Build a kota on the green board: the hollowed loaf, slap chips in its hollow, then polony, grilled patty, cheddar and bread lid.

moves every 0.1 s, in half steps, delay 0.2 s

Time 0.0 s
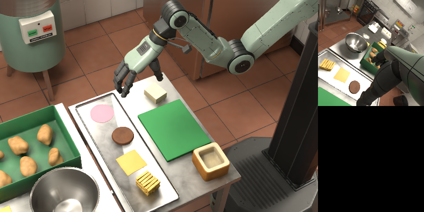C550 R501801528500600500414500450115t519487648i527625649m505626650r484626645e584804566

hold
R505504498
R514508496
R531518489500502500500
R548532482
R565542475500502500500
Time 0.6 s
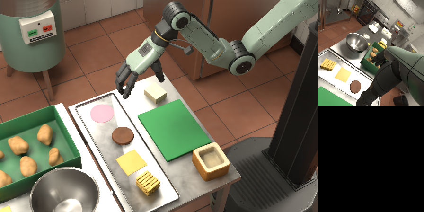C550 R503803528500600500413500450115t519487648i527625649m505626650r484626645e585805566

R578550471500502500500
R583554471500504500500
R583554471501504498500
R583554471501502498500
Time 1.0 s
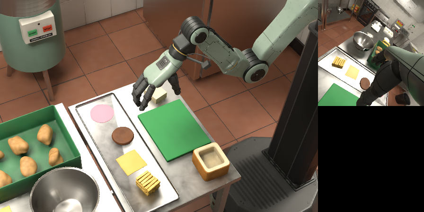C550 R519813522499600500412499452115t519487648i527625649m505626650r484626645e598814566

R583556471501502498500
R584556470500504500500
R584554470
R584554470499502497500
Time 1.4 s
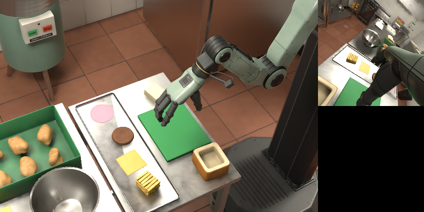C550 R537825516499600500411500454115t519487648i527625649m505626650r484626645e616822568

R583556471499504497500
R576552472
R565544475500502500500
R550532483
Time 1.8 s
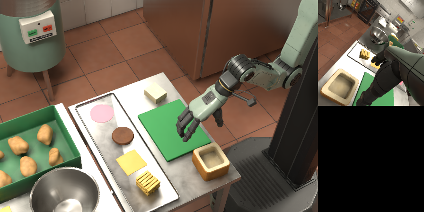C550 R556837509500600500410500457115t519487648i527625649m505626650r484626645e633828573

R532522490
R514512494
hold
R500500500
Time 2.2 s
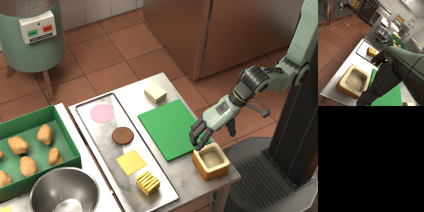C550 R566843506499600500409499458115t519487648i527625649m505626650r484626645e641829578

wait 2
R499504497
R499512493
R496528486
R494546481
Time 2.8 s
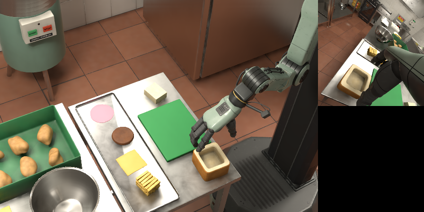C550 R566844505500600500410500457115t519487648i527625649m505626650r484626645e641829578

R495558479
R496566482
R497564489
R499558497
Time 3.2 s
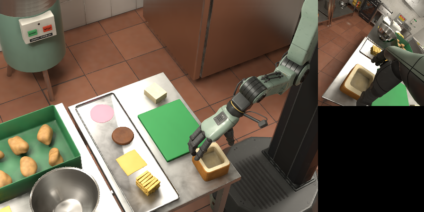C550 R565853501500600501410500457115t519487648i527625649m505626650r484626645e642829579

R500548500
R500538500
R500526500
R500516500
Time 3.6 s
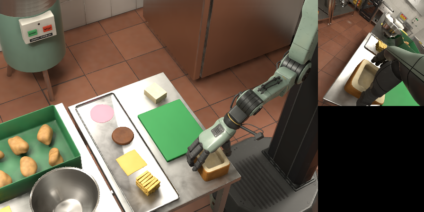C550 R564866500500600500410500457115t519487648i527625649m505626650r484626645e644829581

R500508500
hold
hold
hold
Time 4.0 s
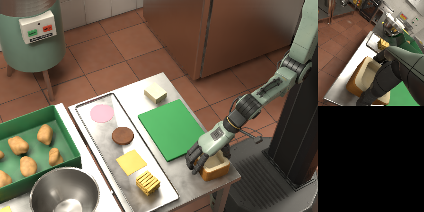C550 R564870500500600500410500457115t519487647i527625649m505626650r484626645e644830581

Rt500504501i500496501m500496500r500496500
Rt500507501i500493501m500493500r500493500
Rt500510501i500491500m500490500r500490500
Rt500511501i500491500m500490500r500490500
Rt500511500i500491500m500490500r500490500
Rt500505500i500495500m500495500r500495500
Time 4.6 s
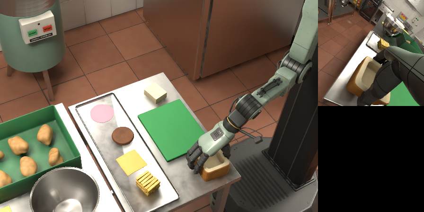C550 R564870500500600500410500457105t520494648i527617650m505618650r484619645e644830581

Rt500504500i500496500m500495500r500496500
Rt500503500i500499500m500499500r500495500
Rt500507500i500498500m500499500r500495500
Ri500497500m500499500r500496500
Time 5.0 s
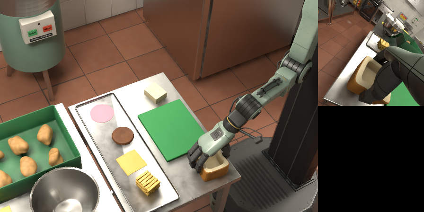C550 R564870500500600500410500457089t520501649i527609650m505609650r484609645e644830581

Rt500506500m500498500r500496500
Rt500506500i500496500m500497500r500496500
Rm500497500r500496500
Rt500504500r500496500
Ri500498500m500498500r500496500
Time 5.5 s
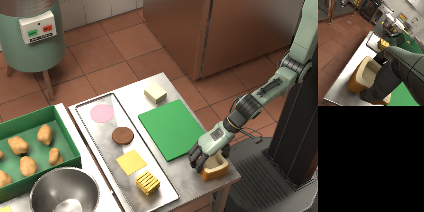C550 R564870500500600500410500457081t520507648i527606650m505607650r484604645e644830582

R500496500t500502500m500498500
R500488500r500497500
R497476505
R492464511m500499500
R479460527500496500500r500498500
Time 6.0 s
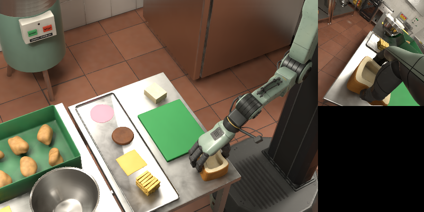C550 R564869500500600500410500457079t520507648i527605650m505605650r484601645e644830581

R461464547500494500500
R448476565501492498500
R439486576501490498500
R436490582500490500500
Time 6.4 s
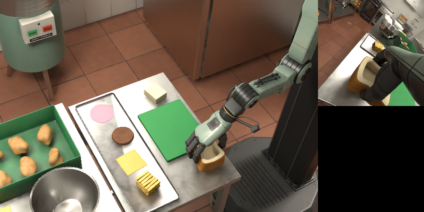C550 R559862506500600500411500455078t520507648i527605650m505604650r484600646e643830582

R436492582499490502500
R441496577502492501500
R447500570502492501500
R453506559502492501500
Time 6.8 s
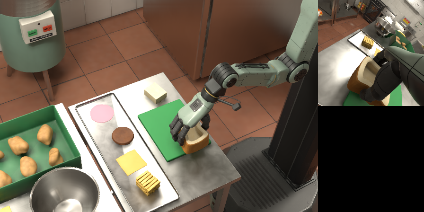C550 R545859524500600499415500448078t520507648i527605650m505604650r484600646e641829583

R460514549
R474524536502498501500
R485528519
R494524508
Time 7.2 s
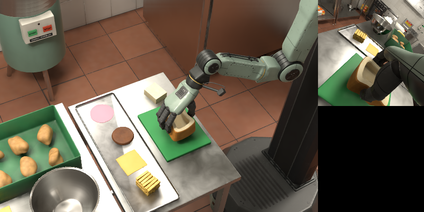C550 R535861538500600500418500443078t520507648i527605650m505604650r484600646e635829583

R499516502500500500500
R500508500
hold
hold
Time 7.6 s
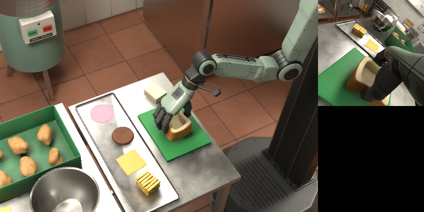C550 R533866540500600500418500443078t520507648i527605650m505604650r484600646e635829583

hold
R500502500t499500500i500500501m500501500r500501500
Rt499494501i500506501m500507500r500509501
Rt499488501i500512500m500513500r500516500
Rt500489500i500511499m500512500r500516499
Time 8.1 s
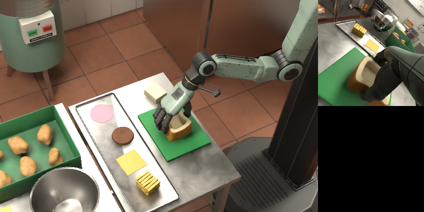C550 R533866540500600500418500443079t520507648i527605650m505604650r484600646e635829583

Rt500492499r500510499
Rt500497500
R500494500t500499500i500501500m500501500
R500484500t500501500
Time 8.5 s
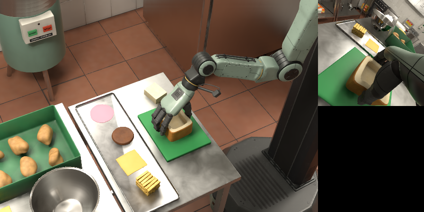C550 R533867540500600500418500443105t519494649i527618650m505618650r484618645e635829583

R500466500
R500448500
R491442479500498500500
R480448449500496500500
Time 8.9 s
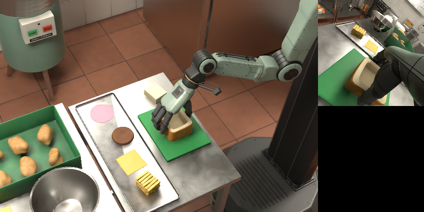C550 R533863540500600500418500443106t519494649i527619650m505619650r484619645e635829583

R469466425501494498500
R463490412501494498500
R462502410500494500500
R464504411499494502500
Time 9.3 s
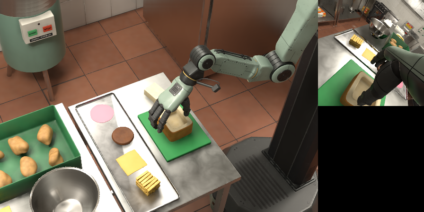C550 R529852531500600500420500440106t519493649i527619650m505619650r484619645e625827579

R464506411497492501500
R463508412497492501500
R461510411499494502500
R462512410499494502500
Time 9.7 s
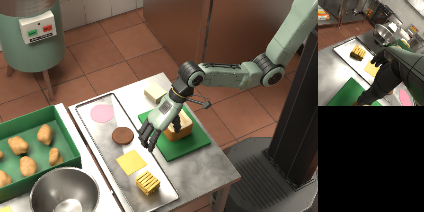C550 R520853510501600501423501436106t519493649i527619650m505619650r484619645e613822569

R466510419498494504500
R473508431498494504500
R479506450
R486504470497498501500
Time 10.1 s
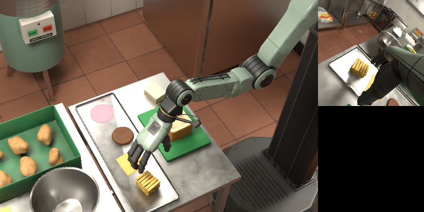C550 R512855491501600501426501433106t519493649i527619650m505619650r484619645e603814559

R494502486
hold
R500502500
hold
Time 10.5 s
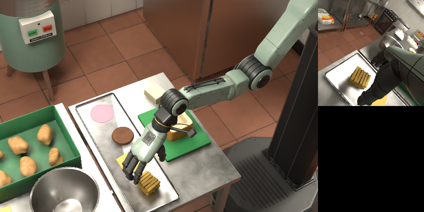C550 R509856483501600500428501431106t519493649i527619650m505619650r484619645e598810554

hold
hold
R500508496t500502500i500497500m500498500r500498500
R499520488500502500500t500506500i500494500m500495500r500494500
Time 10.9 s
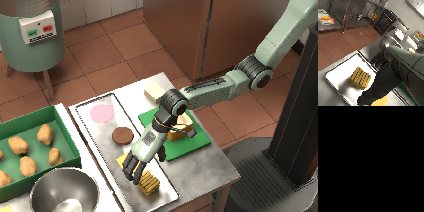C550 R509856483500600500428500431106t519493649i527619650m505619650r484619645e599810554

R499536484t500509500i500491500m500492500r500491500
R501548485500502500500t500510500i500491500m500490500r500490500
R500546491t500504500i500495500m500495500r500495500
R499538497t500504500i500496500m500495500r500496500
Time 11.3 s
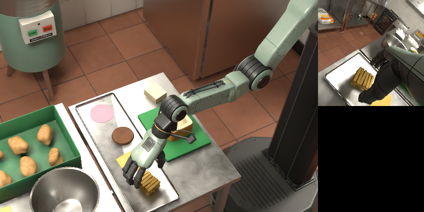C550 R509862480501600500427501432091t520501649i527610650m505612650r484611645e598810553

R500526500t500504500i500497500m500499500
R500514500t501518500i500490501m500495500r500498500
R500506500t500501500i500499500m500498500
hold
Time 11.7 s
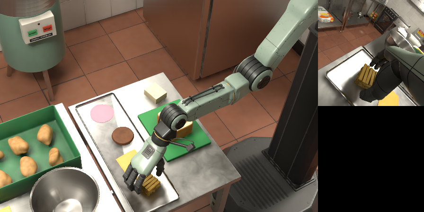C550 R509870480501600500427501432079t520508649i527604650m505606650r484606645e598809552

hold
Ri500502500
Rt500501500i500498500m500498500r500498500
Rt500505500i500494500m500495500r500495500
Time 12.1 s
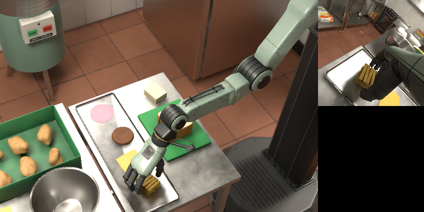C550 R509871480500600500427500432078t519508649i527604650m505604650r484606645e598809552

Rt500508500i500491500m500492500r500492500
Rt500510500i500490500m500490500r500490500
Rt500511500i500494500m500489500r500489500
Ri500495500m500495500r500495500
Rt500503500i500496500m500496500r500496500
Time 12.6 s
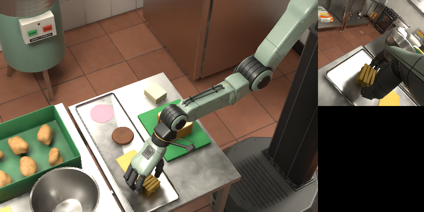C550 R509871480500600500427500432061t520516649i527595650m505596650r484597645e598809552

Rt500501499i500498499m500498499r500495500
Rt500505499i500496499m500496499r500495500
Rr500496500
Ri500497500
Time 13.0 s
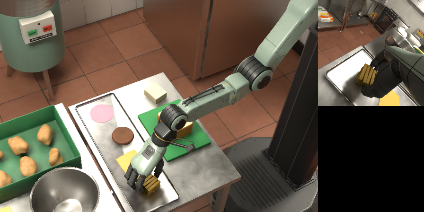C550 R509870480500600500427500432056t520517649i527592650m505592650r484589645e598809552

hold
hold
R500490500
R501480503
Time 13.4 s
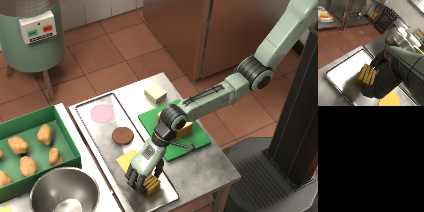C550 R509871480500600500427500432055t520518649i527591650m505591650r484586645e598809552

R503466508
R508452520500502500500
R517446545500504500500
R525450568500504500500
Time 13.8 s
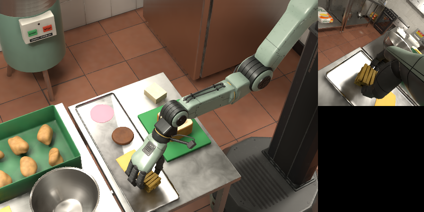C550 R509865481500600500426500432055t520518649i527591650m505591650r484586645e599810553

R531454582500504500500
R534460590501506498500
R536468594502506496500
R535474596501506498500
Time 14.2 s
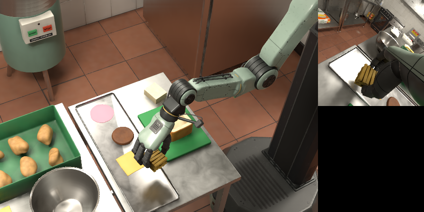C550 R515854496499600499424499435055t520518649i527591650m505591650r484586645e606817561

R537482597503504499500
R536490598504504497500
R536494598502506496500
R536498594501506498500
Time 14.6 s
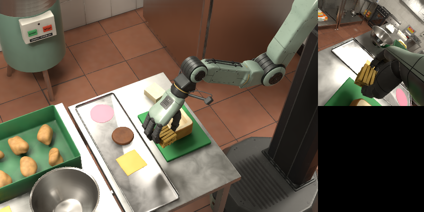C550 R523849517499600499421499438055t520518649i527591650m505591650r484586645e616823572

R530502581501504498500
R523502564501504498500
R516500542
R510500523
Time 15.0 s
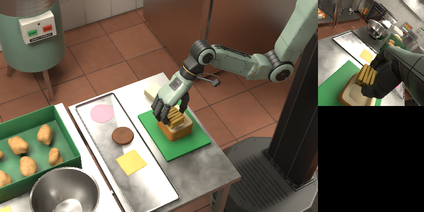C550 R530848537499600499419499442055t520518649i527591650m505591650r484586645e626827580

R503500511
hold
hold
R500500500
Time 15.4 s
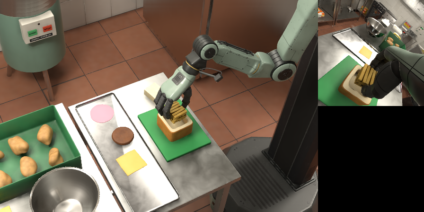C550 R532848542500600499418499442055t520518649i527591650m505591650r484586645e629828582

hold
R502506501501504498500
R502516501501508498500
R503526499500508500500
R503532499499508502500
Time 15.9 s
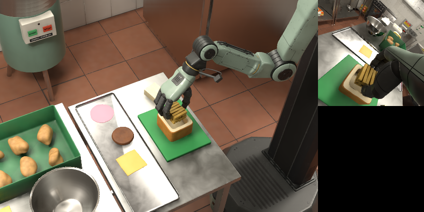C550 R532849542501600500417500444055t520518649i527591650m505591650r484586645e629828582

R502532501
R502526501500502500500
R502518501
R500512500
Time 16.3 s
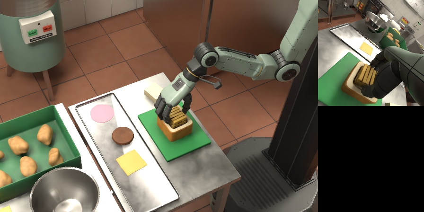C550 R532856542500600500415500448055t520518649i527591650m505591650r484586645e633829583

hold
hold
hold
Rt500505500i500498500m500499500r500501500
Rt500501500i500503500m500503500r500506500
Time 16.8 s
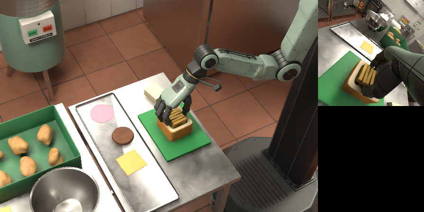C550 R532858542500600500415500448055t520518649i527591650m505591650r484586645e634829583

Rt499496500i500508500m500508500r500512500
Rt499494500i500508500m500508500r500513500
Ri500507500m500507500
R500502500t500496500i500505500m500504500r500505500
Rt500497500m500503500
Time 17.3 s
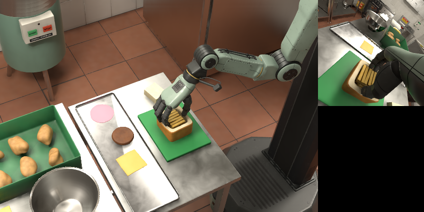C550 R532858542500600500415500448065t519515649i527598650m505598650r484597646e634829583

Ri501502500r500501500
R500496500498500504500m500501500
R502484501496500507500t500501500r500499500
R490472506496502507500t501509500i500495500m500498500r500495500
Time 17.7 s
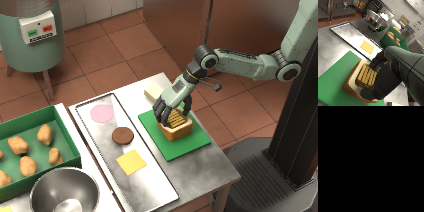C550 R532858542500600500415500448073t519511649i527602650m505602650r484601645e634829583

R469464511497504505500t501516499i499491500m500495499
R443468518499506502500t501520498i499488500m500493499r500496500
R421482526500510500500t499493500i500503500m500501500r500504500
R406496532500514500500t499486501m500503501
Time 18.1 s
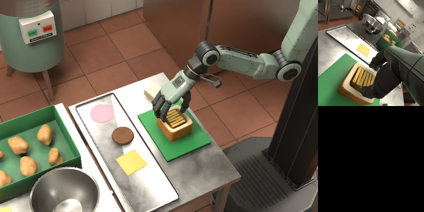C550 R529853543495600497414494449061t520519649i527597650m505600650r484597646e633829583

R403504535500516500500
R405508534500516500500r500501500
R406512532502516501500
R405518534501516503500
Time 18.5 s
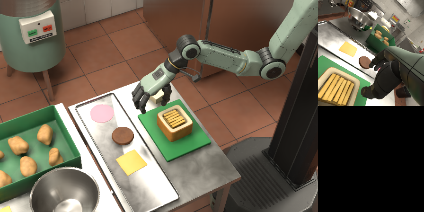C550 R510851549496600497409495458068t519513649i527600650m505600650r484601646e617825582

R406522532501516503500
R408526533501516503500
R409528531501516503500
R416526530501514503500
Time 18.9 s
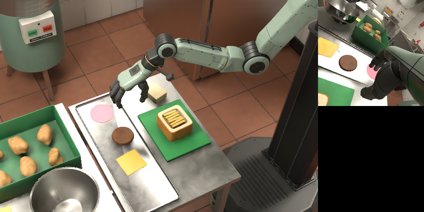C550 R489855557496600498405496469069t519512649i527600650m505600650r484601646e601818582

R428524525501512503500
R445518518500510504500
R465512511500506504500
R483506507501504503500
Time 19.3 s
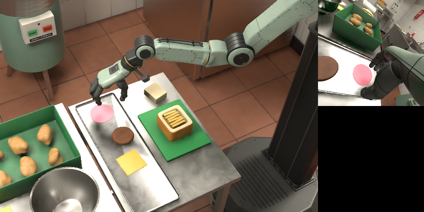C550 R470861563497600499402496479069t519512649i527600650m505600650r484601646e586808582

hold
hold
hold
hold
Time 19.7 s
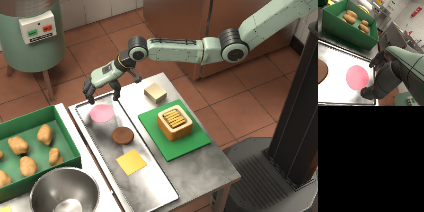C550 R465862565496600499402495483069t519512649i527600650m505600650r484601646e582805582

R501504498t500503500i500496500m500496500r500497500
R503508495t500507500i500493500m500493500r500493500
R507512490t500510500i500490500m500490500r500490500
R511518488t500511500i500490500m500490500r500489500
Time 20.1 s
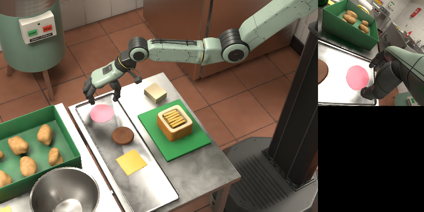C550 R465863565495600499402495483066t519514649i527598650m505598650r484599646e583805582

R514522487t500504500i500495500m500495500r500495500
R511524488t500503500i500496500m500496500r500496500
R507522490t500499500i500499500m500499500
R506522494t501510498i500494499m500496499
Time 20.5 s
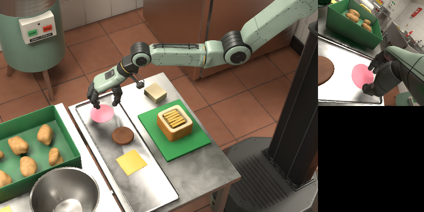C550 R468867562495600499402495482045t519523649i527588650m505588650r484589646e585807581

R504520497t500501500i500499500m500499500
R503518499t500505500i500498500m500498500
R501514498t500498500i500502500m500501500
R501512498t500499500
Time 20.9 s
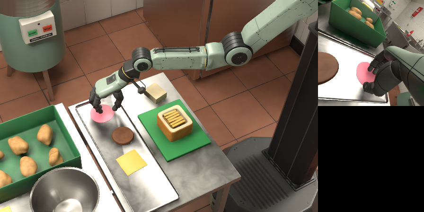C550 R469872561495600499402495483038t520528648i527584650m505585650r484587646e585807581

R501512498
R503514499
R503516499t500498500
hold
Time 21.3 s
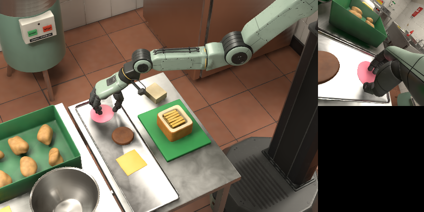C550 R469873561495600499402495483039t519528648i527585649m505586650r484587646e585807580

Rt501498501
R502516501t501498501
hold
Rt501498501
Rt500499501m500499500r500498500
R501514498t500503500i500497500m500495500r500494500
R498510499t500507500i500493500m500492500r500491500
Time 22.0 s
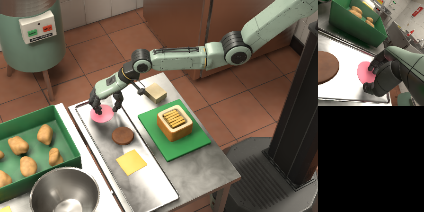C550 R468873561495600499402495483040t519527648i527585649m505586650r484587646e584807580

R496510498t500511500i500490500m500490500r500490500
R494510499t501512500i500490500m500489500r500490500
R496510500t501512500i500491500m500495500r500494500
R494510499t501505500i500496501m500495500r500496500
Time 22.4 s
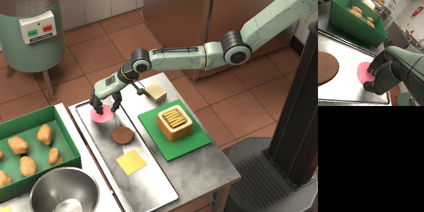C550 R468873561496600499402495483025t519533649i527577650m505576650r484576646e584806580

R494510499t500506499i500497500
R494510499m500498500r500496500
R494510499t501510497i500496498m500498499r500495500
R494510499t501512497i500495499m500497499
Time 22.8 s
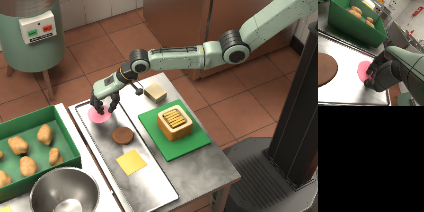C550 R467873561495600499402495483012t519539649i527570650m505569650r484570646e582805580

R494508499t501511497i500496499
R494506499r500499500
Rt500504499i500498499m500499500r500498500
hold
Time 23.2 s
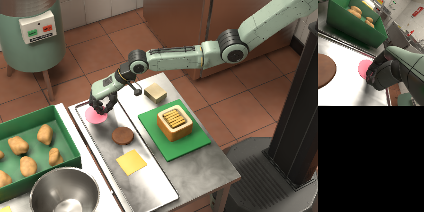C550 R465874560495600499402495483000t520550646i527565648m505566648r484566646e581804580

Rt500501500i500499500
Rt500499500i500500501
Rt500499501i500501501m500501501r500499500
R500500500i500501500
R500492500
R500480500t501502500i500499500m500499500r500499500
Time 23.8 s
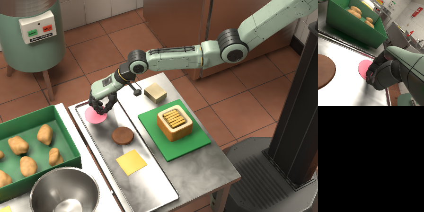C550 R465874560495600499402495483000t519549647i527565649m505566649r484563646e581803580

R500470500
R503472499
R503482499t500498502i500500501m500498501r500497500
R500492500t499501502i500497501m500497501r500500499
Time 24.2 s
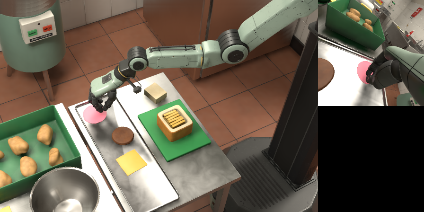C550 R465869560495600499402495483000t520550647i527565649m505565649r484562646e582804580

Ri500496500m500497500r500501500
R500500500t500503499i500498499
R500500500501500498500t501498499i500503500m500504500r499505501
R498500499501500494500t500486500i500515501m500515501r500510500
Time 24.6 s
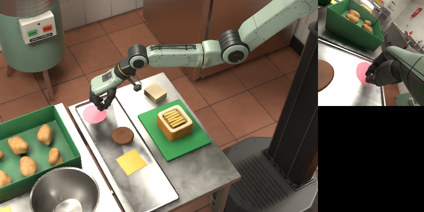C550 R465867560495600499402495483000t519549650i528564650m505562650r484562645e582804580

R494502499t500477500i500519501m500520500r500524501
R492504498501500498500t500477500i500520500m500521500r501518500
R491502500r500511499
R491502500i500506499m500507500r500507499
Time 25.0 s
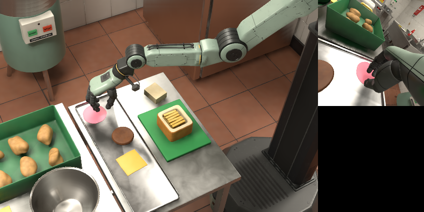C550 R464868560498600499402498483029t519532649i528580651m505579650r484580647e580802580

R492502498
R494502499
R496502500
hold
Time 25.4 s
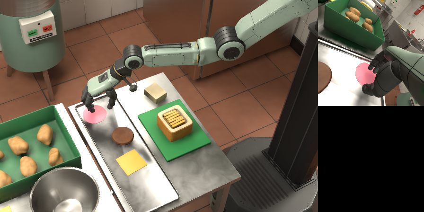C550 R462868560498600500402498483048t519523649i528589650m505590650r484590645e577800579

R498500499
hold
hold
R500508500
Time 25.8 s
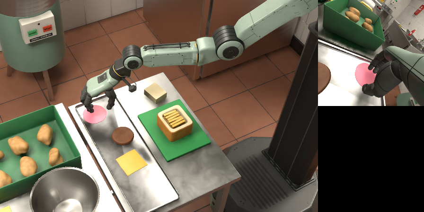C550 R462869560498600500402498483048t519522649i528589650m505590650r484590645e576799579

R500518500
R501522498
R501520498
R500516500
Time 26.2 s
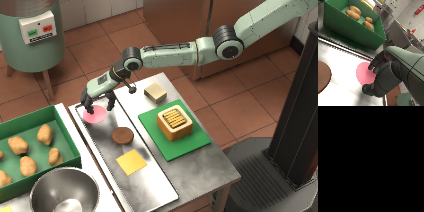C550 R462871560498600500402498483048t519522649i528589650m505590650r484590645e576799579

R500510500
hold
hold
R500510500500500496500t500501500
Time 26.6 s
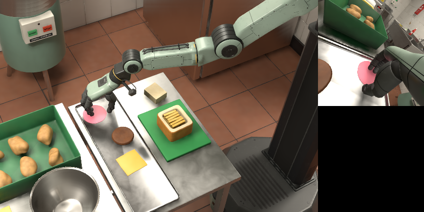C550 R462873560498600500402498483049t520522649i528589650m505590650r484590645e575798579

R500512500501500494500
hold
hold
R502512501t500502500i500500501m500499501r500498500
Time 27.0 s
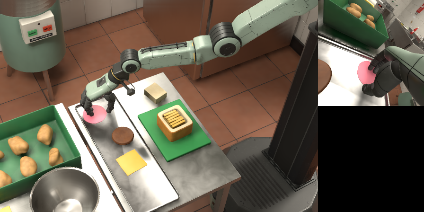C550 R461873560500600500402500482047t520523649i528588650m505589649r484590645e573795579

R498512499t500506500i500496501m500495501r500495500
R498512499t500509500i500493500m500492500r500492500
R498512499501500498500t500511500i500491500m500491500r500490500
R500512500500500500500t500511500i500490500m500490500r500489500
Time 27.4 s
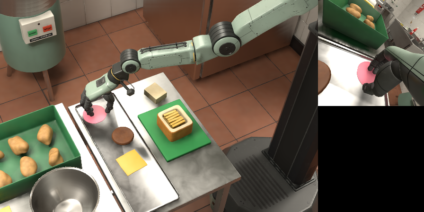C550 R460873559499600500402499482040t520527649i528585650m505585650r484587645e572795579

R500512500t500512500i500488500m500489500r500489500
R500514500t500504499i500497499m500499500r500494500
R496514500500500500500t501510497i499494498m500498499r500494500
R496514500t501514496i499492498m500496499r500495500
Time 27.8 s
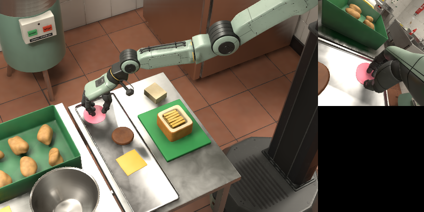C550 R460873559499600500402499482018t519537650i528575651m505573650r484573646e571794579

R496512498499500502500i500492499
R498510499i500494499
R500510500
R498510499502500501500t500503499i500497499m500499500r500499500
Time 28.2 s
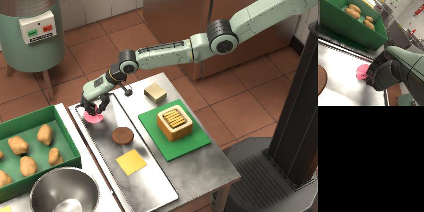C550 R458874559498600499402497482001t520548646i527568649m505569649r484567646e570792578

R496510498501500503500r500498500
R496510498t500504499m500499500
R496510500
R498510499500500500500
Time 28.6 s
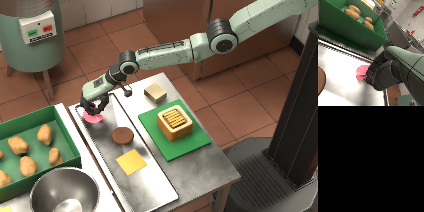C550 R457874559496600499402496482000t520549646i527566648m505568649r484566646e569791578

Ri500498500m500499500
hold
Rr500499500
R502508501
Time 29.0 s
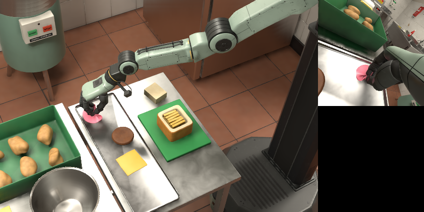C550 R456874559495600499402495482000t520549646i527566649m505567649r484565646e568790578

R502502501500500500500t500503500
R503492499t500502500
R503474499r500499500
R504456497
R518454496499502502500t500501500
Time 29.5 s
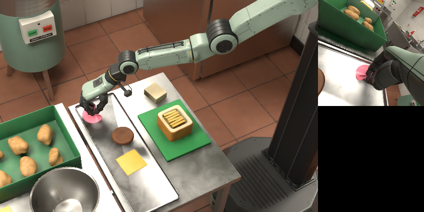C550 R457873559495600499402495482000t520549647i527566649m505568649r484564646e570792578

R533462493500506500500
R539470491501506498500t500495502i500502501m500501501r500498500
R523480494t500499502i500499501m500497501r500495500
Rt500501501i500498501r500499500
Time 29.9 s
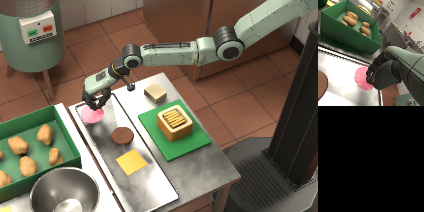C550 R460864558495600499401495485000t520550647i527565649m505567649r484564646e578800578

Rt500504500i500496500m500495500
R500500500500500500500i500499499m500499499
R500506500t500506498i500496498m500499499e502508501
R501520498t500507498m500499500e500520500
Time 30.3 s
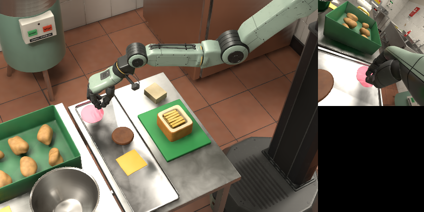C550 R463861557495600500401495486000t520549649i527564650m505564650r484561646e581803578

R500532500t500503499i500497500m500499500e500534500
R500534500e500536500
R499526502e500526500
R500510500
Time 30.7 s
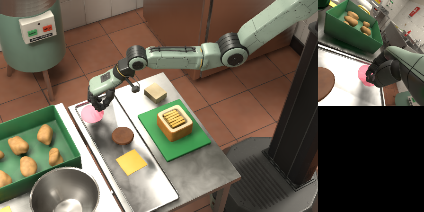C550 R464865557495600500401495486000t519551648i528565650m505562649r484562646e581808578

hold
hold
hold
hold
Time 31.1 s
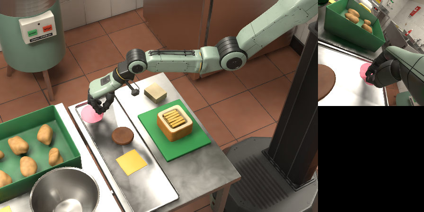C550 R463868557495600500401495486000t519550648i528564650m505562649r484562646e581811578

R497502501501500494500t501502499i499499499m500501500r500502500
R493500501501500489500t500491501i500509501m500511502r499511501
R490498502t500476501i500526502m500519501r500520501
R490502502499502497500t500469500i500527500m500530500r500531500
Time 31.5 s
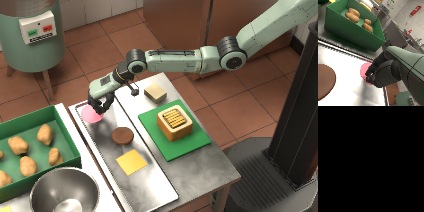C550 R463869557497600500401497486000t519550648i527564650m505562649r484562646e580810578

R487502502t500476499i500520498r501522499
R485500503500502500500t500488499r500512499
R483502502
R483504502500502500500r500501500
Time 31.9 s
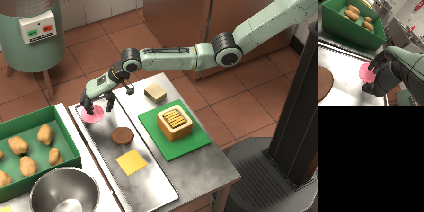C550 R461869558500600500401500486052t519521649i527591650m505592650r484593646e575805578

R483502502
R485504503500502500500
R486502501
R490500502
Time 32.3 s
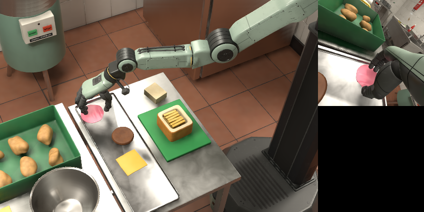C550 R457870558501600500401501488060t519517648i528595650m505595650r484596646e571800577

R493500501
R495502502502502501500
R496504500
R498510499
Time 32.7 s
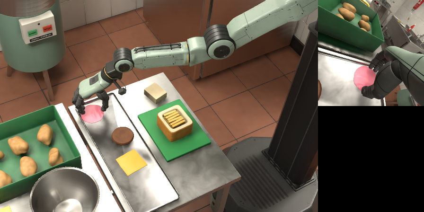C550 R455870559501600500401501488060t519517648i528595650m505595650r484596646e568796577

R500512500
R502514501
R502512501
R500508500
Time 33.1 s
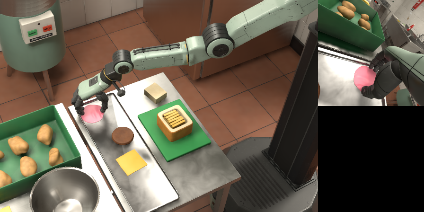C550 R454872559500600500401500489060t519517648i528595650m505595650r484596646e567795577

R500506500
hold
R500506500i500501501m500501501
Ri500502501
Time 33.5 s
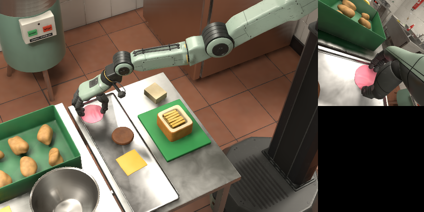C550 R454873559500600500401500489059t519516648i527595649m505595649r484596646e566794577

Rm500502501
hold
Rt500502500i500499500m500499500r500498500
Rt500506500i500495500m500495500r500495500
Rt500509500i500491500m500491500r500491500
Rt500511500i500489500m500489500r500490500
R504508500t500511500i500487500m500489500r500489500
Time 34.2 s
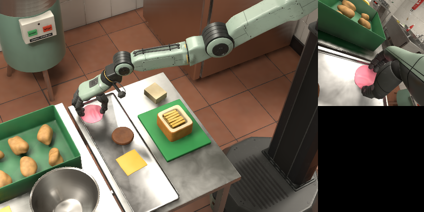C550 R454873559499600500401499489056t519518648i527593650m505593650r484594646e566794577

Rt500510500i500487500m500489500r500489500
Rt500510500i500487499m500489500r500489500
Rt500510500i500492499m500495500r500494500
Rt500503500i500493500m500495500r500495500
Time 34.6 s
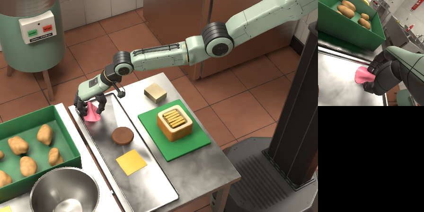C550 R454873559499600500401499489030t519531649i527581651m505579650r484580646e566794577

Rt500504500i500496500
Rt500502499i500498499m500499499r500496499
Rt501507498i500496498m500498499r500494499
Rt501510497i500494498m500497499
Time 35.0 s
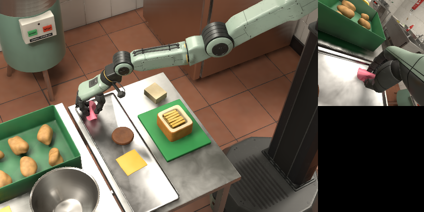C550 R454873559499600500401499489015t519538649i527572651m505571650r484572646e566794577

Rt501509498
hold
hold
Rt500503499i499497499m500499500r500499500
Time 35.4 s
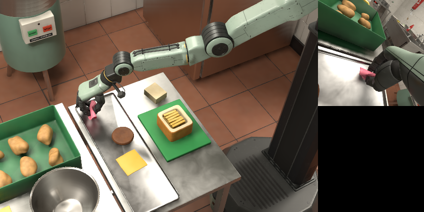C550 R454874559500600500401500489002t520547646i528568649m505569649r484566645e566794577

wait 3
R504498502t500501500i500498500
R504488500t500500501
R505470498
R514456496r500499500
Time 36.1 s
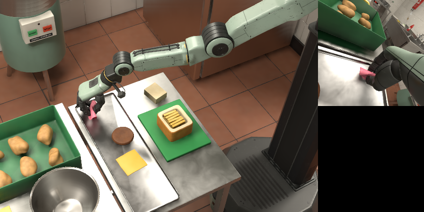C550 R454873559500600500401500489001t520548647i527568649m505567649r484565645e566794577

R528456494r500498500
R540462494i500498500
R545468492
R553470490m500499501
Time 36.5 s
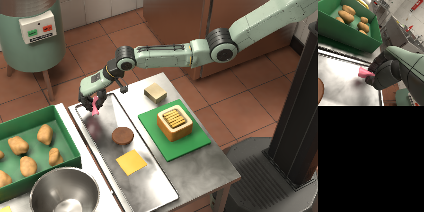C550 R457865558500600500401500489002t520547648i527568649m505567649r484564645e572802577

R566472487
R574474485m500499500r500499500
R579472483i500498500m500499500
R586468482
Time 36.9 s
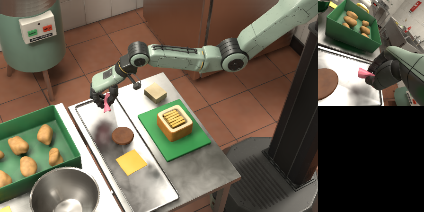C550 R469858556499600500401499490001t520547648i527567650m505567650r484563645e584813577

R594468480m500499500
R601472481t500502499i500497499r500499500
R603476480
R604482478
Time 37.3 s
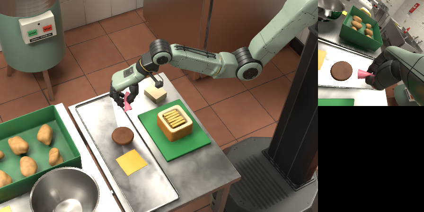C550 R489851552499600500401499490001t520546648i527567650m505566650r484562645e598823576

R602490479
R595496482
R584498483
R571500485
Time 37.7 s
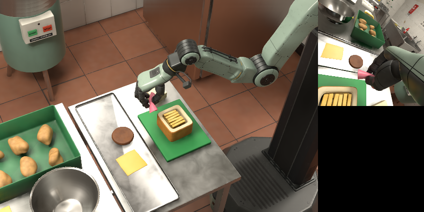C550 R511847548499600500401499490001t520546648i527566650m505566650r484561645e614831577

R556502489
R544502489
R531500492
R518500496
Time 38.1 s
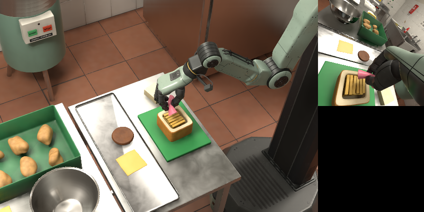C550 R528847545499600500401499490001t520546648i527566650m505566650r484561645e626834578

R507500499
R503500499
hold
hold
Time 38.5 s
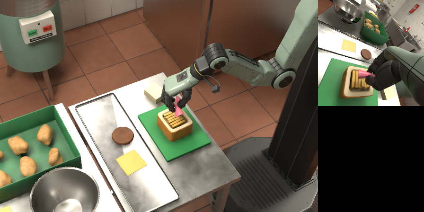C550 R532847544500600500401500489001t520546648i527566650m505566650r484561645e629835579

Rt500503500
Rt500496501i500504501m500506501r499507502
Rt500481502i500520502m500521502r499524503
Rt500469501i500529501m500526501r500535500
Rt500472499i500522499m500526499r501526499
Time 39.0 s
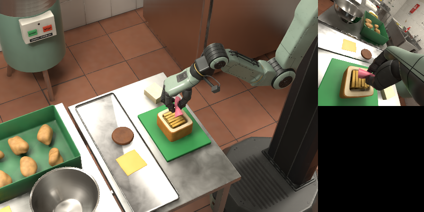C550 R533847544500600500401500489007t520544649i527569650m505570650r483566646e629835579

Rt500483499i500516499
Ri500508499m500508499r500507499
hold
hold
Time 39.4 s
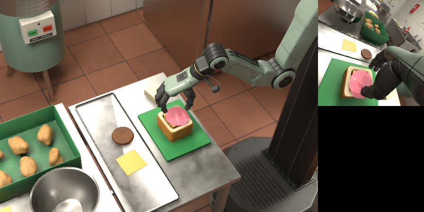C550 R533847544500600500401500489067t520513649i527598651m505599650r484597646e629835579

hold
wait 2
R498490499499500502500t500499500i500502500m500502500r500502500
R492478498499502502500t500495500i500506500m500505500r500505500
R470476493500510500500t500492500i500509500m500508500r500508500
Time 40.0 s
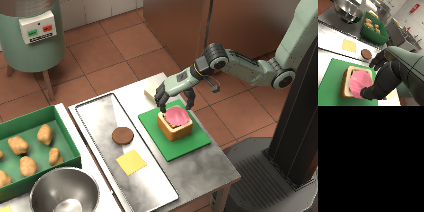C550 R533847544500600500401500489071t520511649i527600650m505601650r484601645e629835579

R444482486500518500500t500490500i500510500m500510500r500510500
R423496480500526500500t500490500i500509500m500510500r500510500
R412514478500534500500
R409526479500536500500
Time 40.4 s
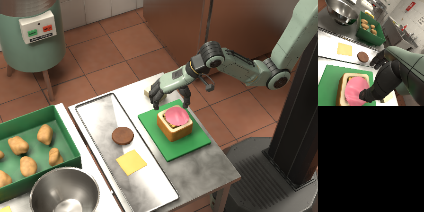C550 R526842542499600500400499497088t520503649i527610650m505609650r484610645e622833576

R411530480501534503500
R418536479501534503500
R424542480501534503500
R434546483500530504500
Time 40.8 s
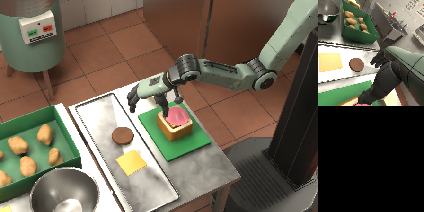C550 R506847538501600500403501523100t520496649i527615650m505615650r484616645e607826568

R446544487500526504500
R462534491499520502500
R476522494499512502500
R489512499501506503500
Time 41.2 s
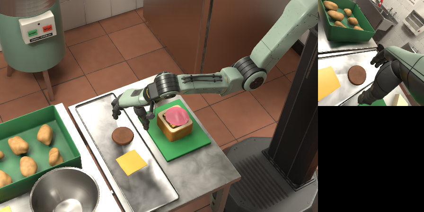C550 R491857534500600501411500545100t520496649i527615650m505616650r484616645e596818561

R498504499
hold
hold
hold
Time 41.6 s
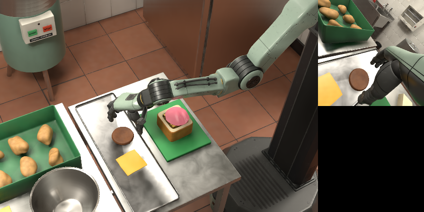C550 R488860533500600501414499551100t520496649i527615650m505616650r484616645e593816559

Ri499501500m500496500
Rt500497500i497504500m500478493r500483499
Rt500493499i495507499m501449473r501453485
Rt500492499i494507499m502449453r502439457
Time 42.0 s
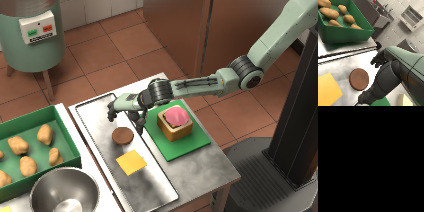C550 R488860533499600501414499550099t520496649i526616650m505612650r484615645e593816559

Rt500494499i496505499m503467455r503456441
Rr502482459
hold
Rm500499493r500500493
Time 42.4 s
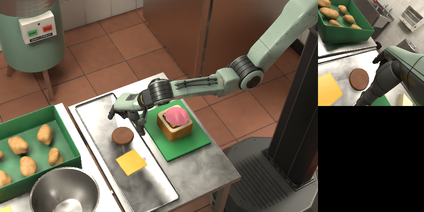C550 R488860533499600501414499550083t519487648i520624649m508554599r486549592e593816559

Rt500501500i499494501r500501494
R498506499t500504501i499491501
R495514497t500507501i500493501r500500499
R490524497t500506501i500496501
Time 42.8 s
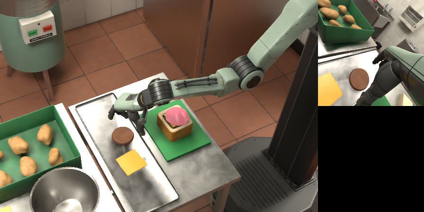C550 R488860533499600501414499550080t520488648i520621649m508553590r486548580e593816559

R488532496t500515502i501487502m500500498r500500498
R491534495t500502500i500499500m500499500r501500500
R493530496t500504500i500497500m500499500r501500500
R496526498t500496499i500507499m500500501r500500501
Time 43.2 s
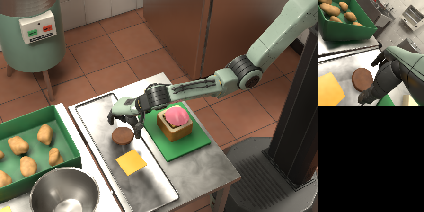C550 R486866532500600501414499550062t520500650i520609651m508553588r487548579e592815559

R498524499
R498520499
R498516499
R500510500
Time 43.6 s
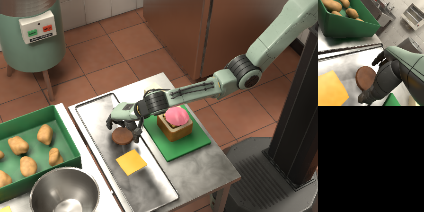C550 R485872532500600501414499550067t520497649i520615650m508552589r487548580e591814558

R502506501
hold
R500502500
hold
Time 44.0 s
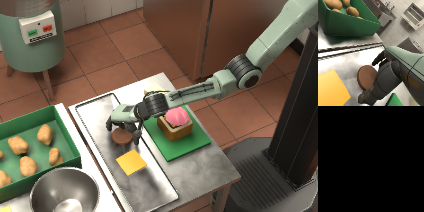C550 R485874532499600501414499550068t520497649i520615650m508552590r487548580e591814558

hold
Rt500501500i500499500
Rt500504500i500496500
Rt500508500i500493500
Rt500511500i500491500
Rt500511500i499490499
Rt500509498i499495499
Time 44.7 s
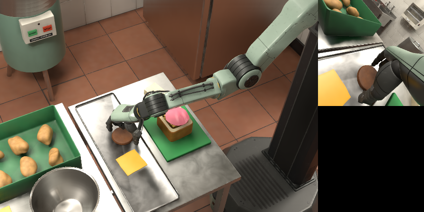C550 R485874532500600500414499550063t519500649i520611650m508552590r487548580e590814558

Rt500505500i500495498
Rt500506499i500495497
Rt500506500i500494501
Rt500509501i501491500m500500497r500500498
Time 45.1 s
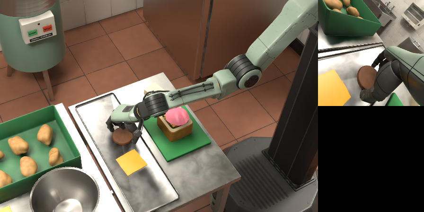C550 R485874532500600500414499550053t519506648i519605649m508552590r487548580e590814558

Rt500509501i501489499m500500496r500500496
Rm500500496
Rm500500496r500500496
Ri501493499m500500496r500500497
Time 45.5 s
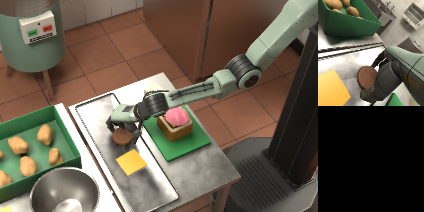C550 R485874532500600500414500550051t519507648i519601648m508552587r487549577e590814558

Rm500500496r500500497
Rm500500497r500501497
R500498500m500501497
R500490500r500501498
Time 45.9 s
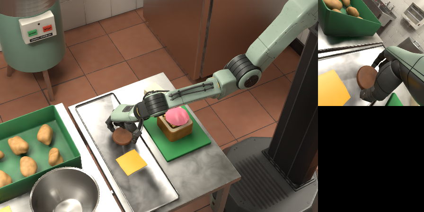C550 R485874532500600500414500550051t519507648i519601647m508552582r487549573e590814558

R504474502500498500500r500501499
R508458502500496500500t501509500
R518444505500490500500
R528434506500484500500
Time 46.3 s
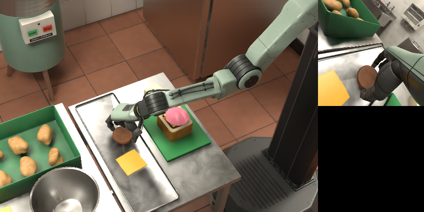C550 R485871532500600500413500550051t519508648i520601647m508553579r487550570e591814558

R543436509500478500500
R553438510500474500500
R562444515501472498500
R575454517501472498500
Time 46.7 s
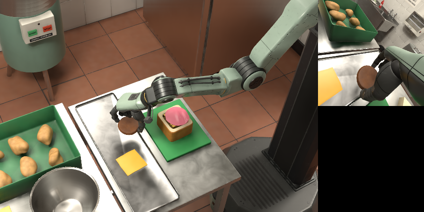C550 R491858533499600500408499539050t519508648i520601647m508553579r487550570e597820562

R585466518499470497500
R591478521499470497500
R591488521501470498500
R585498518501472498500
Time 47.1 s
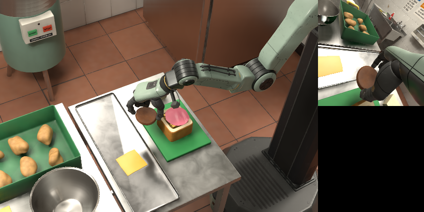C550 R508847536498600500402498518050t519508648i520601647m508553579r487550570e609827568

R573506516499478497500
R559516513499482497500
R545524510499488497500
R526528507499494497500
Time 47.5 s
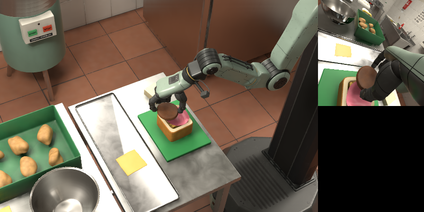C550 R526846541498600500400498498050t519508648i520601647m508553579r487550570e625834576

R512528504
R504520500
R501512498
R500504500
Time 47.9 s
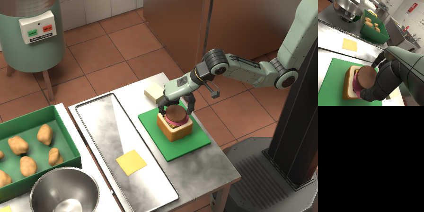C550 R533852542499600500400499492050t519508648i520601647m508553579r487550570e632836580

hold
hold
R500500500t500509500
Rt500505501i500496501m500499502r500500501
Rt500497501i500505503m500499506r500499505
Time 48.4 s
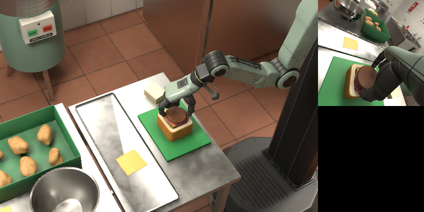C550 R533853542499600500400499492050t519508648i520601647m508553579r487550570e633836580

Rt500491500i500512503m500499509r500498508
Rt500490500i500512502m500500508r500498508
Rt500493499i500507500
hold
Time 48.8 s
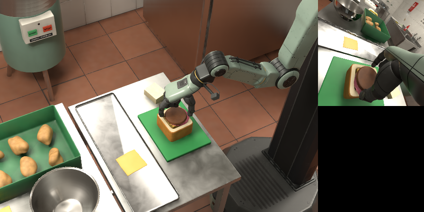C550 R533853542499600500400499492060t519502649i519611650m508552587r487549577e633836580

R500492500
R500480500
R500462500
R500446500
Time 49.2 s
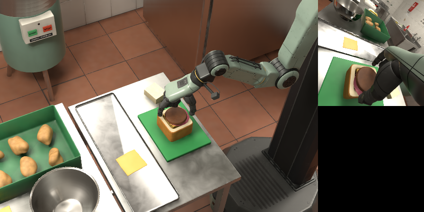C550 R533852542499600500400499492067t519498648i519615650m508552589r487548580e633836580

R500452500
R500468500
R500484500
hold
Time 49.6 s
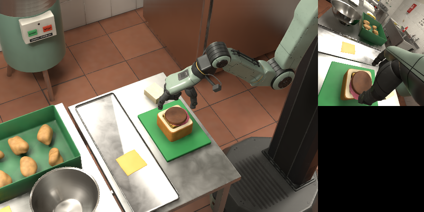C550 R533842542499600499400499492067t519497648i519615650m508552589r487548580e628835578

hold
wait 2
Rt500498500i502503500m500501509r500500503
Rt500495500i504506500m498507531r499499522
Rt500492500i506507500m497537553r497525555
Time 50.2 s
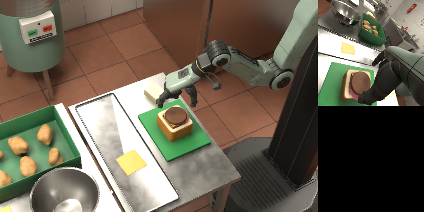C550 R533841542499600500400499492067t519497648i519615650m508552590r487548580e627834577

Rt500492499i506506500m493560546r497566559
Ri504504499m499559524r497575536
Rm503533506r500542508
Rm503516500r501518498
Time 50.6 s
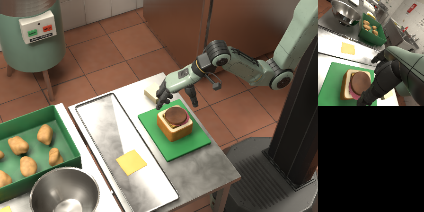C550 R533841542499600500400499492105t519488648i527624649m502600649r483593645e627834577

Ri500501500r501508498
Rm500504499r500507499
hold
hold
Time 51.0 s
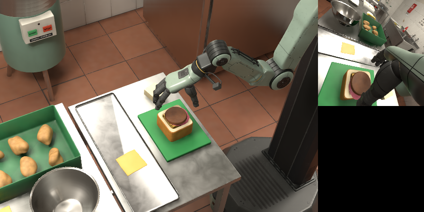C550 R533841542499600500400499492115t519487647i527626649m505625650r484625645e627834577

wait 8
R492500494500496500500t500506501i500496501m500498500r500498500
R481502485501492498500t500510501i500492501m500495500r500495500
R464508470501488498500t500512501i500490501m500492500r500492500
R448512457500482500500t500511500i500490500m500490500r500490500
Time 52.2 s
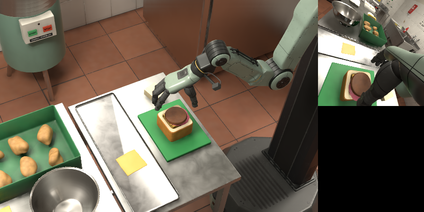C550 R532841541500600500401500490114t519491648i527622650m505624650r484625645e626834577

R434514445500476500500t500510500i500490500m500490500r500490500
R426516438499474502500t500510500i500490500m500490500r500490500
R424524435499472502500t500507500i500490500m500490500r500490500
R425534436499472502500t500506500i500491500m500489500r500490500
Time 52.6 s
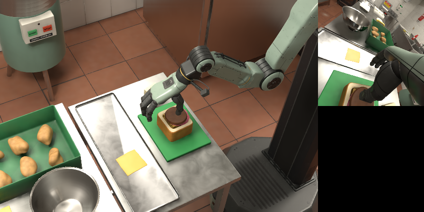C550 R519844531501600501403501475086t519505649i527608650m505612650r484613645e616831573

R430542440498472504500t500504500i500496500m500495500r500495500
R434550445496472503500t500504500i500497500m500495500r500495500
R444550452496474503500i500498500m500499500r500496500
R454546462498480504500t501516499i500490499m500495500r500496500
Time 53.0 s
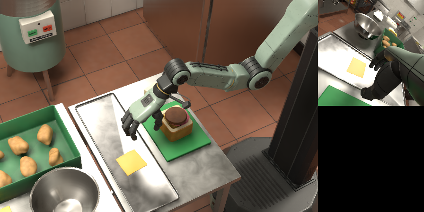C550 R503852517501600501411501454068t519513649i527599650m505601650r484602645e603824567

R469534472498486504500t500501500i500499500m500498500r500498500
R482518483499492502500m500498500
R492508494
Ri500502500
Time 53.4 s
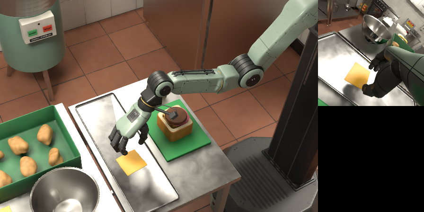C550 R494861509501600501418501442057t520520648i527594650m505597650r484598645e594818564

hold
hold
R500508491497498501500
R499516484
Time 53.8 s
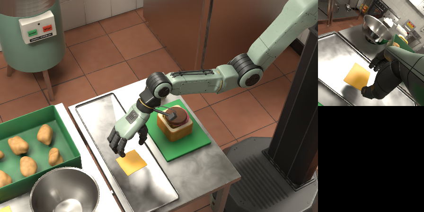C550 R494862509500600500419501442063t519516649i527597650m505597650r484598645e593818564

R500526479
R500532478
R499532484
R500530491
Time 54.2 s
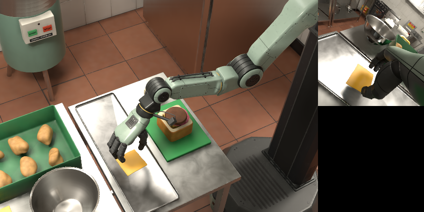C550 R494866505500600499419500441063t519516649i527597650m505597650r484598645e593817563

R501526494
R502520496
R500512500
R500508500
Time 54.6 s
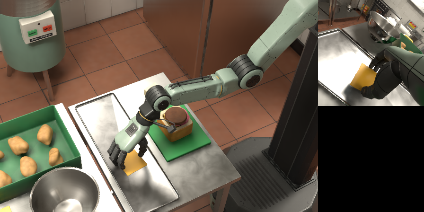C550 R494873503500600499419500441063t519516649i527597650m505597650r484598645e593817561

hold
hold
Rt500504500i500496500m500497500r500497500
Rt500507500i500493500m500494500r500493500
Rt500511500i500490500m500490500r500490500
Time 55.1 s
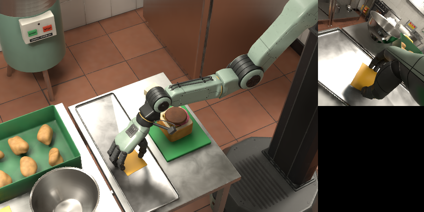C550 R494873503500600499419499441063t519515648i527597650m505597649r484598645e593817561

Rt500512500i500489500m500489500r500489500
Rt500511500i500488500m500488500r500489500
Rt500498500i500488500m500488500r500490500
Ri500497499m500489500r500490500
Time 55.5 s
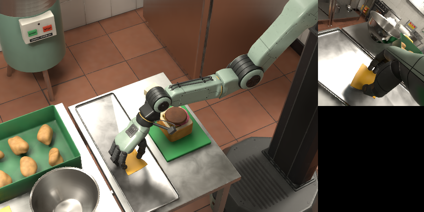C550 R494873503500600499419499441045t519523649i527587651m505587650r484585645e593817561

Rm500489500r500495500
Rt501507499i500495499m500502500r500497500
Rt501511499i500492499m500504499
Rt501514498i500491498m500503499r500499500
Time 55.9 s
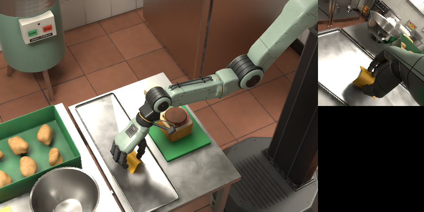C550 R493873503500600499419499441037t519522649i527582650m505573650r484575645e593817561

Rt501510499i500492499r500498500
Rt501507499m500499500r500498500
Ri500496499m500498500r500497500
Rt500504499i500495499m500497500r500497500
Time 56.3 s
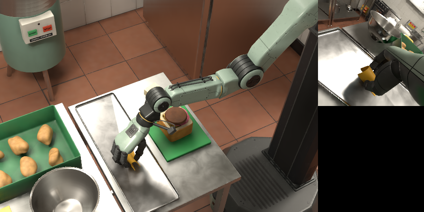C550 R493874503500600499419499441021t520535647i527573649m505576648r484573645e593817561

Rr500497500
Rt500503500
Rt500503500i499497500m500498501r500498500
Rr500498500
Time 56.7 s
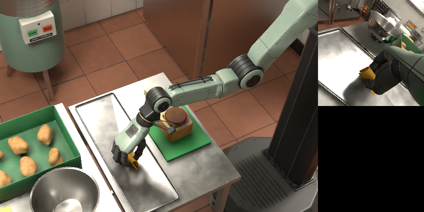C550 R494874503500600499419499441013t520539646i528569648m505573648r484570646e593817561

Rt500503500i500496500m500498501r500497500
Rt500503500m500498500r500497500
Rt500506499i500495499m500497500r500497500
Rt500507498i500494498m500496499r500497500
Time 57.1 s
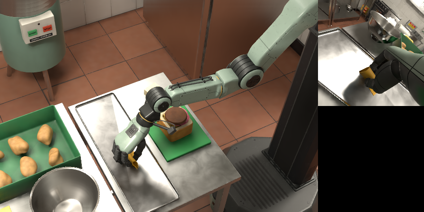C550 R493874503500600499419499441008t520542647i527567649m505571649r484567646e593817561

Rt500507498r500497500
Ri500494498m500497499
hold
Rt500507498m500498500r500499500
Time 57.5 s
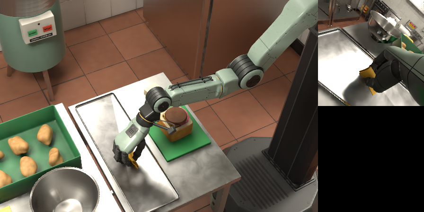C550 R493874503500600499419499441003t520544647i528565649m505567648r484564646e593817561

hold
R502502501t500505499i499495499r500499500
R502496501t500503499i499496499
R502484501t500502500m500499501r500498499
R503468504t500502500i500497500
R505454507t500502500
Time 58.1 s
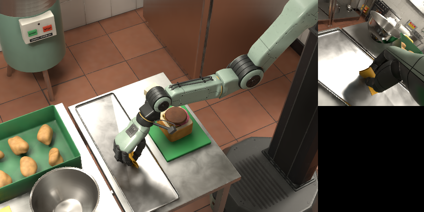C550 R494873503500600499419500441003t520543647i527564649m505566648r484562646e593817561

R516442517m500499500r500498500
R528434528i500497499m500498500
R539432541i500497499r500498500
R548432550
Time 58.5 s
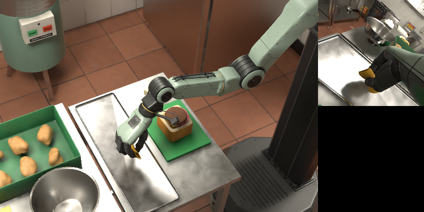C550 R496862506500600499419499441003t520542648i527563650m505565649r484560645e595818563

R556438557
R560448561
R564462568
R566476569
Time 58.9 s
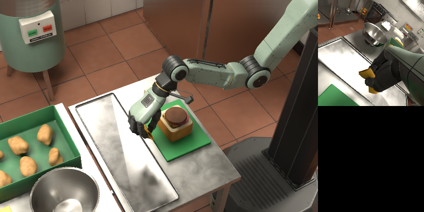C550 R508847517499600499419498441002t520542648i527563650m505564650r484559645e602824568

R563490565
R558498558
R548502550
R540502544
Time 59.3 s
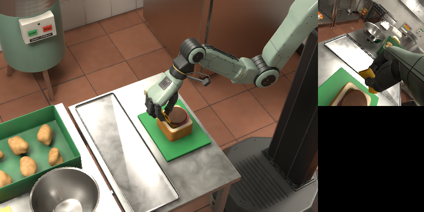C550 R522843532499600499419498441002t520542648i527563650m505564650r484559645e613830575

R531504535
R524504524
R517504516
R509504509
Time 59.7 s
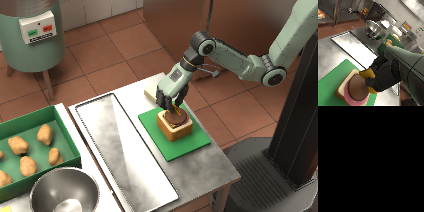C550 R530843541499600499419499441002t520542648i527563650m505564650r484559645e621833580

hold
hold
R500502500
Rt500498501i500503501m500505501r499506501
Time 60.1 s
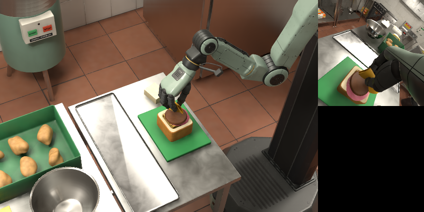C550 R532844542500600499419499441002t520542648i527563650m505564650r484559645e623834581

Rt499485501i500519502m500520502r499523503
Rt500473501i500531501m500532501r499535501
Rt500474500i500531499m500524499r501534499
Rm500517498r501520498
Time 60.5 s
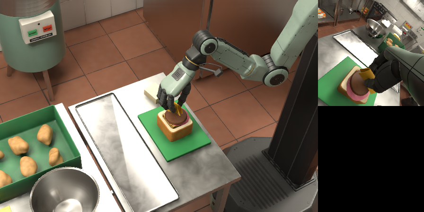C550 R532844542500600499419500441024t519533649i527575651m505577651r483575648e623834581

Rm500508499
hold
hold
hold
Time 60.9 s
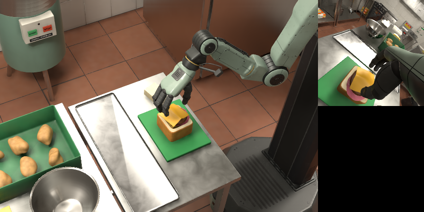C550 R532844542500600499419500441069t519512649i527600650m505600650r484601646e623834581

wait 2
R499488502t500499500i500502500m500501500r500501500
R497478510t500495500i500505500m500505500r500505500
R488474532500498500500
R477478556500496500500
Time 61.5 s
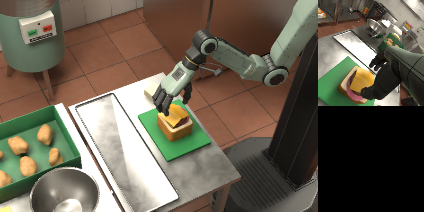C550 R532843543500600499419500441071t519511649i528601650m505601650r484602646e623834581

R470494579500494500500
R465512592500494500500
R464526594500494500500
R465534592502494501500
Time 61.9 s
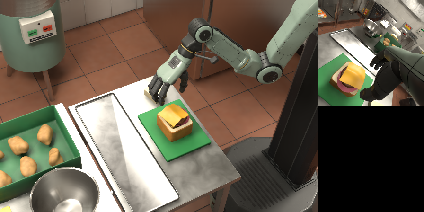C550 R527839554500600499421499439079t519507649i528605650m505605650r484606646e618832584

R465544588502494501500
R469552581500494500500
R473554569502494501500
R477550556502496501500
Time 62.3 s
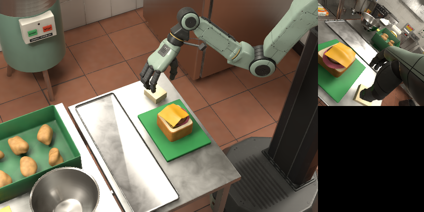C550 R519847575500600499424499435080t519507649i528605650m505605650r484606646e614831591

R487536538502498501500
R493522521
R498510508
hold
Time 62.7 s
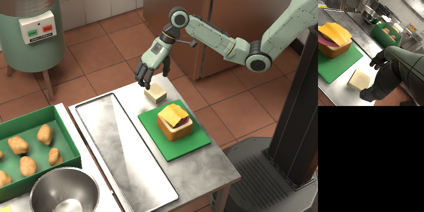C550 R514857588500600499427499432080t519507649i528605650m505605650r484606646e612830595

hold
hold
R502508492
R505520487
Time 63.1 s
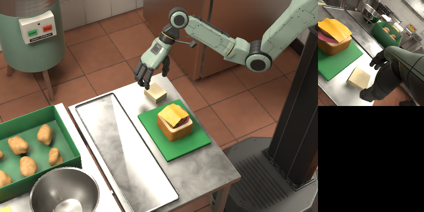C550 R514859589500600500426499432080t519507649i528605650m505605650r484606646e612830595

R507536483
R505548482
R503548490
R502542496
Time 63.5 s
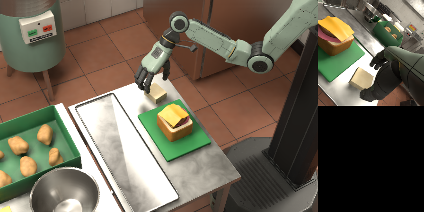C550 R515863586500600500426500432080t519507649i528605650m505605650r484606646e614831594

R500528500
R500516500
hold
R501502498
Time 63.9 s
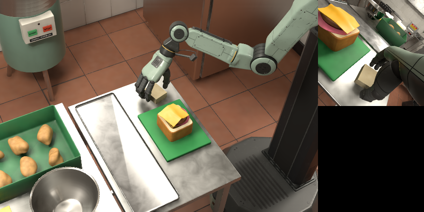C550 R515872585500600500426500432080t519507649i528605650m505605650r484606646e617832593

hold
R500500500
Rt500502500i500499500m500498500r500499500
Rt500505500i500495500m500495500r500495500
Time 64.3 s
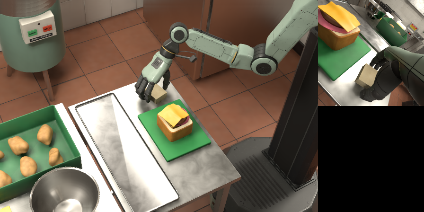C550 R515873585500600500426499432080t519507649i528605650m505605650r484606646e617832593

Rt500509500i500492500m500492500r500492500
Rt500510500i500490500m500490500r500490500
Rt500510500i500490500m500489500r500490500
Rt500499500i500499500m501500500r500494500
Rt500504500i500497500m500499500r500494500
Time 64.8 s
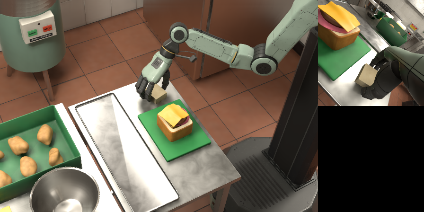C550 R515873585500600500426499432063t520515649i527597650m505597650r484598646e617832593

Rm500499500r500495500
hold
Rt500505499i500497499m500497499r500497500
Rt500505499i500496499r500497500
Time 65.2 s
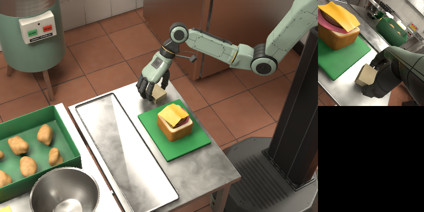C550 R515873585500600500426499432054t520520649i527592650m505593650r484589646e617832593

Rm500497500
hold
R500498500t500503500i500498500r500498499
R500492500i500497500m500498500
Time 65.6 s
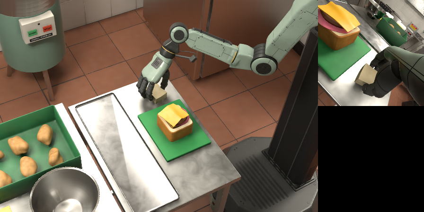C550 R515873585500600500426499432047t520523648i527589649m505590649r484586646e617832593

R500484500t500504500r500498500
R501470498m500498500r500498500
R503454495t500504500i500497500m500498500r500497500
R506440485500504500500
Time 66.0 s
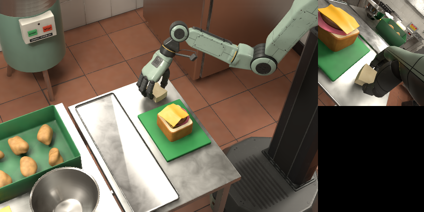C550 R515871585500600500426500432044t520525649i527587649m505588650r484585646e617832593

R511428474500506500500
R515420463498508499500t499502500m500498500r500498500
R519418451499510497500r500498500
R526428437501510498500r500498500
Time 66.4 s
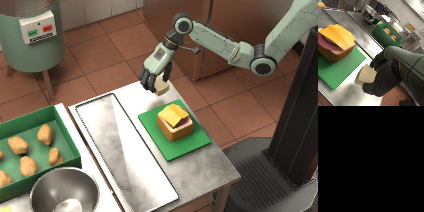C550 R517856581499600500424499435042t520526649i527586650m505587650r484583645e616832592

R531444424500510500500r500498500
R534464414498510499500
R535480412498508499500
R534496418501508498500
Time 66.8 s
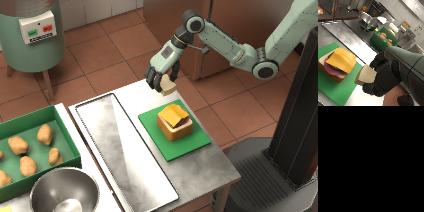C550 R523842566499600500419499441042t520525649i527585650m505586650r483581646e616832588

R530504426500508500500
R525514436
R521522452498502499500
R513526471498502499500
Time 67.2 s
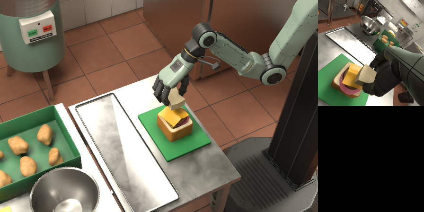C550 R530841548499600500415499447041t520525649i527585650m505585650r483581646e622833582

R506530485
R501524494
R501514498
hold
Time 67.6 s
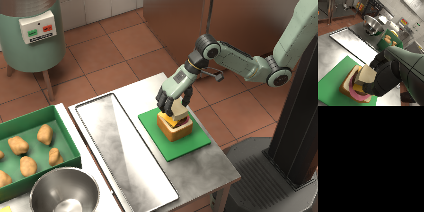C550 R533847542500600500415500447041t520525649i527585650m505585650r483581646e626835581

hold
hold
Rt500500499i500501500m500501500r500501500
Rt500493500i500508501m500508501r500510501
Rt500485500i500516500m500516500r501515501
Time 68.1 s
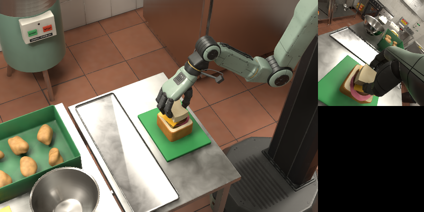C550 R533848542500600499415499447041t520525649i527585650m505585650r483581646e628835581

Rt500485500i500516500m500517500r500520499
Rr500514499
Rr500509499
Rm500501500
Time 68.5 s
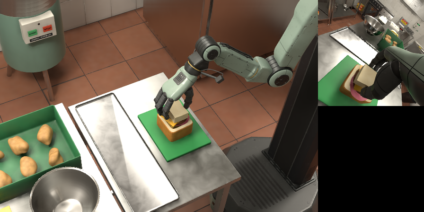C550 R533848542500600499415499447073t520510649i527602650m505603650r484600646e628835581

Rr500501500
R500494500
R500484500
R501466503
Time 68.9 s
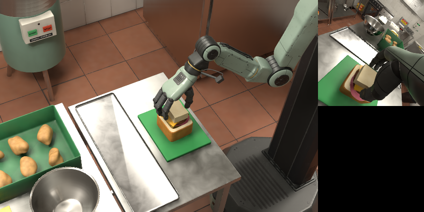C550 R533848542500600499415499447078t520508649i527604650m505605650r484605646e628835581

R500442504
R501426516
R503418533
R503424545
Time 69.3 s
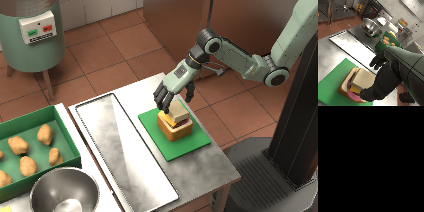C550 R533838543499600499415499447078t520508649i527604650m505605650r484605646e624834580

R503440547
R504458536
R503474524
R501486514
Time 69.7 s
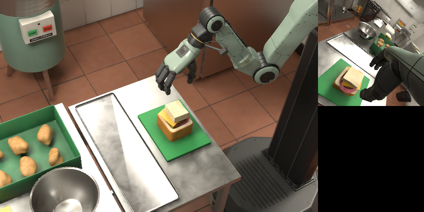C550 R534823552499600499415499447078t520508649i527604650m505605650r484605646e614831581

hold
hold
hold
hold
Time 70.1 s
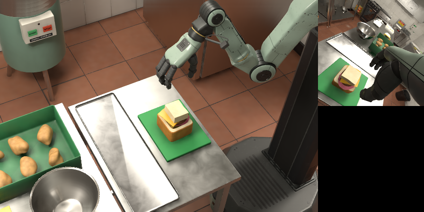C550 R534821554500600499415499447078t520508649i527604650m505605650r484605646e612830582

hold
hold
hold
hold
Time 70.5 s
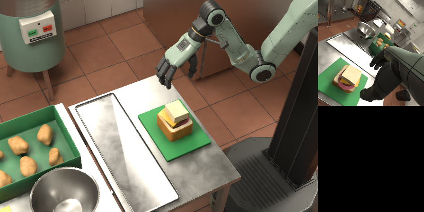C550 R534821554500600499415499447078t520508649i527604650m505605650r484605646e611830582

hold
hold
hold
hold
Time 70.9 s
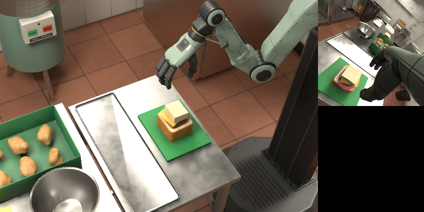C550 R534821554500600499415499447078t520508649i527604650m505605650r484605646e611830582

done
